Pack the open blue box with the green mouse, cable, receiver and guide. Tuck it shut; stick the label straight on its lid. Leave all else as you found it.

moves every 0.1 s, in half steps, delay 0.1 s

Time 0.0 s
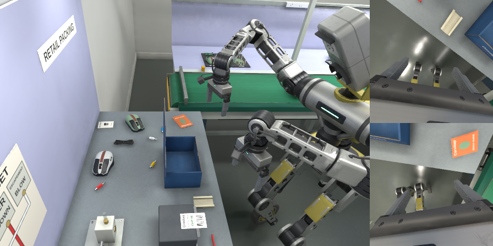C537 R544653479500600500455500589110e584586538 L560659387500600500456500590110e621614350

hold
R493492497489498502500 L508486491499502504500
R483480491473496505500 L521464478496504509500
R474464485453494509500 L536440462495508517500
R469450484440490515500 L546424452492510523500
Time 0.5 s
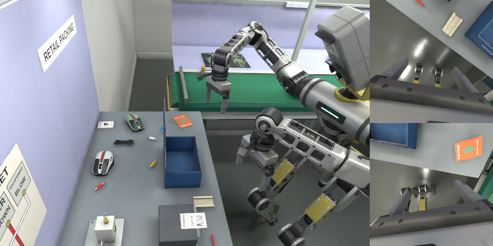C537 R541649477497598481453516587110e586592545 L564651383493600498459499591110e627610344

R469442482433486520500 L551414445491512525500
R477440481432484524500 L551412445492512523500
R488440477433482528500 L551412445492512523500e580470456
R495438473435480532500 L551412445491512525500e581472463
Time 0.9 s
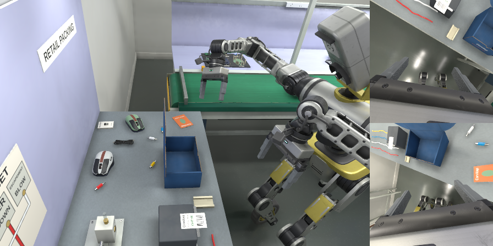C537 R536636473487575435438545564110e592617557 L576633371474596493467498594110e643604333

R498434469434482534500 L553412445491512525500
R501428465434484534500 L551412445492510523500
R496422467435490532500 L546420452492510521500
R486416469433496530500 L538434461495508517500
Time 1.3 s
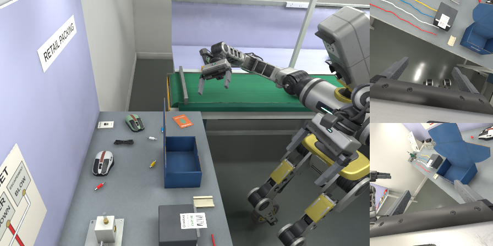C537 R536621466483530406420551531110e595637558 L587614359456589489475499597110e660601326

R471416472432502524500e491546484 L523460474496506511500
R454418475436506514500e471534472 L508484489
R446428475448506504500e453540456 L500498498
R448440472464502499500e442544442
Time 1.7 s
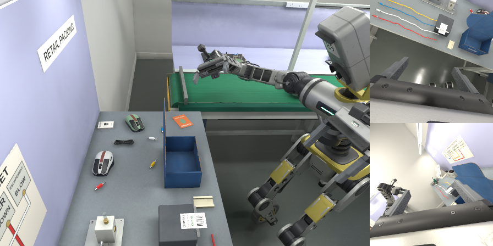C537 R527603460479484404414551510110e589646552 L590608356451586489478500598110e664601325

R455452461478500496500e437530435
R456456453489498492500e438504439
R457460451500496490500e440472450
R458464451509498487500e445454457
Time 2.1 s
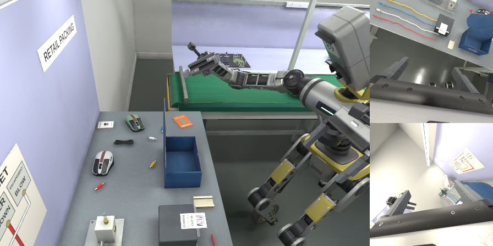C537 R517593450480475405417556503110e575647539 L590608356451587489478500598110e664601325

R462472456523500484500
R468484467538504483500
R478500490552510484500
R491518515564516486500
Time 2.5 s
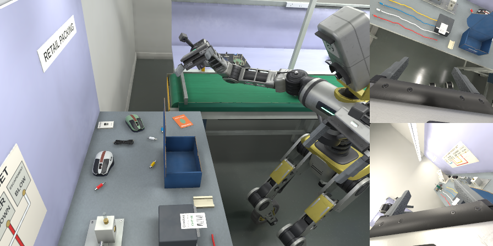C537 R511589443476502403424561520110e567632533 L590608356451587489478500598110e664601325

R506532542570522487500
R516542564571526489500
R527548581571528493500
R532548596570528495500
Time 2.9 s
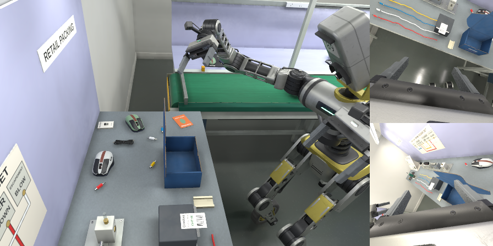C537 R514598455462551423435545562110e569620536 L590608356451587489478500598110e664601325

R538544607570530497500
R545538615566532496500e525470527
R543528606556528497500
R534518586543522498500
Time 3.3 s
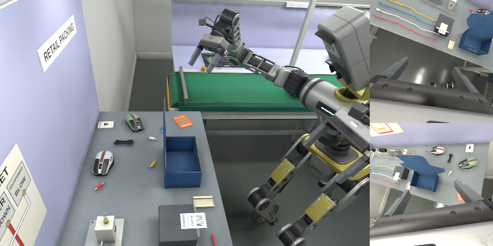C537 R522606479450579465454510588110e574614542 L590608356451587489478500598110e664601325

R523512551527514499500
R510506520513506498500
hold
hold
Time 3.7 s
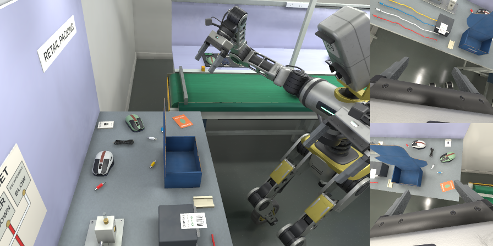C537 R525607486448583479460498592110e575613543 L590608356451587489478500598110e664601325

hold
hold
B504500495
B514500483
B527499466
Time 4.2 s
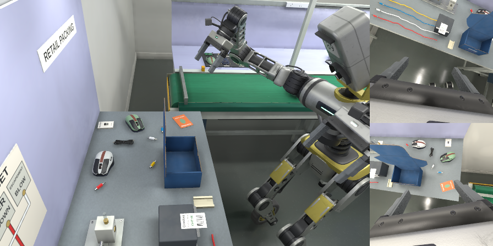C537 R525607486448583479461498592110e574613543 L588608356451586490479500598110e660601324

R496502501 L494502501 B539498451
R497502504 B548497440
B553497434
L498502502 B554497432
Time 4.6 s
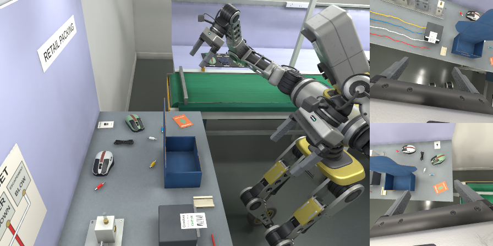C537 R516607501446583487475499597110e574613551 L558608363450587497494500600110e620601320

B551497435
B544498444
L502498500 B534498457
B522499472
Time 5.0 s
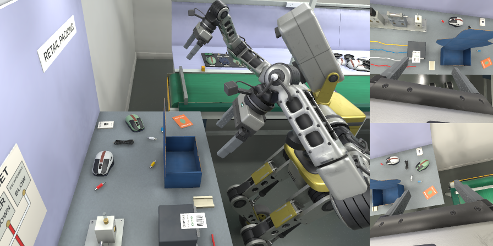C537 R508607521445583497493499600110e574613558 L524609377451587506513500599110e580601323

R502498498 L504498499 B509500488
R501498496 L505498497
hold
hold
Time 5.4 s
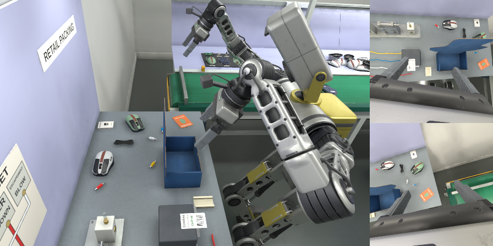C537 R507607524444583499497499600110e574613558 L518608380451587508516500599110e576601323

hold
hold
hold
R501526494497512495484
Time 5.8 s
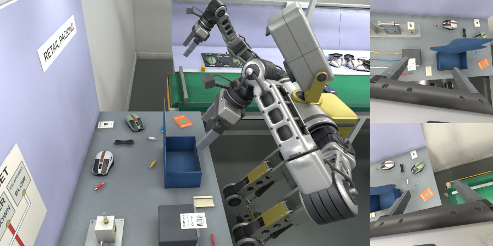C537 R507607524444583499497499600110e574613558 L518608380451587508516500599110e576601323

R501556486492524488500
R500580480489534482500
R503596476488542479500
R503604474486546477500
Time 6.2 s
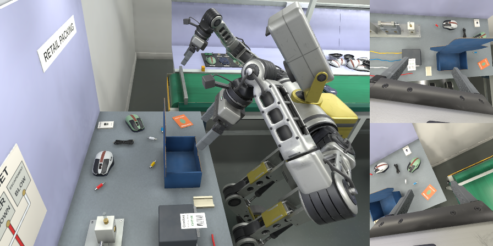C537 R507623520455589506521504598094e573617558 L518608380451587508516500599110e576601323

R503602474486546477500
R503602472486546477500
R504602470486546477500e485520493
R504602470486546479500
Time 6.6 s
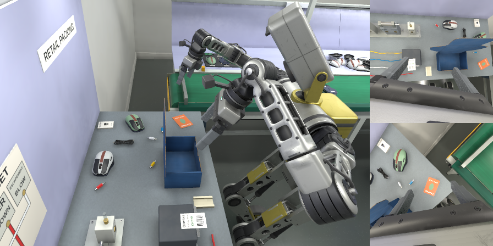C537 R508646514474596508554507584094e569622556 L518608380451587508516500599110e576601323

R504600470486546479500
R504600470486546477500
R503598472486544479500
R503584476487538481500
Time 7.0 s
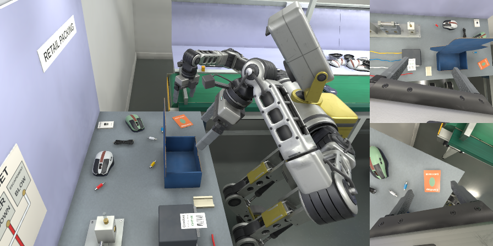C537 R509667507493600504580503560094e564628553 L518608380451587508516500599110e576601323

R504562480490528486500
R502534488495516493500
hold
hold
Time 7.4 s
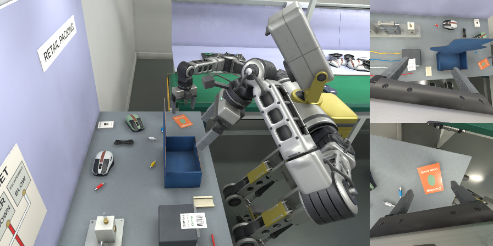C537 R509676505500600500588500548094e563632552 L518608380451587508516500599110e576601323

hold
hold
R500522500
R500546500
R502562500
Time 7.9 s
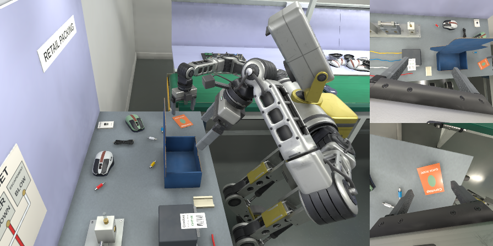C537 R509681505500600500588500548094e563633552 L518608380451587508516500599110e576601323

R502564500e504514501
R502554500
R500536500
R500518500
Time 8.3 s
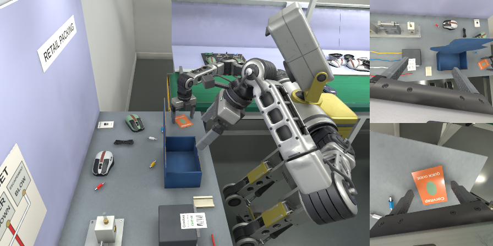C537 R510692505500600500588500548094e564636552 L518608380451587508516500599110e576601323

R500506498
hold
hold
R500502500500500500472
hold
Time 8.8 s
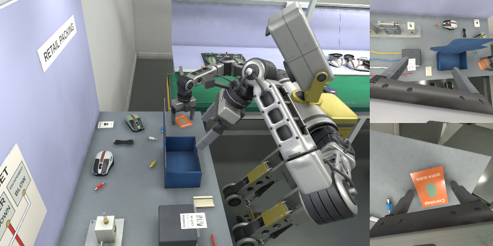C537 R510693505500600500588500548086e564636552 L518608380451587508516500599110e576601323

hold
hold
R500488500
R500464500500500500496
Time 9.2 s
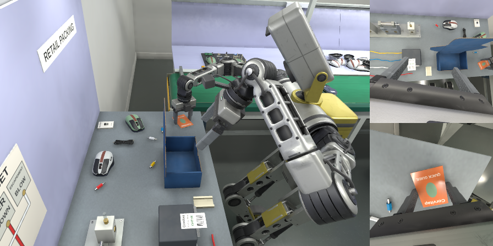C537 R510692505500600500588500548069e564636552 L518608380451587508516500599110e576601323

R501436494
R503416486
R508418467500504500500
R516434440500510500500
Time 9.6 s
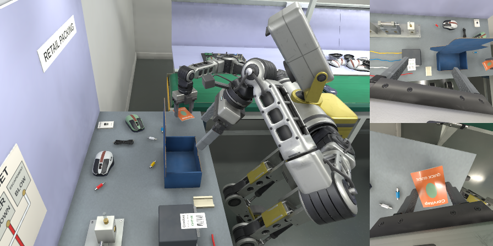C537 R510676501499600500588500547069e562632551 L518608380451587508516500599110e576601323

R521452421500514498500e459484468
R523460411500514498500
R522466408500514500500
R520468408498514500500e454470452
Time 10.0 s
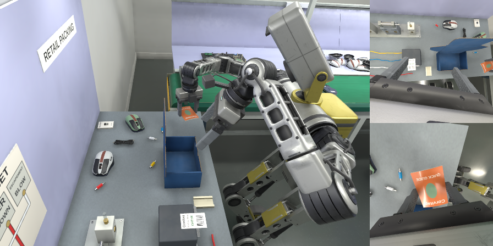C537 R515667483500600501593500537069e552629542 L518608380451587508516500599110e576601323

R516472407498514500500e455466447
R508480404500516500500e454468434 Le500498500
R499490400500516500500e454468424
R490498402498514500500e458480421
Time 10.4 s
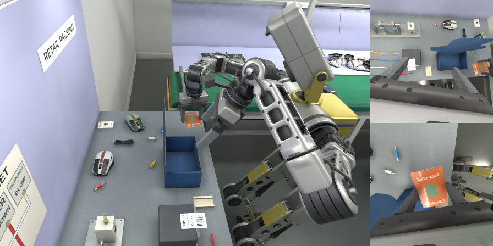C537 R517662462500600501596500527069e542621528 L518609380451587508516500599110e576601323

R482504403498514500500e463494417
R476512404500514500500e468498412
R473518405500514502500
R471516407500514502500
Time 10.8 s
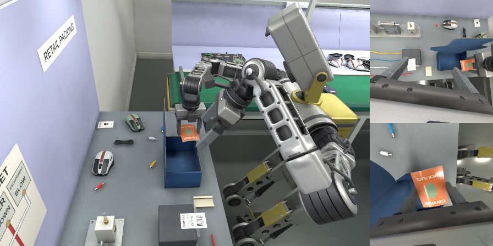C537 R513665441501600501599499516069e535621508 L518609379451587508516500599110e576601324

R474514415498512502500
R479512429498510502500
R486508455500508500500
R494504480
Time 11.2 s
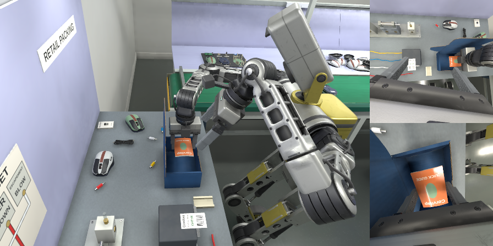C537 R509667426501600500600499508069e533621493 L518608380451587508516500599110e576601324

hold
hold
hold
R500522500
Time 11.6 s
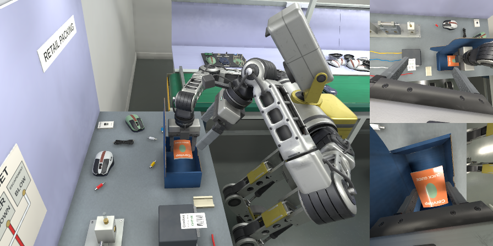C537 R508667425501600500600499508069e533621492 L518608380451587508516500599110e576601324

R500548500
R500570500
R500578500
R500576500e503534505
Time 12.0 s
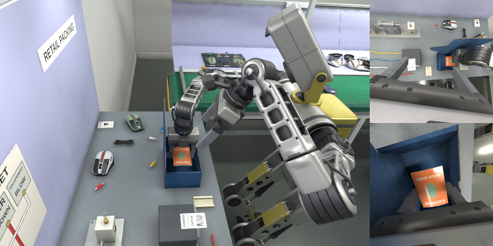C537 R508681425501600500600499508069e533629492 L518608380451587508516500599110e576601324

R500564500e502522500
R500546500e504522503
R502530500e502518500
R500514500e502506502
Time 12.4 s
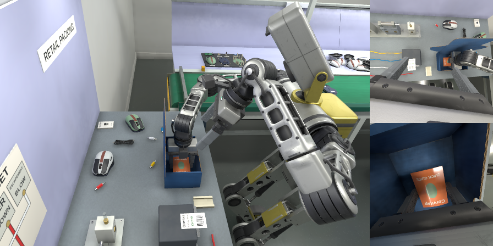C537 R508692425501600500600499508069e533634492 L518608380451587508516500599110e576601323

hold
hold
hold
R500500500500500500510
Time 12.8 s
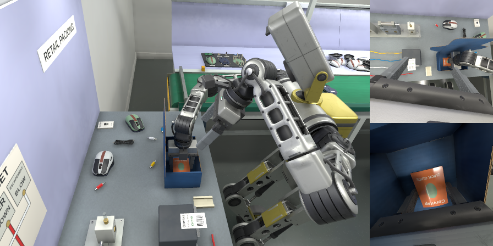C537 R508692425500600500600500508069e533634492 L518608380451587508516500599110e576601323

R500500500500500500508
hold
hold
R500486500
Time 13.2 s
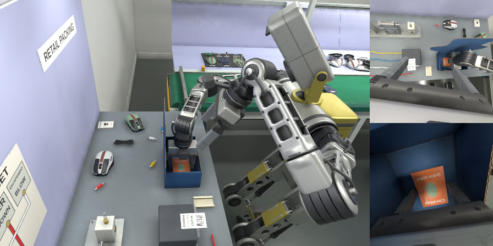C537 R508692425500600500600500508077e533634493 L518608380451587508516500599110e576601323

R500460500
R498430500
R500408500
R500402510500496500500
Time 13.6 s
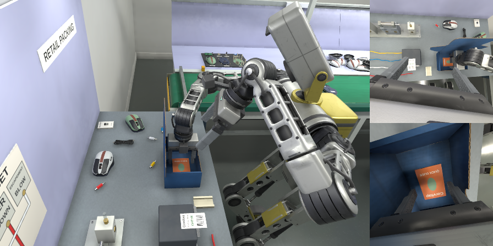C537 R508679425500600500600500508077e533627493 L518608380451587508516500599110e576601323

R503410527500492500500
R504434554500484500500e503464547
R506468585500474500500e509480579
R507492603500468498500
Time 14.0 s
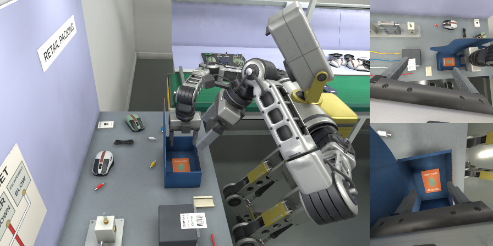C537 R509664436500600500598500520077e534620504 L518609379451587508516500599110e576601323

R507498609500468498500
R508496607500468500500
R506498607500468500500
R502498606500468498500
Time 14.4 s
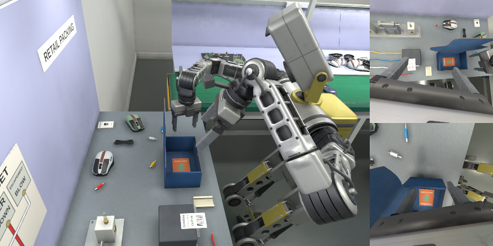C537 R510664460500600499590501543077e540622525 L518608380451587508516500599110e576601323

R498498607500466498500
R492498606502466500500e548496570
R484498605502466500500
R476496603500466500500
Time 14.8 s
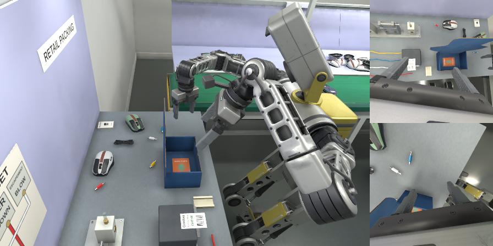C537 R508663483500600500576500565077e550622540 L518608380451587508516500599110e576601323

R468498604500468500500
R464498603500468500500
R462496601502466500500
R463496599502466500500
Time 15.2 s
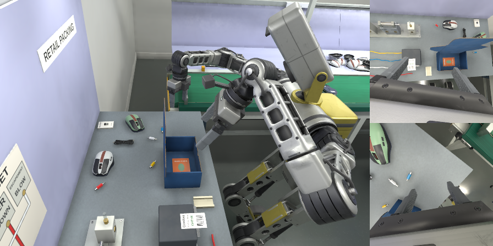C537 R501662505500600499558500581077e557623548 L518608380451587508516500599110e576601323

R462498601500468500500
R466498591500470500500e511494508
R471498574502474500500e506488503
R480498549502482500500e502492500
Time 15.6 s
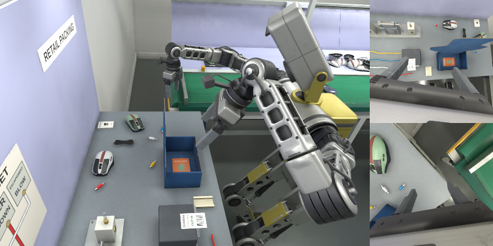C537 R494662525501600499539500592077e559622550 L518608380451587508516500599110e576601323

R492500523
hold
hold
hold
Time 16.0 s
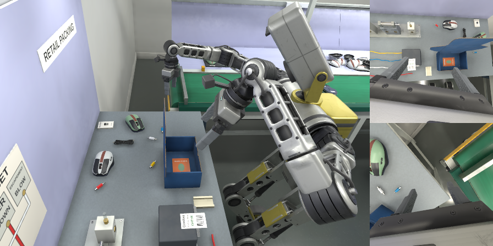C537 R492662528501600500536500593077e559622549 L518608380451587508516500599110e576601323

hold
B500500501
B503500509
B508500523
R496500497 B515500538
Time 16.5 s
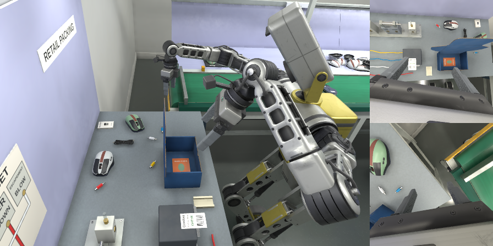C537 R489662524500600500533500594077e555622547 L519608376450587506513500599110e578601322

R497500495 L498502498 B520501552
L500500498 B524502562
L501500496 B526502568
B527501569
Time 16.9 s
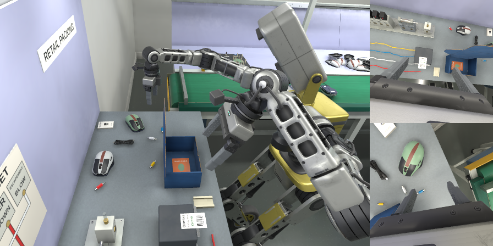C537 R466662496501600500516500599077e526622531 L522608357450587498495500600110e590601314

R498500500 B526501566
R500500500 B523501560
B519501550
B514501536
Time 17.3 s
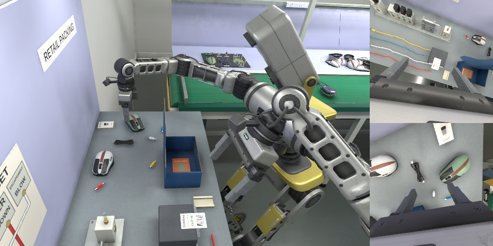C537 R447662464501600500498500600077e501622510 L528609337451587489477500597110e603601308

B508501520
R501500504 L499500504
hold
hold
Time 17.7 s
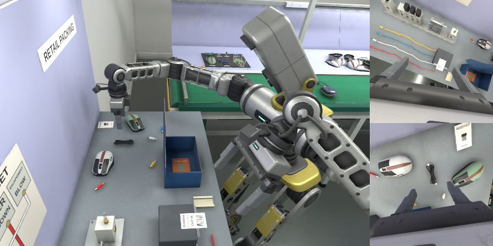C537 R445662458501600500495500600077e497622506 L530608334452587487474500597110e605601307

hold
hold
hold
R500526500500500500479
R498552502
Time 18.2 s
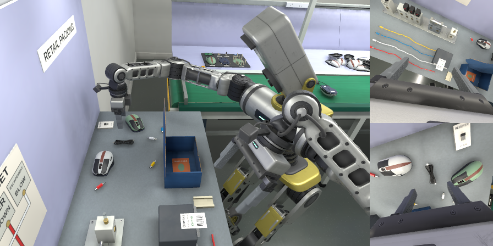C537 R445662458500600500494500600072e497622506 L530608334452587487474500597110e605601307

R498564502
R498558502500500502500
R500536502
hold
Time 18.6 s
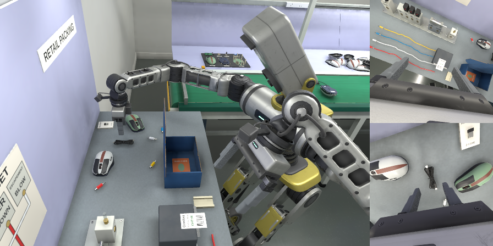C537 R445675458500600500494500600056e497626507 L530609334452587487474500597110e605601307

hold
hold
hold
R500522498500498500500
R502548498500496500500
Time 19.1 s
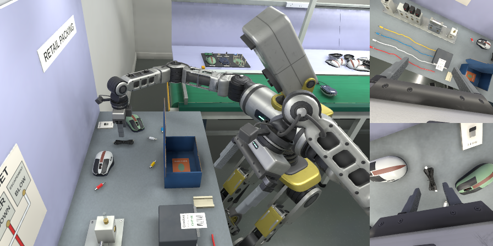C537 R445676458500600500494500600056e497627507 L530608334452587487474500597110e605601307

R504564501
R502564500500498500500
R502554500500498500500
R500538500
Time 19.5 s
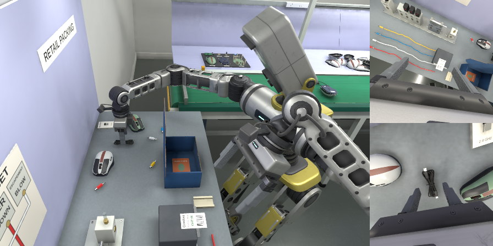C537 R445689458500600500492500600056e498632507 L530608334452587487474500597110e605601307

R500518500
hold
R500500500
hold
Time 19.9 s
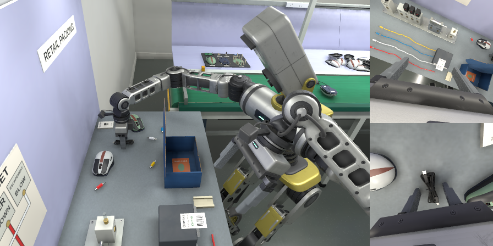C537 R445692458500600500492500600056e498632507 L530608334452587487474500597110e605601307

R500500500500500500468
hold
hold
R500500500
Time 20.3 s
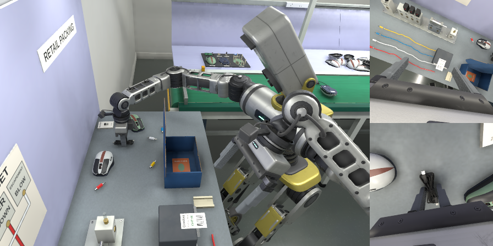C537 R445692458500600500492500600027e498632507 L530608334452587487474500597110e605601307

R500496500
R500472500500500500496e501484504
R502444500
R508418500
R519402498
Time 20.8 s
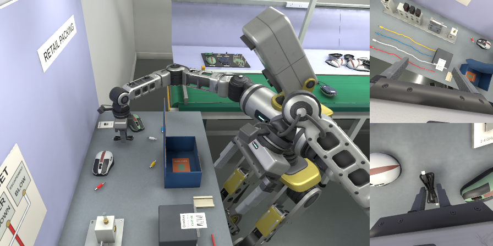C537 R446682458500600500492500600027e498628508 L530609334452587487474500597110e605601307

R543396498
R568398497
R582402496
R586406496e516472523
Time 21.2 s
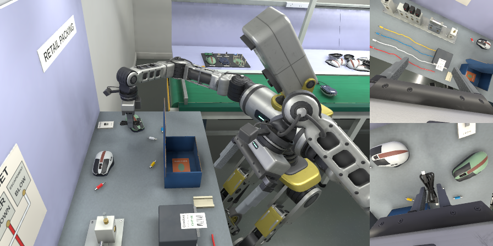C537 R459659458499600500492500600027e501623514 L530608334452587487474500597110e605601307

R586406496e513468517
R584406496e512464512
R583410494e513454509
R580412495e515444507
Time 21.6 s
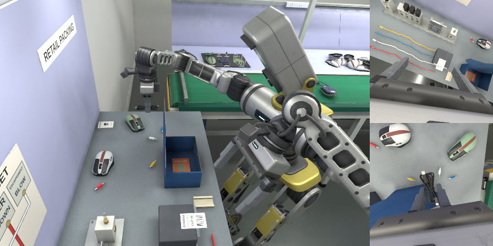C537 R477639457499600500492500600027e504614517 L530609334452587487474500597110e605601307

R580414495e521432506
R578414495e527424505
R582434485e524436501
R587468470e514456492
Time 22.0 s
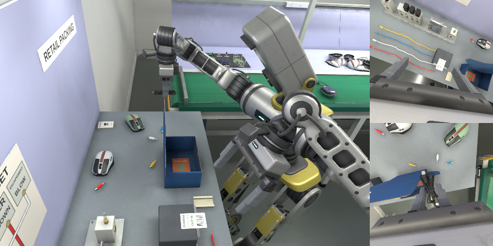C537 R494622455499600500492500600027e509600518 L530608334452587487474500597110e605601307

R571524459
R540578453
R518612450
R509620451
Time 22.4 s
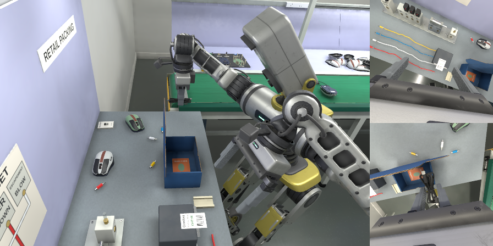C537 R505635446500600501492499600027e507600515 L530608334452587487474500597110e605601307

R508620451e475516473
R508620451
R506608456
R507590465
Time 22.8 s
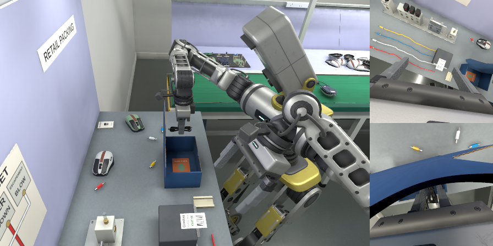C537 R507660436500600501492499600027e501604508 L530609334452587487474500597110e605601307

R505558476
R502524490
hold
hold
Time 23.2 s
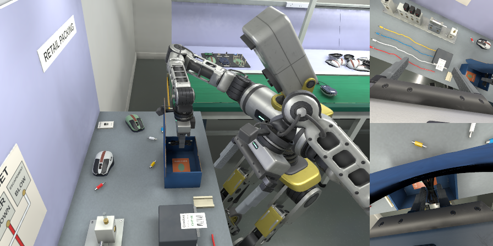C537 R507667433500600500492500600027e499606505 L530608334452587487474500597110e605601307

R500502500
R504520499
R506542499
R504562501
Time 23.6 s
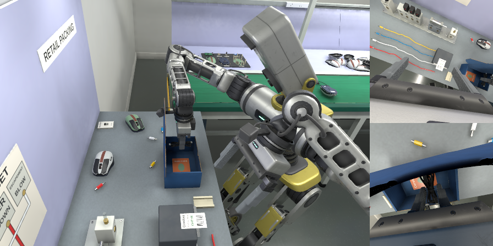C537 R508672433500600500492500600027e498608504 L530608334452587487474500597110e605601307

R502574500
R502572500e491522492
R500558500
R500542500
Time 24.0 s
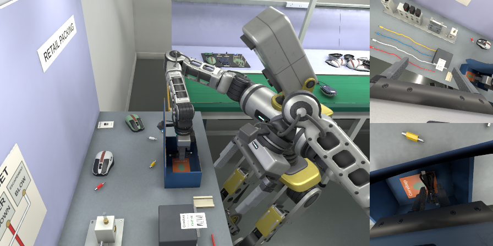C537 R508687433500600500492500600027e496613502 L530609334452587487474500597110e605601307

R500528500
R500514500
hold
hold
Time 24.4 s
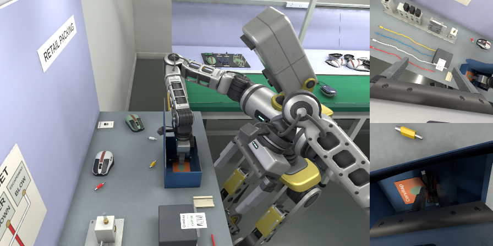C537 R508691433500600500492500600027e495615501 L530608334452587487474500597110e605601307

hold
R500500500500500500510
hold
hold
hold
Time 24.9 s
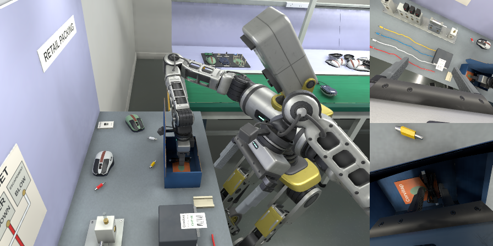C537 R508691433500600500492500600037e495615501 L530608334452587487474500597110e605601307

R500484500
R498458500
R498430500
R500406500
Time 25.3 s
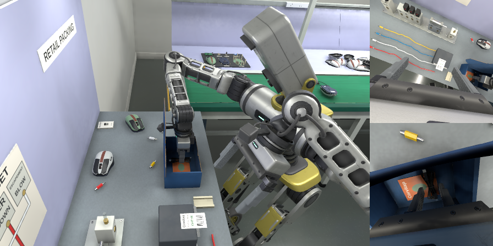C537 R508682433500600500492500600037e496612503 L530609334452587487474500597110e605601307

R500394510e520456522
R499392526500500502500
R495394546501500504500
R493398568501498504500
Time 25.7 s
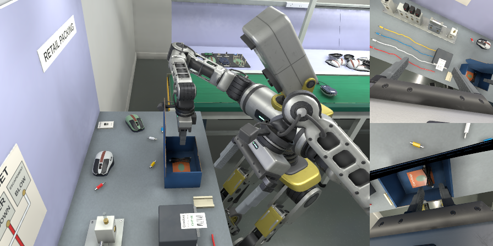C537 R507659439498600500492500600037e502605511 L530609334452587487474500597110e605601307

R490400582501498506500
R492402586501500506500
R475414587501500506500
R448434588500498508500
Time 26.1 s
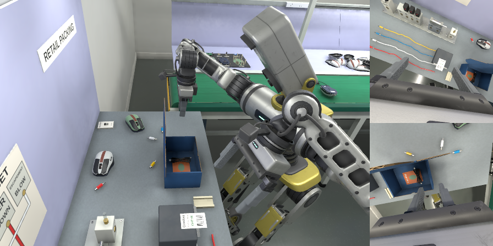C537 R504638456493600499491500600037e512607525 L530608334452587487474500597110e605601307

R422470579500498508500
R401514560501500506500
R387546545501500506500
R383560536500500508500
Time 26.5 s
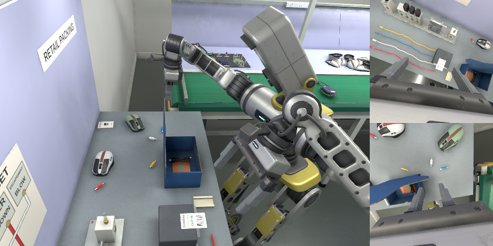C537 R485638470489599498490501599037e517614531 L530609334452587487474500597110e605601307

R381564534500500508500
R381564534502500509500e493504495
R383564534502500509500e488498489
R384564533500498510500
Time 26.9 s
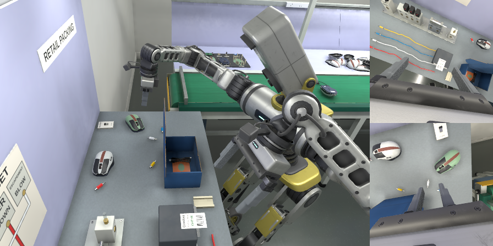C537 R460651477484599498489501599037e515616530 L530608334452587487474500597110e605601307

R382566532500498508500
R381566534500500508500
R383566534500500508500
R383564534500500508500
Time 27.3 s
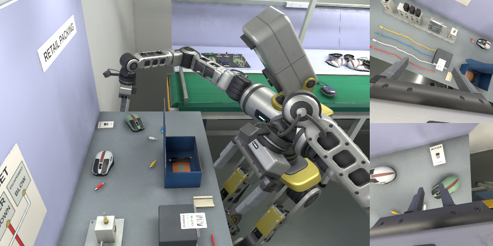C537 R435664483479598496488501599037e508616523 L530608334452587487474500597110e605601307

R394558530502500509500
R412550526502498509500
R442534517e473508458
R474518509501500504500e489500482
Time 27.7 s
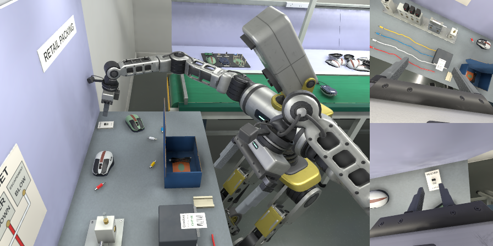C537 R417674488475597496488501599037e500618511 L530608334452587487474500597110e605601307

hold
R498502502
hold
R500502502
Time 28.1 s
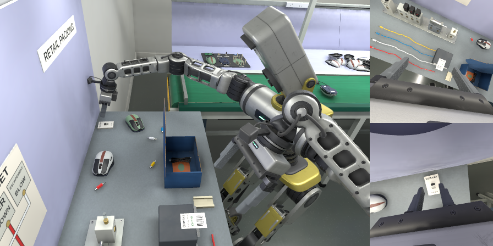C537 R416675489474597497488500599037e500617511 L530609334452587487474500597110e605601307

hold
hold
R500500502
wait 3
R500502500500500500539
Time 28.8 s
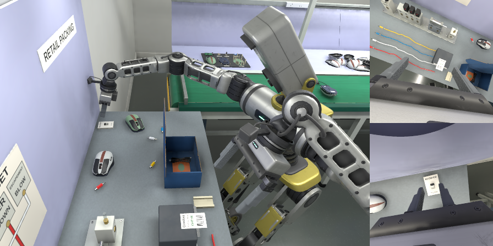C537 R416675489474596497488500599037e500617511 L530608334452587487474500597110e605601307

hold
R500500500
hold
R500512500
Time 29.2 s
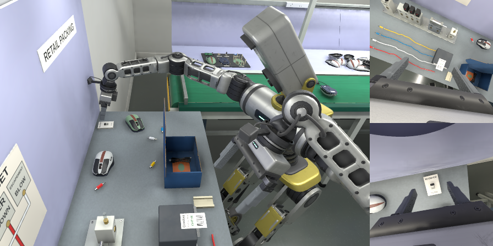C537 R416675489474596497488500599076e500617511 L530608334452587487474500597110e605601307

R502534500
R504554501500498500500
R504564503
R502560500500498500500
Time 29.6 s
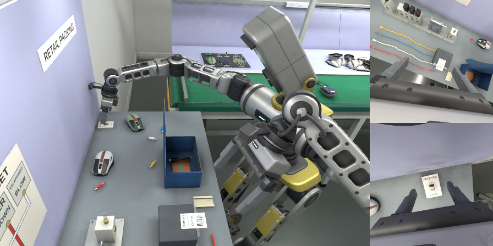C537 R417685489474597497487500599076e500621511 L530608334452587487474500597110e605601307

R500546498
R500528498
R500510500
hold
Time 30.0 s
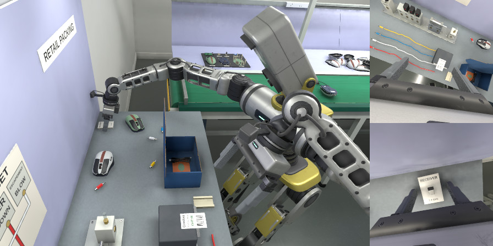C537 R417692489474597497486500599076e499624510 L530608334452587487474500597110e605601307

hold
R500500500
hold
R500500500500500500470
hold
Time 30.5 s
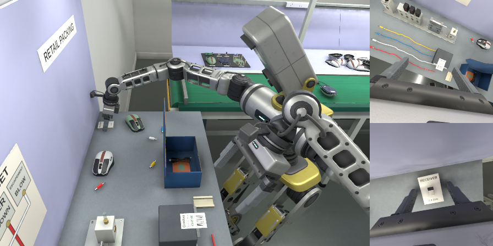C537 R417692489474597497486500599056e499624510 L530608334452587487474500597110e605601307

hold
hold
R500496500
R500474500500500500496
R500446500
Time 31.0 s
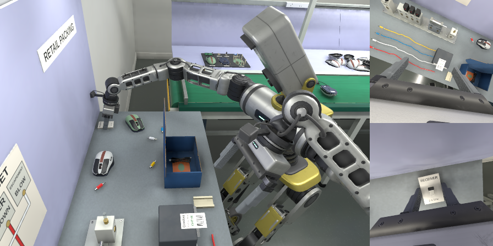C537 R417691489474597497486500599049e499623511 L530609334452587487474500597110e605601307

R509418496e511466514
R524404492e516460523
R552406482
R579418472
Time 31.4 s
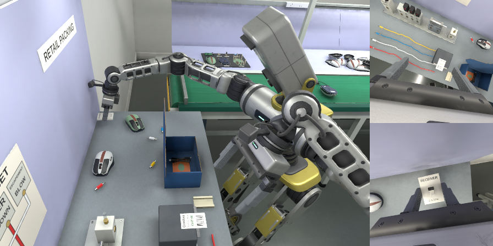C537 R421673488474596497486500599049e504616517 L530609334452587487474500597110e605601307

R594424465
R599426464500502498500
R599428464
R599430464
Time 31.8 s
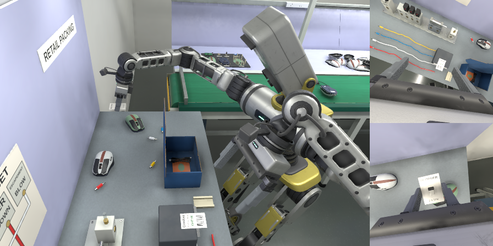C537 R441656481473596497487499599049e512615527 L530608334452587487474500597110e605601307

R597428464
R597428464498502498500
R599428464
R599428462
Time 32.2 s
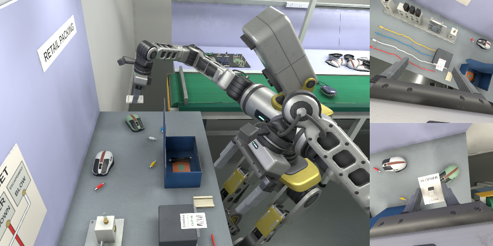C537 R462640473473596497488500599049e515614529 L530609334452587487474500597110e605601307

R599428462500500498500e500466492
R599428462
R599426462
R597432460
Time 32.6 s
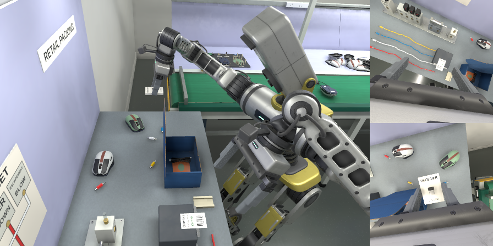C537 R483625466473596497489500599049e515606527 L530608334452587487474500597110e605601307

R598452448500502498500
R592480434e492438460
R565530425
R538574422
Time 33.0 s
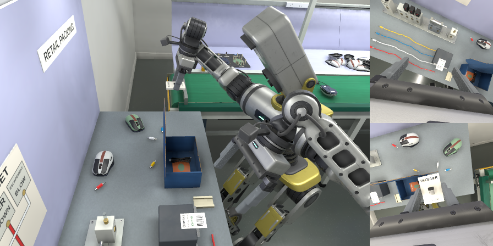C537 R503617454472596498490499599049e513595519 L530609334452587487474500597110e605601307

R519600422499500496500
R510608425498502498500
R508608426e461498439
R506608426e461498429
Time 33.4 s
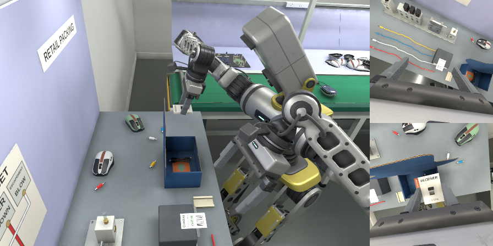C537 R507638438473596499491499600049e505593507 L530608334452587487474500597110e605601307

R506608426e459506419
R508608428498500498500e458516410
R508592438
R505572452
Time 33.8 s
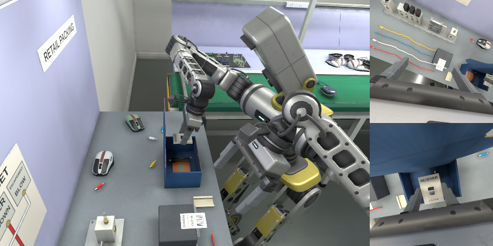C537 R508660424474596499491499600049e497596489 L530608334452587487474500597110e605601307

R503542472
hold
hold
hold
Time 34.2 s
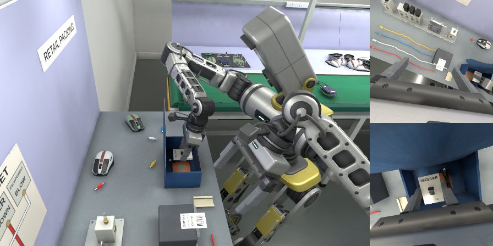C537 R508667419474597498491500600049e495598485 L530608334452587487474500597110e605601307

hold
hold
R500500498
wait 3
R500522500
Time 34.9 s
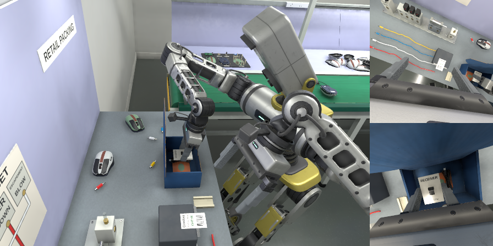C537 R508667418474597498491500600049e495598484 L530609334452587487474500597110e605601307

R500544500
R500564500
R500572500e487532481
R500568500e489530482
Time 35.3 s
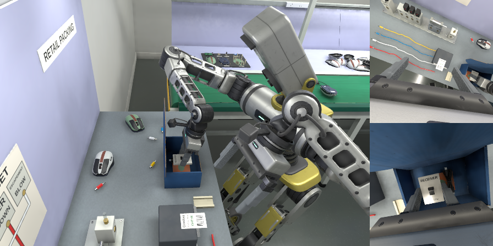C537 R508678419474597498491499600049e493604481 L530608334452587487474500597110e605601307

R500556500e490528488
R500540500e494522491
R500526500
R500514500
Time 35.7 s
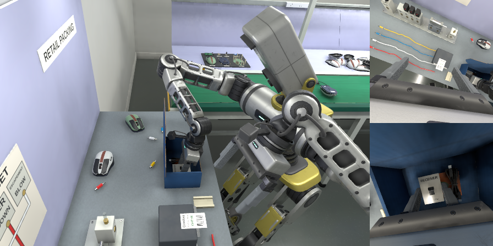C537 R508689418474597498491500600049e491609478 L530609334452587487474500597110e605601307

hold
hold
R500500500500500500510
hold
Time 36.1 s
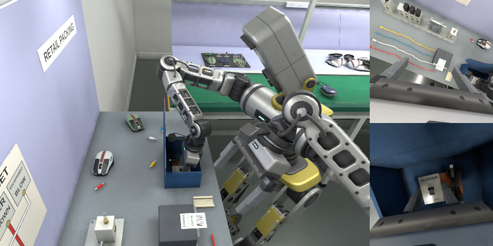C537 R508690418474597498491500600052e491609478 L530608334452587487474500597110e605601307

hold
hold
R500494500
R500474500
R500448500
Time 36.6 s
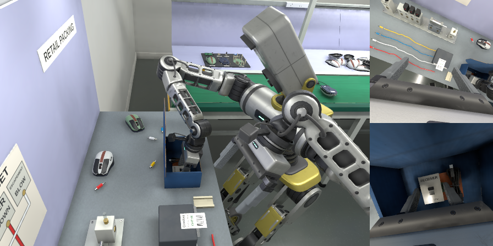C537 R508689419474597498491500600059e491608479 L530609334452587487474500597110e605601307

R500422500
R500406502500502500500e517450526
R501412518498512498500e521454541
R501430539497522495500
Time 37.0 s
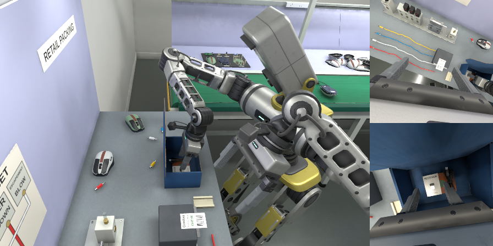C537 R508672419474597498493500600059e495598485 L530608334452587487474500597110e605601307

R499458567496536491500
R499480587496548489500
R499490598494554489500
R499492598494556489500
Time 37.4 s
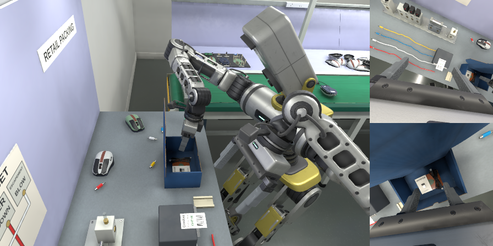C537 R508663435481598501522503597059e501601506 L530609334452587487474500597110e605601307

R499492598496556489500
R500492596496556489500
R500492596494554489500
R496492593494554489500
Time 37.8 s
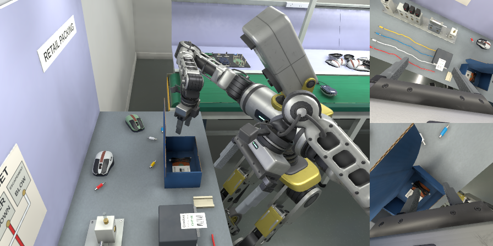C537 R508661456490599502560504580059e515614529 L530609334452587487474500597110e605601307

R489496588496556489500
R475500579496554489500
R449504574497538493500
R425512571501520496500
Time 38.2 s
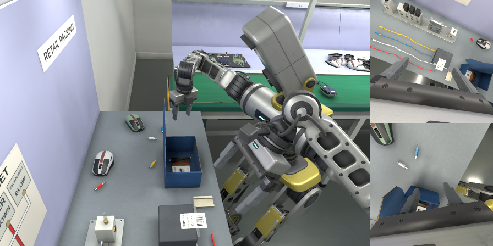C537 R504661474499600500586501551059e529627540 L530608334452587487474500597110e605601307

R403520557502508498500
R388524542
R381526534
R380528532
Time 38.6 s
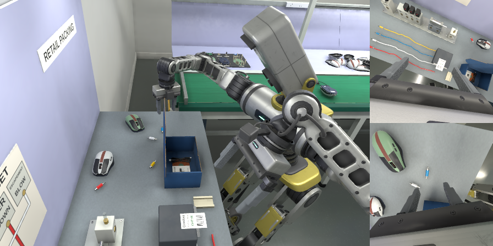C537 R483665485501600500589499545059e527625539 L530608334452587487474500597110e605601307

R380528532
R382526530e450466462
R399522525e454468463
R421516519e462474466
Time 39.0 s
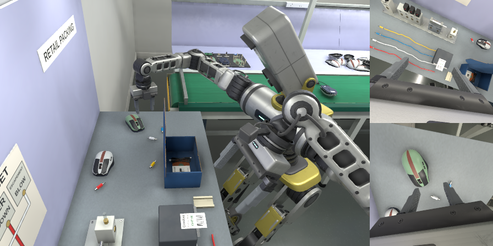C537 R459671492501600500589499545059e517619531 L530608334452587487474500597110e605601307

R455508510
R483502503
R496500499
hold
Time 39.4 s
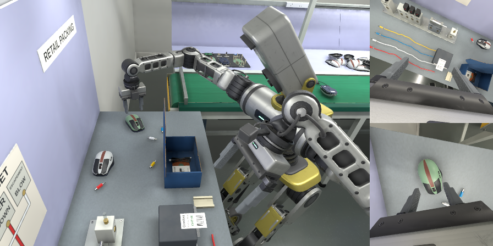C537 R451672494500600500589500545059e514617529 L530608334452587487474500597110e605601307

hold
hold
R500500500500500500540
R500500500500500500540
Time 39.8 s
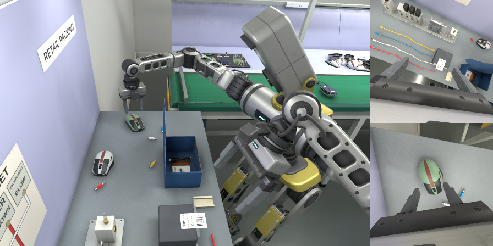C537 R451672493500600500589500545061e514617529 L530608334452587487474500597110e605601307

R500500500500500500540
R500500500500500500512
hold
hold
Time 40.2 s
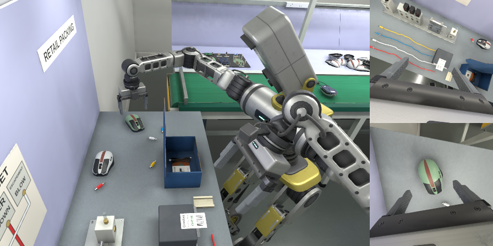C537 R451672493500600500589500545104e514617529 L530608334452587487474500597110e605601307

R500510500
R500530502500496500500
R500548502
R498556502500496500500
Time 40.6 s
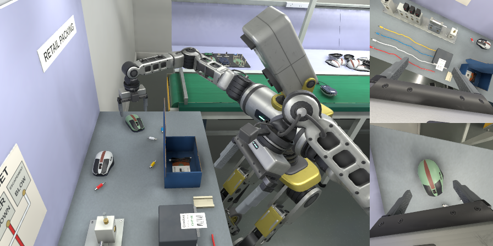C537 R451678494500600500588500547104e514618529 L530608334452587487474500597110e605601307

R498554502500496500500
R500550502
R500542500
R500534500
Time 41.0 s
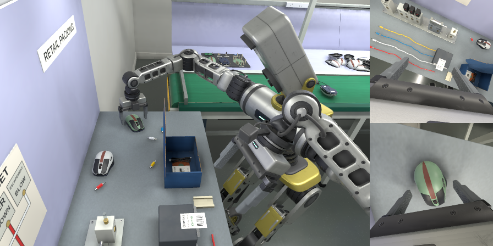C537 R451689494500600500587500549104e513620528 L530608334452587487474500597110e605601307

R500522500
hold
R500502500
hold
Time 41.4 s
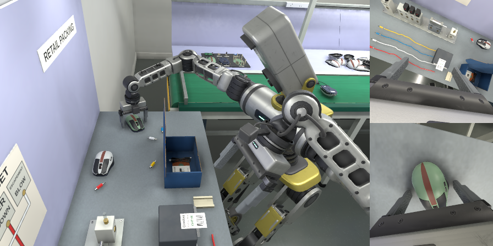C537 R451692494500600500587500548104e512620527 L530608334452587487474500597110e605601307

hold
R500500500500500500468
hold
hold
hold
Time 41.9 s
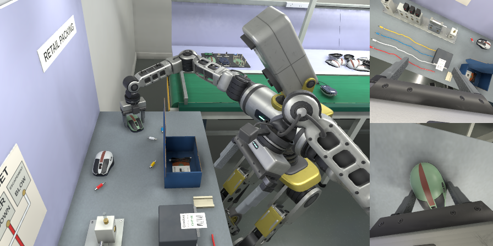C537 R451692494500600500587500548076e512620527 L530608334452587487474500597110e605601307

R500484500
R500458500500500500495
R500432500
R500414500500496500500
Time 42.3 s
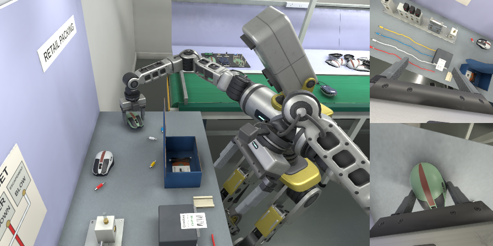C537 R451684494500600500587500548076e513620528 L530608334452587487474500597110e605601307

R500424500500482500500
R500458500500460500500
R500484500500446500500
R500492500500440500500
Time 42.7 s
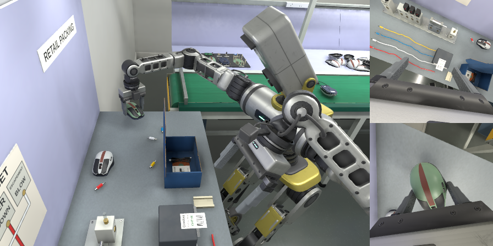C537 R451673494500600500572500569076e514618529 L530609334452587487474500597110e605601307

R500492500500440500500
R500492500500442500500
R500492500500442500500
R500492500500440500500
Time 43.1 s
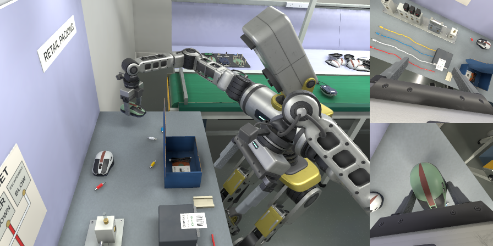C537 R451671494500600500535500594076e514619529 L530608334452587487474500597110e605601307

R500492500500440500500
R500492500502442500500
R500490500502442500500
R500490500500440498500e500492498
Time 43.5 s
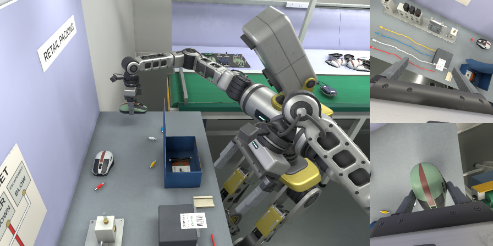C537 R451669494499600500491500600076e514619529 L530608334452587487474500597110e605601307

R500492500500440498500e500490498
R498490500500442500500
R500490500500442500500
R500492500500440500500
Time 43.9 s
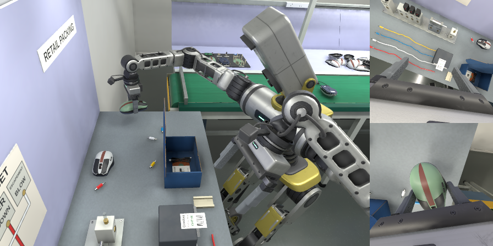C537 R451668494500600500449500586076e514617528 L530609334452587487474500597110e605601307

R500492500500440500500
R500492500500440500500
R500492500500442500500
R500490500500442500500
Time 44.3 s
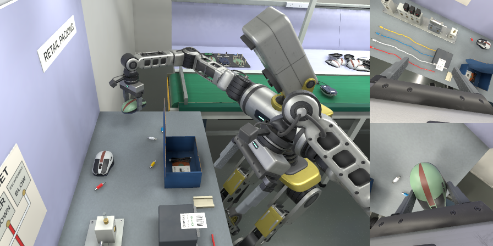C537 R451666494500600500417500555076e514618528 L530608334452587487474500597110e605601307

R500490500500440500500
R500492500500440500500
R500492500500442500500
R500490500500442500500e498490498
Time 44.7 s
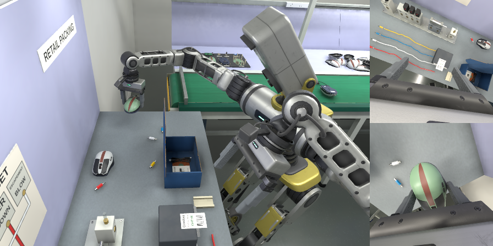C537 R451664494500600500401500514076e514618528 L530608334452587487474500597110e605601307

R500490500500440500500
R500490500500440500500
R500494500500446500500
R500494500500456500500
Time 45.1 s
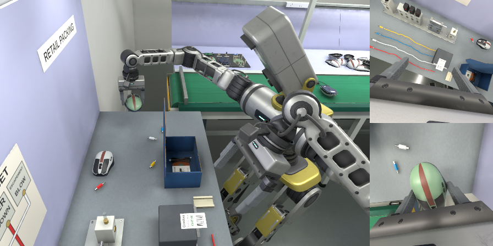C537 R451662494500600500404500471076e514616528 L530609334452587487474500597110e605601307

R500496500500470500500
hold
hold
R500498500500500500500
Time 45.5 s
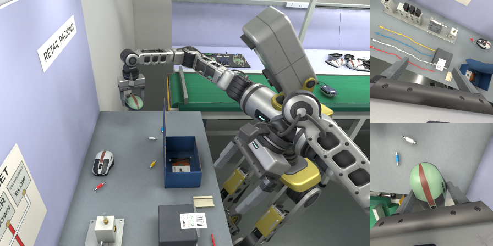C537 R451662494500600500409500458076e513616528 L530608334452587487474500597110e605601307

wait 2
B497500496
B491500484
B482501467
R503500505 L501498504 B473501452
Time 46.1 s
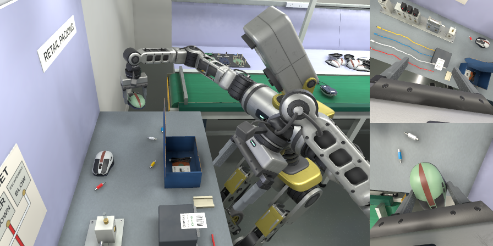C537 R457662503500600500407500463076e522616534 L528609339451587489479500598110e603601309

B467502441
B464502434
L500500500 B463502433
B465502438
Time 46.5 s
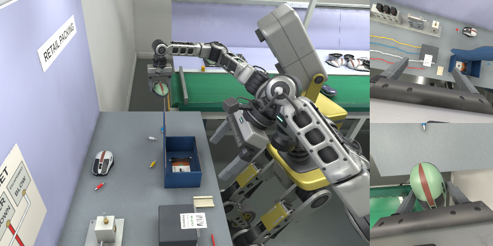C537 R488662535500600500402500481076e557617554 L526609362450587499497500600110e593601317

B471502447
B479501460
B488500477
L498502498
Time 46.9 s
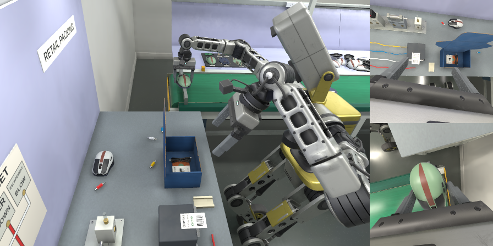C537 R511662553500600500400500494076e582617563 L527608376450587505510500600110e588601323

R496500497
hold
hold
L502498500
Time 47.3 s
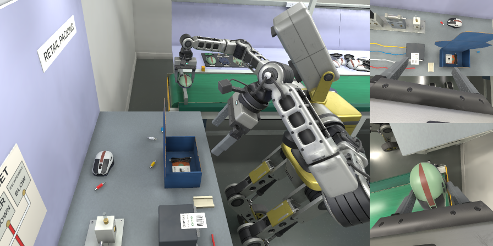C537 R510662553500600500400500494076e581616562 L527609375450587505510500600110e588601323

hold
hold
R506500469
R511502433
R515504401
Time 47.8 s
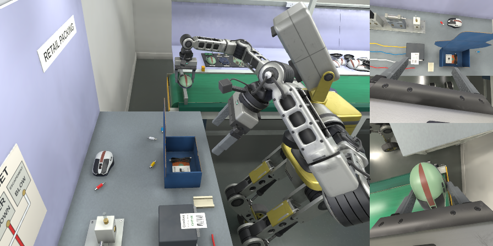C537 R511662548500600500400500494076e581617562 L527608376450587505510500600110e588601323

R517506381
R519506371
R521504372e461478478
R521504372498498500500e456474473
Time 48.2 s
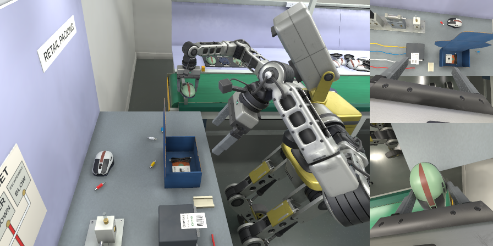C537 R515663523500600501400500494076e575614559 L527608375450587505510500600110e588601323

R519504371e446472463
R513506370e434474451
R507506371e428472439
R496506371e425472426
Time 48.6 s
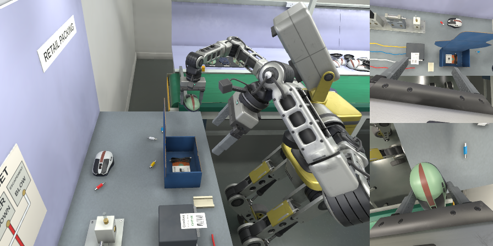C537 R518664495500600500400500493076e562608549 L527608375450587505510500600110e588601323

R489504369e425474414
R482504370500498500500e427480402
R478506373e435488396
R474506373e444490389
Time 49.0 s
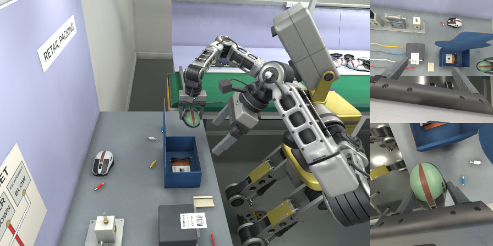C537 R516665467500600501400500492076e546604528 L527609375450587505510500600110e588601323

R474504373
R474504373
R475504377
R478504394498498502500e485508397
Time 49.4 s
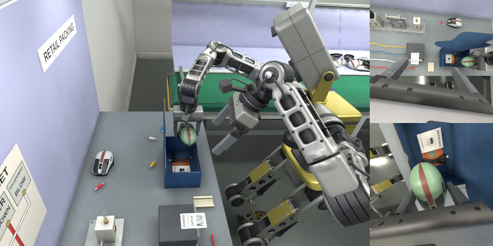C537 R511667439501600501400501492076e537605502 L527608375450587505510500600110e588601323

R483502419
R488500457
R494500487
hold
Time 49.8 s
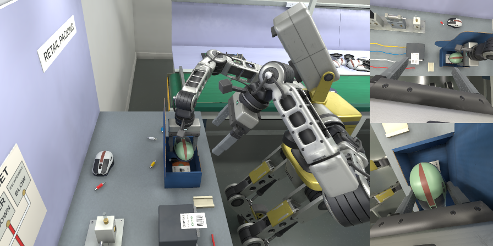C537 R508667425500600500400500491076e537606491 L527609375450587505510500600110e588601323

hold
hold
hold
R498498502
hold
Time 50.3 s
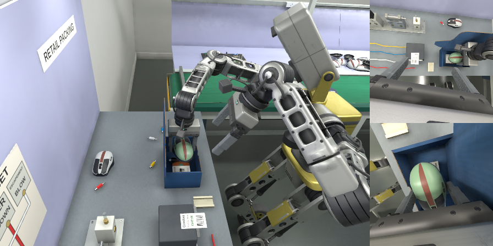C537 R508667425500600500400500491076e537606491 L527608375450587505510500600110e588601323

hold
hold
R500526500
R500554500
R500572500
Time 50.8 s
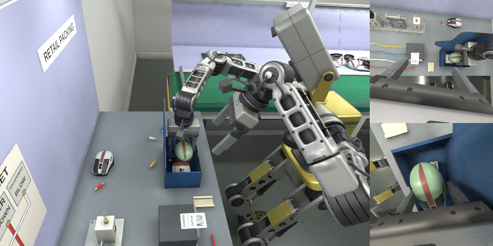C537 R508671425500600500400500491076e536609491 L527608375450587505510500600110e588601323

R500572500e494532497
R500560500e495526493
R500538500e497518495
R500518500e498508498
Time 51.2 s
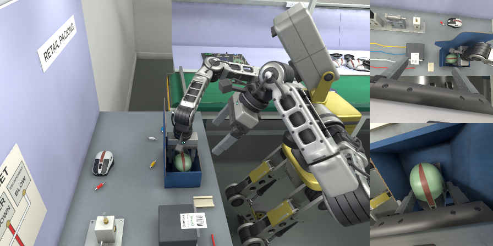C537 R508685425500600500400500491076e535615490 L527608375450587505510500600110e588601323

hold
hold
hold
hold
R500500500500500500510 L489510504496512497500
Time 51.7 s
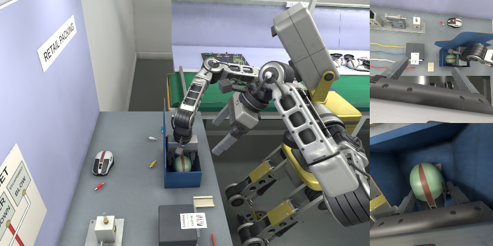C537 R508686425500600500400500491076e535615490 L527609375450587505510500600110e588601323

R500500500500500500508 L478522510491526492500
L467532514488538488500
R500496500 L462538517486546487500
R500476500 L460540517486550487500
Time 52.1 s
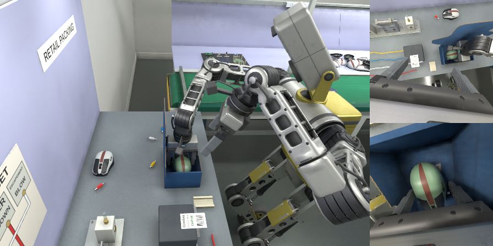C537 R508686425500600500400500491084e535615490 L521615378459591510536506593110e582603326

R500450500 L458540516487550485500
R500426500 L458540516485550485500
R499410504e509454506 L459540514484550487500
R505408517e511450518 L461540513484550487500
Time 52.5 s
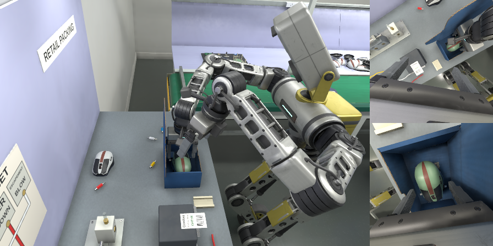C537 R508671425500600500400500491084e536608491 L512624381474596512568509572110e573605333

R512414533e514452535 L461540513486550487500
R519424550 L459538514486550487500
R523430561 L459540512484548487500
R524432566 L459538514484548487500
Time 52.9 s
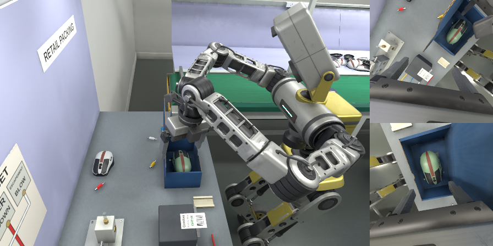C537 R511654435500600500400500491084e539598502 L503632384489599509591506541110e564607344

R520432567 L461538513484548487500
R507436569 L466532510488542489500
R491442568e523478547 L473524505491532492500
R462460562 L485512503494518497500
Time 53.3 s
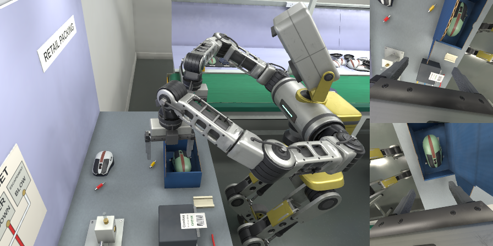C537 R513640450500600499400500491084e544593515 L495639386500600501599500511110e557607356

R435478553 L496504501
R415498539
R412510526 L498500500500500500500
R423514518 L500500500
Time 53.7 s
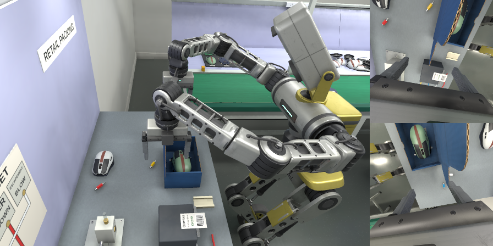C537 R496638459500600499400500491084e543596513 L495640386500600500600500509110e557607357

R440512513e486508465
R466508506
R487502502
hold
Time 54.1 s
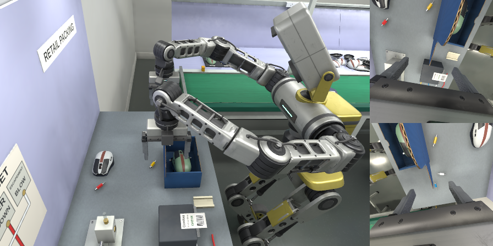C537 R488640461500600500400500491084e541597508 L495640387500600500600500509110e557607357

R500500500
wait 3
R500500498
hold
hold
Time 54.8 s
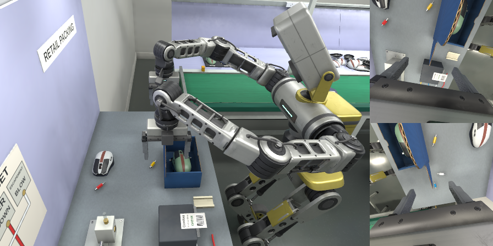C537 R488640461500600500400500491084e541597508 L495640387500600500600500509110e557607357

hold
R500518500500500500460 L500518500500500500460
R500536500500500500460 L500534500500500500460e502512488
R500544500500500500460 L498542500500500500460e503516486
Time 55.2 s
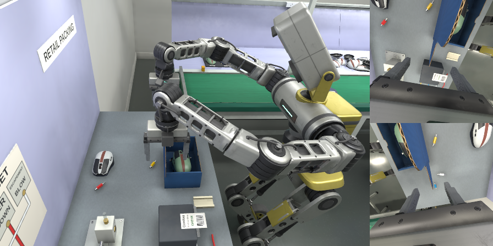C537 R488643461500600500400500491044e541599509 L495643387500600500600500509071e557609356

R500542500500500500478 L500540500500500500460e500520488
R500536500 L500536500500500500461e500516492
R500528500 L500528500
L500516498
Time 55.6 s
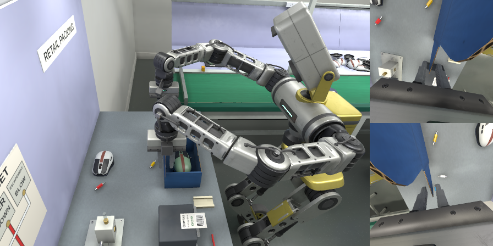C537 R488651461500600500400500491022e540602511 L495651387500600500600500509022e557612354

R500504500
L500500500
hold
R500500500500500500478 L500500500500500500478
hold
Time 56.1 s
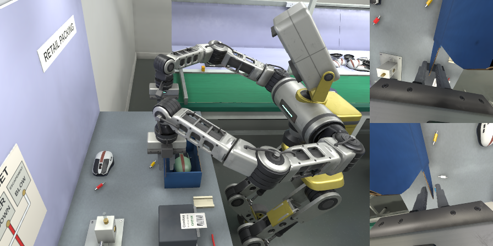C537 R488652461500600500400500491022e540602511 L495652386500600500600500509022e557613354

hold
hold
R502498500500502500500 L502500500500498500500
R506498501500512500500 L506500501500488500500
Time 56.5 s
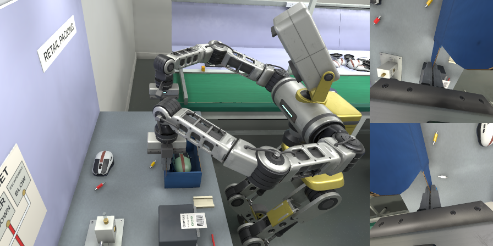C537 R488652461500600500400500492001e540602511 L495652386500600500600500509001e557613354

R512500500500524500500 L512500502500476498500
R518500499500536500500 L517500505500464498500
R523500496500546500500e508488512 L523500507500454500500
R523500494500552500500e508484510 L525500509500448500500
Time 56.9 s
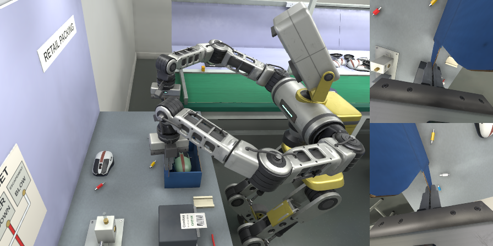C537 R491652461500600500401500513001e541601513 L497652387500600500596500530001e558613351

R524500490500554500500 L524500513500446498500
R525498488500556500500 L522500514500444498500
R525498487500556500500 L521500518500444498500
R521500484500556500500 L521500520500444498500
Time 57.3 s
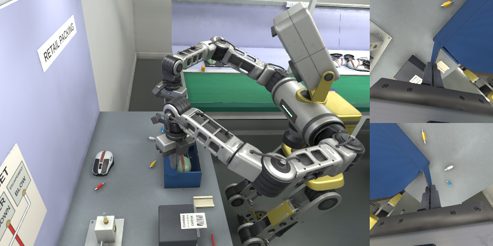C537 R497652459500600500414500551001e542599515 L502652390500600500576500565001e559614349

R520500481500556500500e503488494 L518500522500444498500
R518500479500556500500e504484491 L516500523500444498500e499492504
R516500479500554500500e502486488 L514500523500446500500
R512500478500554500500e501490486 L510500524500448500500
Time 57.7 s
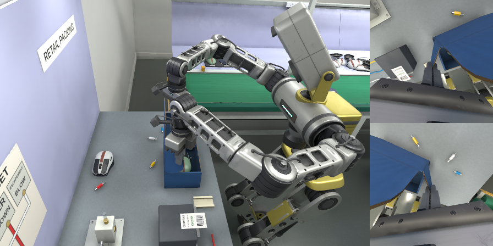C537 R501652455500600500442500582001e543596513 L506652395500600500543500590001e560613349

R510500478500552500500e501490486 L508500524500448498500
R510500480500546502500e500490488 L506502523500452502500
R510502480499542506500e503488493 L506504520501458506500
R513506484498536512500 L511508518502464513500
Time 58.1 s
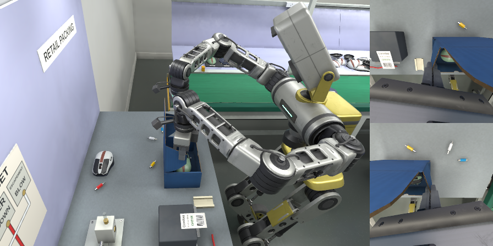C537 R503652450498600500476500597001e543594511 L508652400498600499507501600001e559612350

R515510487496530520500 L513510515501470518500
R518516491495520527500 L516516511501480527500
R519520496496512534500 L519522506500488533500
R522526500496506540500 L522526502499494538500
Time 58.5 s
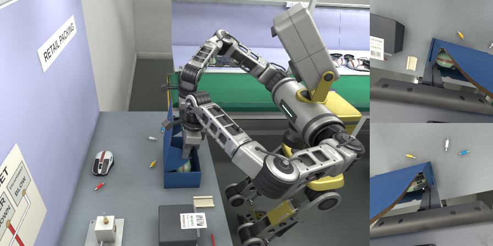C537 R507655448481598498495501600001e546590515 L511655403481598498488499599001e562614344

R522530502496502544500 L522532500496498542500
R522534504498500544500e513482507 L522534500496500544500
R518534503498500544500e504486491 L520536500496500544500
R516534503496502542500 L516536501496500540500
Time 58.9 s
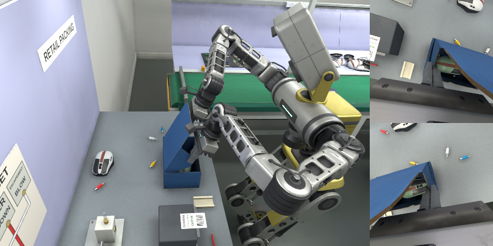C537 R511661448450587496495502600001e548587516 L515661403450586495487498599001e567618337

R512532502495502538500 L512532500497500536500
R506526501496502532500 L508528500498498530500
R504520499497502524500 L504520499499498524500
R500512500499500514500 L502512500500500512500
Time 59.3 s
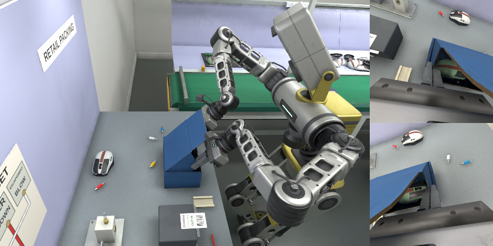C537 R514668448429570494495504600001e545590511 L518668403429570494488497599001e567624336

R500504500499500504500
L500500500
hold
R500500500500500500521
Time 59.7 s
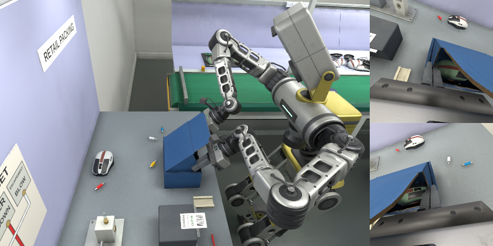C537 R514669448427568494495504600001e544591510 L518669403426567494488497599001e567624336

hold
hold
hold
R504498501
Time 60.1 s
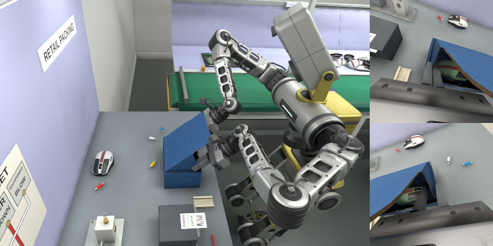C537 R514669448427568494495504600022e544591510 L518669403427568494488497599001e567624336

R522484504501500496500e511482504
R540470514500500490500e524470521
R537466542500500478500e542470565
R520470567503498466500
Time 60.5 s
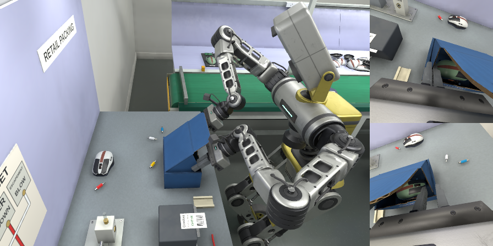C537 R520664452432574494495504600022e549586517 L518669403427568494488496599001e567624336

R487474565509488463500
R459474545514474468500
R436472516519460477500
R424470491521450488500
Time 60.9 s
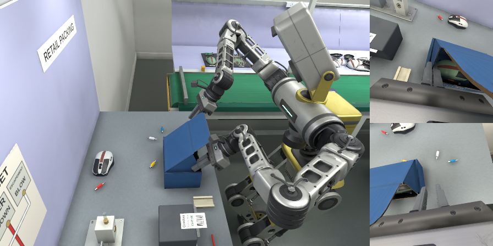C537 R513658462452588492478497597022e558586532 L518669403427568493488497599001e567624336

R423472477522446492500
R426474471523444494500
R434480463523444494500
R444488454523444494500
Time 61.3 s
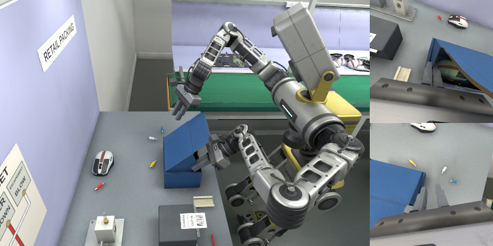C537 R497652456462592489441485579022e551588524 L518669403427568493488497599001e567624336

R454496442523444494500e463508428
R462502432523444494500e463510416
R470508421522444494500e465518408
R475514418522444494500
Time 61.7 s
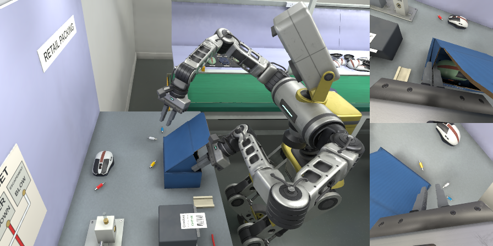C537 R489652441471595491413478545022e543591507 L518669403427568493488497599001e567624336

R477514416521444496500
R477516416521446496500
R480526427521450496500
R483540440517458495500
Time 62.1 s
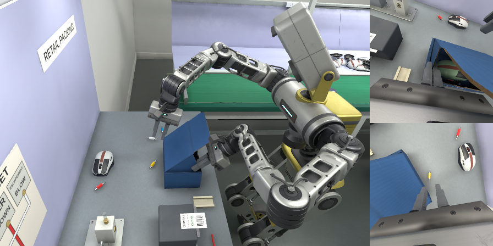C537 R484657424478598496402478504022e539600484 L518669403427568493488497599001e567624336

R488556457511474498500
R491570472e499540461
R493578484e498536479
R496578489
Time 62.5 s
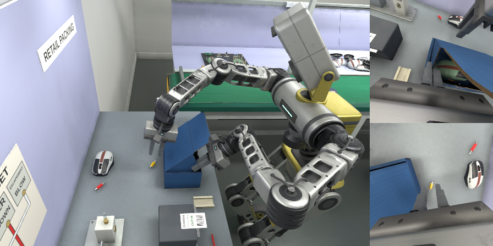C537 R482671417480598499403480491022e539609473 L518669403427568493488497599001e567624336

R497568493
R497550495
R499526496
R500510498
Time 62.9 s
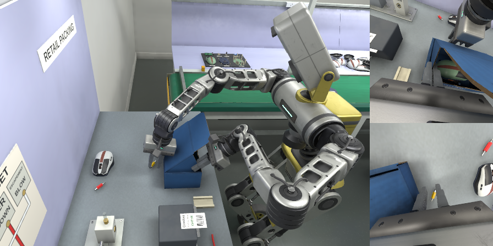C537 R482682415479598498403479492022e538616471 L518669403427568494488497599001e567624336

hold
hold
R500502500500500500478 L500500500500500500540
L500500500500500500540
R500500500 L500500500502500500535
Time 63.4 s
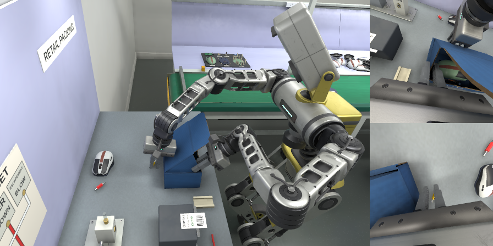C537 R482682415480598498402480491000e538616471 L518669403427568493488497599040e567624336

hold
hold
hold
L510494500
Re500498500 L531482498e503484496
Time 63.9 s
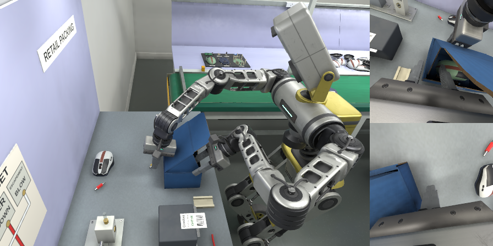C537 R482682415480598498402480491000e538616471 L518669403427568494488496599041e568624335

L542472494499500496500
L545468490501500486500
R500504500 L534470474503500472500
R502508500 L520474449504500458500
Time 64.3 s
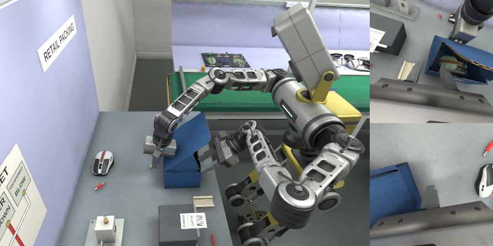C537 R482682415480598498402480492000e538616471 L527663402432573494488496599044e571619332

R502516500 L516482448509504455500
R502522500 L528492473514508460500
R504526501 L540498493515510464500
R504528501 L543502500517508465500
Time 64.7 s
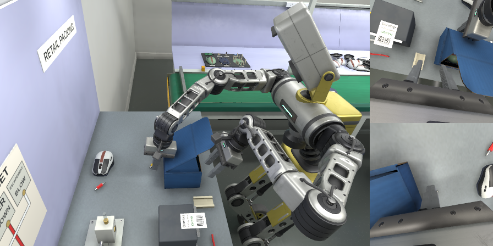C537 R483685415480598498402480492000e538617472 L532659393457590503490492599044e581617324

R504526501 L543502500517508465500
R502522500 L541500498515510464500e519502485
R500516500 L531504520510508478500e500496498
L509512557504504499500
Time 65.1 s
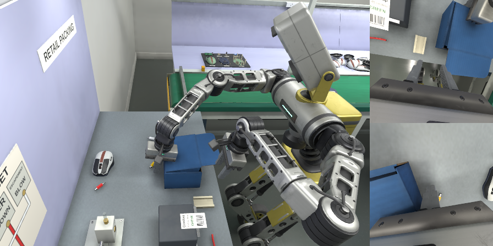C537 R484689416480598498402480492000e538619472 L541659394481597516494482598044e583618322

L496516585499500514500
L490518592498500520500
L492516586498500520500
L494514574501500518500
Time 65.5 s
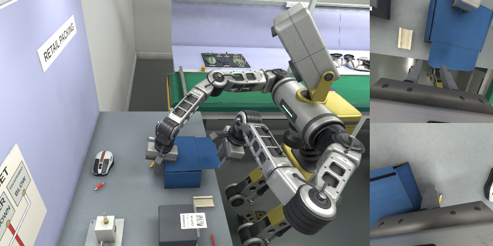C537 R484689415480598498402480492000e538619472 L540663411472595516497482598044e569617334

L494510552500500512500
L497504524
hold
L500500498502500500500
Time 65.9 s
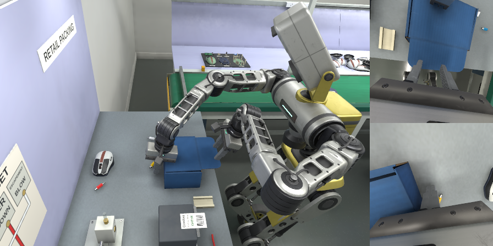C537 R484690415480598498402480492000e538619472 L540665420465592516498483598044e564617340

hold
hold
L498500500
L498506500500500500460
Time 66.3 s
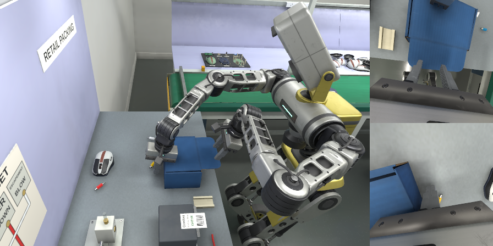C537 R484690415480598498402480492000e538619472 L540665420465592516498482598044e565618339

L500536500500500500460
L502566500500500500461
L500566500e498532500
L496552499e498520500
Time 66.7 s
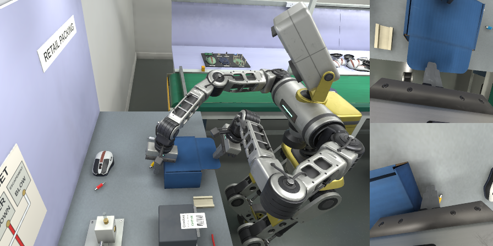C537 R484690415480598498402480492000e538619472 L540674420465592516498482598000e564623339

R500502500 L490548498
R500500500 L484552497
L482546499
L488538500
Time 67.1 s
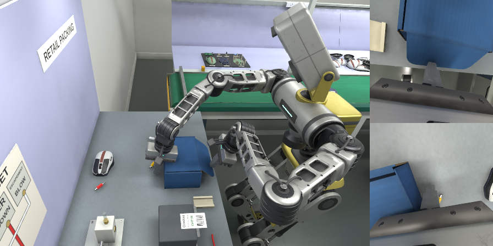C537 R484690416480598498402480492000e538619472 L537684420465592516498482598000e564628340

R500500500 L494530499
L498524498
R500500500
R500496500 L498500500
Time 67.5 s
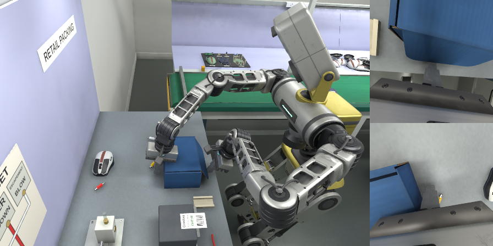C537 R484689416480598498402480492000e538619472 L536690420465592516498482598000e565631340

R504480501 L498484500
R508462502 L496468499
R510454500e502464511 L492452500499500496500
R512456500e502464509 L488444500500500488500
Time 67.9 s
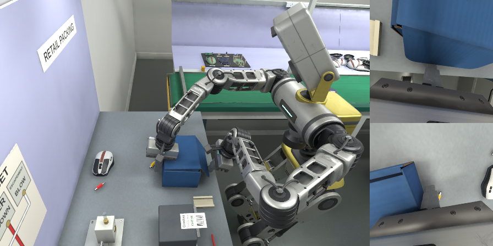C537 R485684416479598498403479492000e538614474 L536685420466592516498482598000e564628340

R512464500 L480442498501500482500
R514472501 L474444497502500480500
R510480500 L468454498503500476500
R504488501 L464468499501500474500
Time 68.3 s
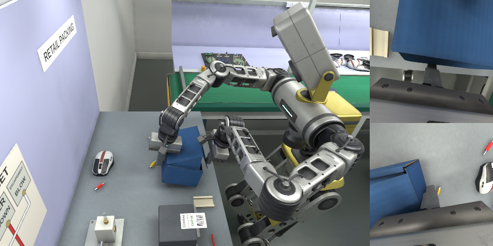C537 R487677416479598498403479492000e538609476 L531674419479596517495481598000e563622341

R500496500 L464484499503500476500
L470496498501500482500
R502502500 L478502498500500490500
R500506498 L484502499
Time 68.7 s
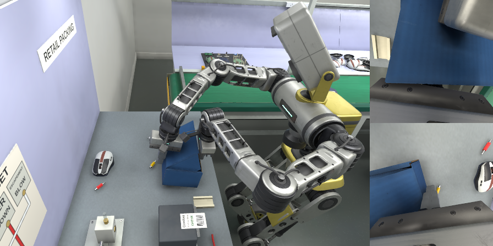C537 R487676416479598498403479492000e538609476 L524671419495598518492481598000e561622345

R494514499 L492502498
R488524500
R488528500 L498500500
R492530500
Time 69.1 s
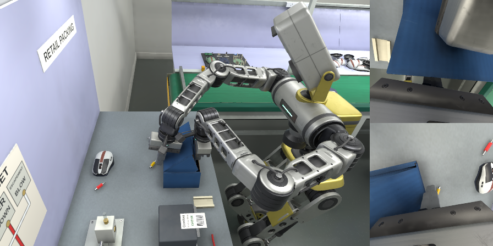C537 R486679416480598498402479492000e538612475 L523671419495598518492481598000e560622346

R494528499
R494522499 L502498500
R496520499 L516496501501500504500
R496518501 L532492502500500508500e512486482
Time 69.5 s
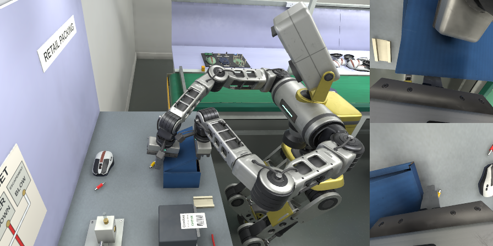C537 R485684416480598498402480491000e538616473 L523671419495598518492481598000e561622345

R496520501 L542486504500500512500
R494522499 L544480504499500516500
R494520499 L534470503498500522500
R496514499 L518464501497500526500
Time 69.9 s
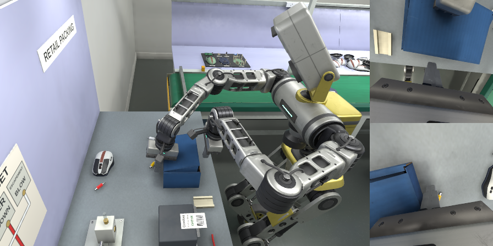C537 R484688415480598498402480491000e538619472 L532667420484597518494481598000e564618341

R498510500 L494466501497500528500
R498512500 L472474499498500530500
L450492494498500530500
L438510494497500526500
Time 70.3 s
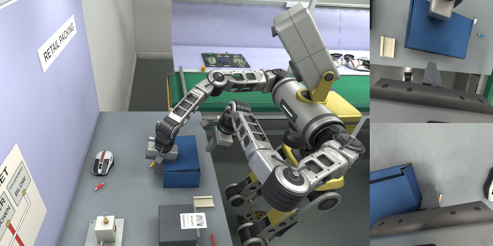C537 R484689415480598498402480492000e538619472 L530660419463591516498482598000e565615340

L446528494499500518500
L464540497
L482544499499500504500
L494542501e498512500
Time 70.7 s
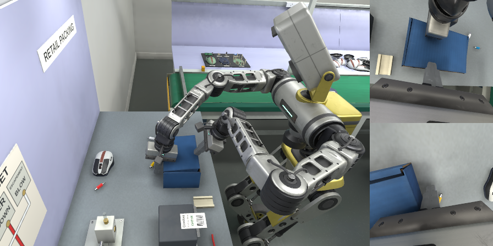C537 R484689415481598498402481492000e538620472 L520667418453587515500483599000e564620340

L498538500e500510498
Re502492502 L498542500
Le498510502
R498500500 L500508500
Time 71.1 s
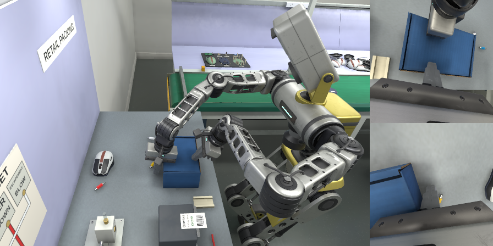C537 R484690416480598499402480492000e538619471 L519671418452586515500483599000e564621340

L500494500
L502480500
L502480500
L502490500
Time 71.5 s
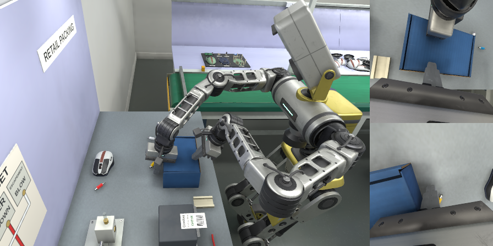C537 R484690415480598498402480492000e538619471 L520669418452587515500483599000e564620340

hold
hold
R504476501 L512478500500500500538
R510450500 L525462497
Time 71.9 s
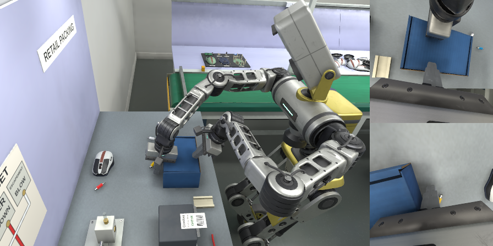C537 R484690416480598499402480492000e538617472 L520668418452587515500483599000e564619340

R516422501 L526472470500500500500
R520412504 L518496436
R521414520499500496500e503442537 L517508401
R521428541498500491500e502448551 L520512384
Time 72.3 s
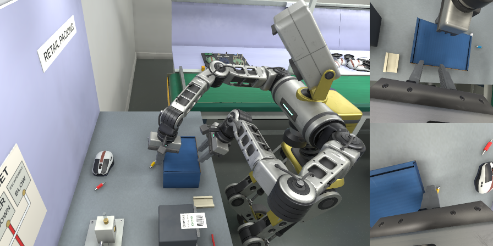C537 R487673416480598498403479491000e538606478 L525663409452587515500483599038e574619329

R515452568496500487500e498464571 L523512382498504502500
R514476586495500483500e497482587 L519510392491510504500
R512486596494500480500e501492592 L512506419479522512500
R512488596494500480500 L506504446470534521500
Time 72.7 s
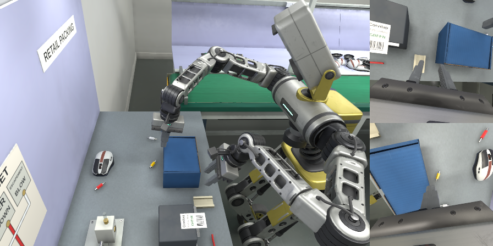C537 R491664432490599495401489492000e538600496 L529666385451586514506488599038e596621315

R512486596494500480500 L502502460465540524500
R512486596494500480500 L502500460463540525500
R512486596496500481500e515504570 L504500460463540525500
R512488594496500481500e518502563 L504502460465542524500
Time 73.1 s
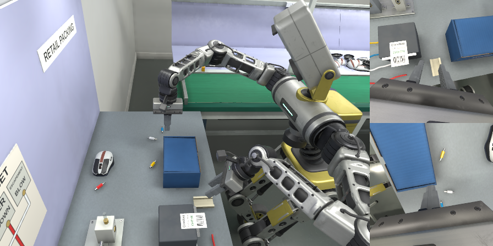C537 R493661453504599490400503492000e540602513 L530666375439579508535517592038e607622311

R511488580495500483500 L503500462465542524500
R509492561496502487500 L503500462465540524500
R504496533 L503500462464540526500
L503500462464542526500
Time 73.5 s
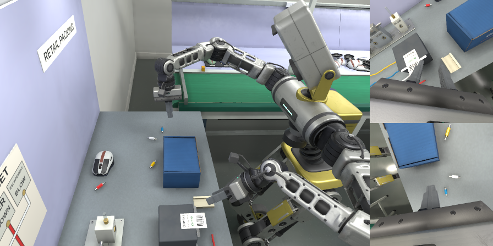C537 R495658468514598486401513493000e543603522 L531666367428569509554547570038e621624309

R500500500 L505500462463542523500
L505500464463540523500
L505500464464540526500
L505500464467540524500
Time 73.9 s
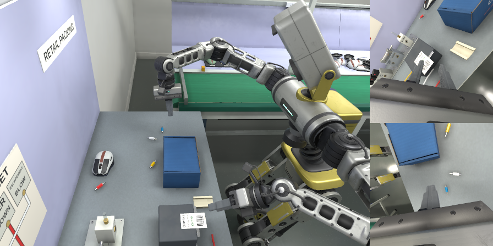C537 R495658469514598487401514493000e543603522 L532666359420558515559573535038e636624310

L504500470470534521500
L502500478477526516500
L502500488486516510500
hold
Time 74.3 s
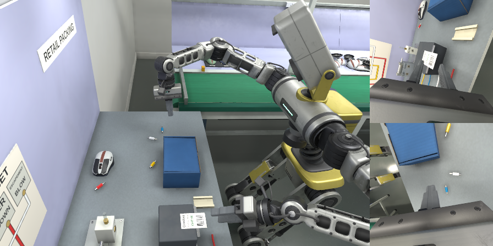C537 R495658469514598487401513493000e543603522 L533666353417551523553584506038e643622311

hold
hold
L493514503
L485528503
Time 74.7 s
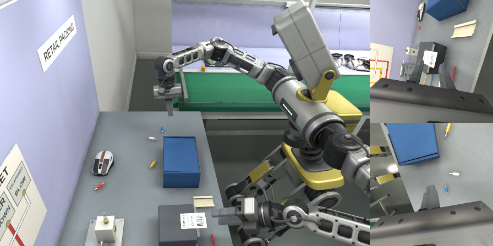C537 R495658469514598487401513493000e543603522 L533666353417550524553585504038e642623311

L477534506
L472532507
L470520506
L472508507
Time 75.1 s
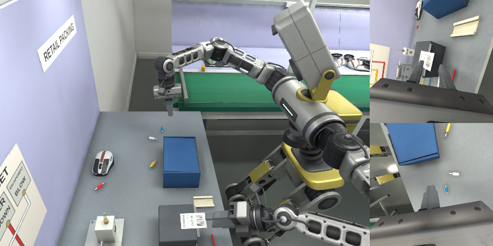C537 R495658469514598487401513493000e543603522 L527673355417550524553585504038e633624310

L477502506
L481500504
L489500502
hold
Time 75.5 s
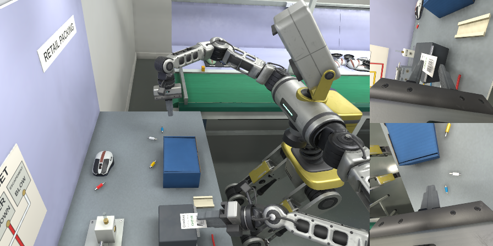C537 R495658469514598487401513493000e543603522 L523673356417550524553585504038e629625309

hold
L500500500500500500462
hold
hold
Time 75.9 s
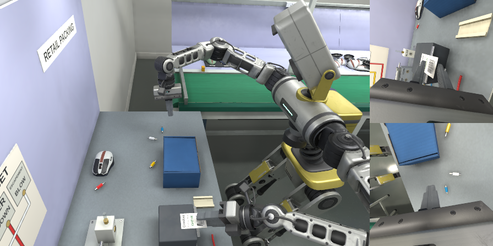C537 R495658469514598487401513493000e543603522 L522673356417550524552585504002e629625309

hold
L502506500
L504498501
L504488501
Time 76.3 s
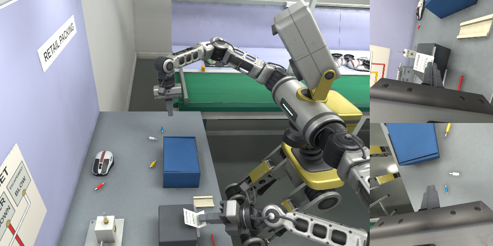C537 R495658469514598487401513493000e543603522 L523672356417550524552585505000e629625309

L506468499
L507450503
L513430519
L509422538
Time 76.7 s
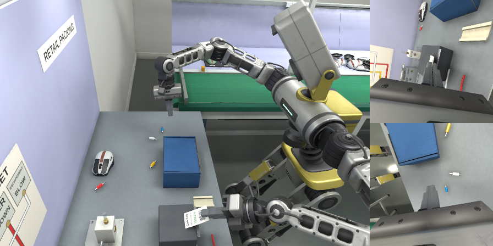C537 R495658469514598487401513493000e543603522 L524662357417550524553585505000e632624309

L497448569
Re500500500 L486482595500502502500e415494498
L477496608
L477498608
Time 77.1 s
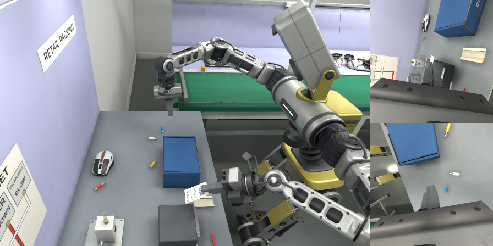C537 R495658469514598487401513493000e543603522 L522655376417550524552585504000e616622310

L479502610
L479500610502502502500
L479500608
L479498608500502502500e381502569
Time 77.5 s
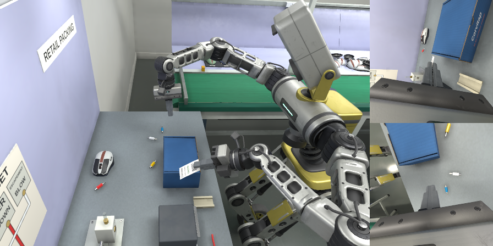C537 R495658469514598487401513493000e543603522 L517655399416549525551586504000e589624318

L479498610e387502580
L480500606500502502500e402504585
L485500591e423502581
L488500571500502502500
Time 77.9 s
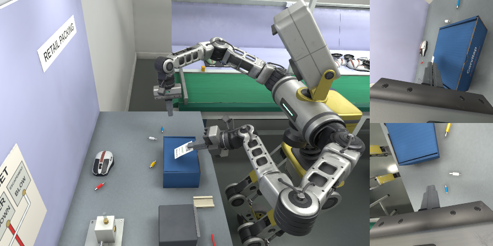C537 R495658469514598487401513493000e543603522 L513655421416548526550586503000e567624336

L492500539
hold
hold
hold
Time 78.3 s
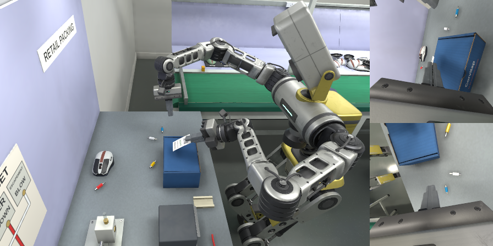C537 R495658469514598487401513493000e543603522 L512655426416548526550587503000e564624340

R503504474 L500508500
R506506446e484494464 L500518500
R509510420e480494447 L498528498
R510512406e478498435 L498534500
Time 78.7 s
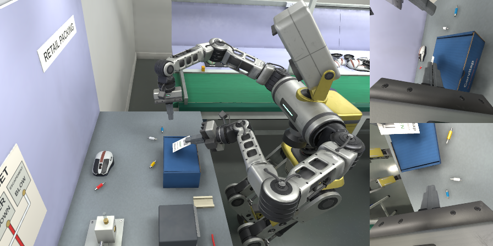C537 R496659459514598487401513493000e541602515 L512658426416548526550587503000e564626340

R512514398e480504427 L496536499
R512510396e484504424 L496534499
R512512398 L498530500
R511516402 L500522500
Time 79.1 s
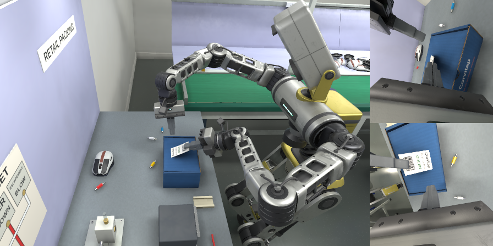C537 R499662436514598487401514493000e537603499 L511666426416548526550587503000e564631341

R510528429500498500500 L500512500
R508540457
R504540480
R501532494
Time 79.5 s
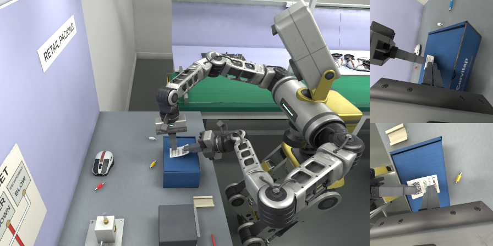C537 R501670425515598487401514492000e536608490 L511667426416548526550587503000e564632341

R500518500
R500506502
hold
hold
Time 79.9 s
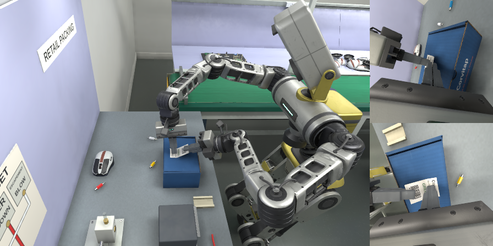C537 R501671425515598487401514492000e536609490 L511667426416548526550587503000e564632341

L502500500500500500514
hold
hold
hold
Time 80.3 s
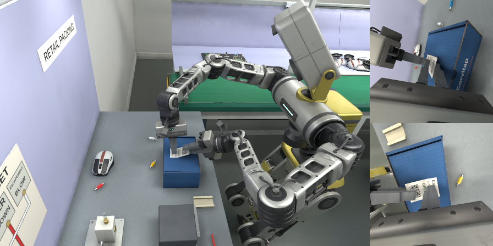C537 R501671425515598487401514492000e536609490 L511667426416547526550587503014e564632341

L507498497500500498500
L519498496
L534496492501500496500
L545496486500500492500
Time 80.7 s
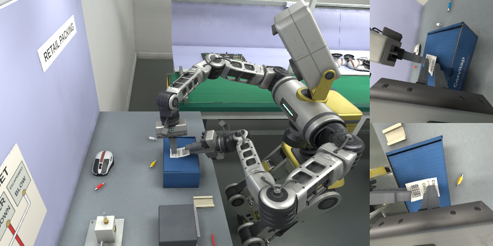C537 R501671425515598487401514492000e536609490 L515667425417549526551586503014e565632339

R500498502e502492500 L547492487500500488500
R500488502e502486498 L545490488502500480500
R514482503 L541484490501500474500
R542488502 L537480489500500469500
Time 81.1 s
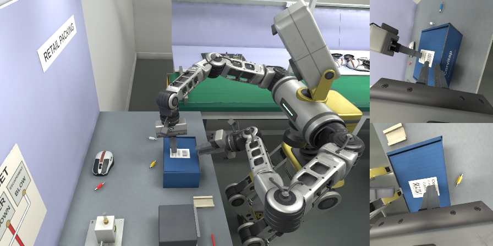C537 R502669425515598487401514492000e536607490 L525665423424560527563578504014e567627336

R548502503 L536480491502500470500
R526518503 L538480491502500470500
R506522501 L534482490502500470500
L528484493501500476500
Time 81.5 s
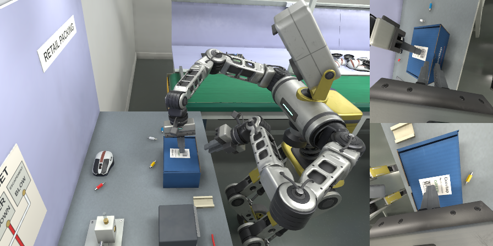C537 R508672426514598487401514492000e536606495 L533660420440575527579562504014e570621333

R500498500 L519488498501500484500
R500486500
R512482500 L500500498
R535488501e506478513
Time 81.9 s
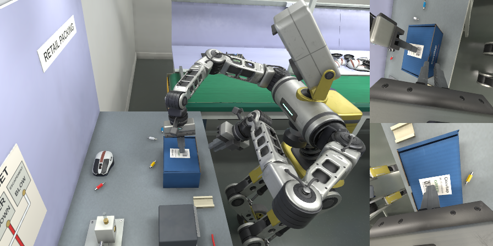C537 R509669426515598487401514492000e536605495 L535659420445579528583556505014e570619333

R540504502
R522518502
R504520501
R500512500
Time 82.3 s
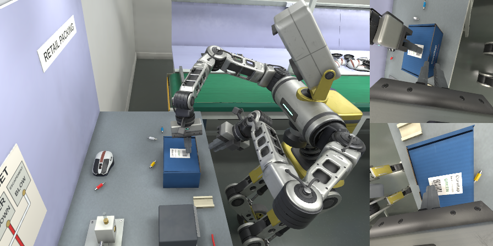C537 R515672426515598487401514492000e537604497 L535659420445579528583556505014e570619333

R500498500
R500486500
R500482500
R500488500
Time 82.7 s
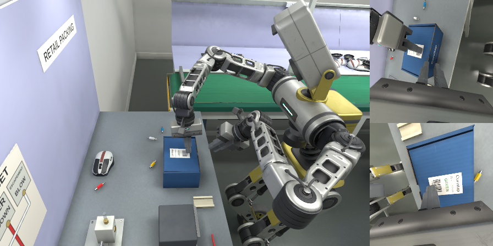C537 R515670426515598487401514492000e537603498 L535659420445579528583556505014e570619333

hold
hold
R500478502500500500540 L500500500500500500540
R500458510500500500540 L500500500500500500540
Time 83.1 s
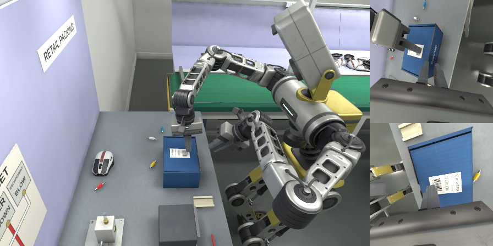C537 R515668426515598487401514492012e537603498 L535659420445579528583556505014e570619333

R495452536500502500540 L500500500500500500540
R490460563500500500520 L500500500500500500516
R487464577
R487468579
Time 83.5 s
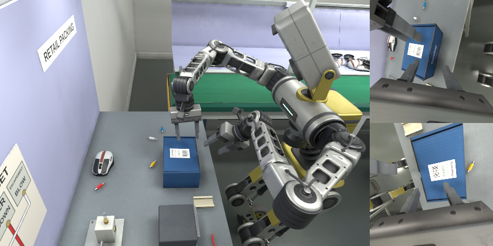C537 R513658438514598487401513492060e540599508 L535659420445579528583556505060e570619333

R487470579e524492558
R487472579e526490554
R489474567
R492480551
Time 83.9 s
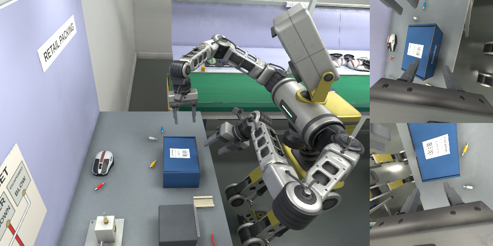C537 R510652454514598487401513492060e544598520 L535658420445579528583556505060e570620333

R495490527
hold
R500500500
hold
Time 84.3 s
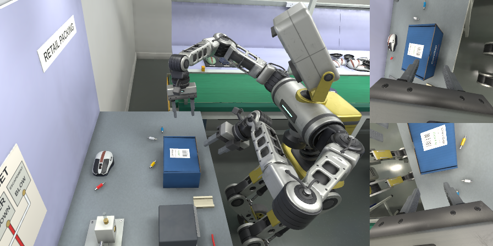C537 R509651458514598487401513492060e545598522 L535659420445579528583556505060e570620333

hold
hold
hold
hold
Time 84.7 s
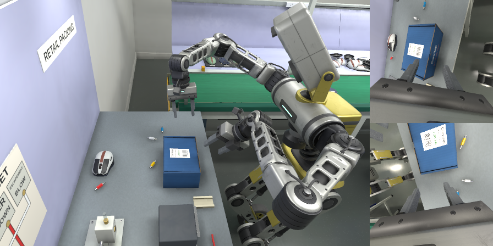C537 R509651458514598487401513492060e545598522 L535659420445579528583556505060e570620333

hold
hold
hold
hold
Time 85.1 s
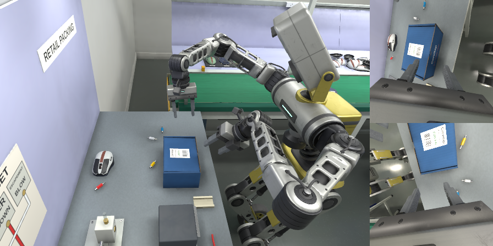C537 R509651458514598487401514492060e545598522 L535659420445579528583556505060e570620333

done
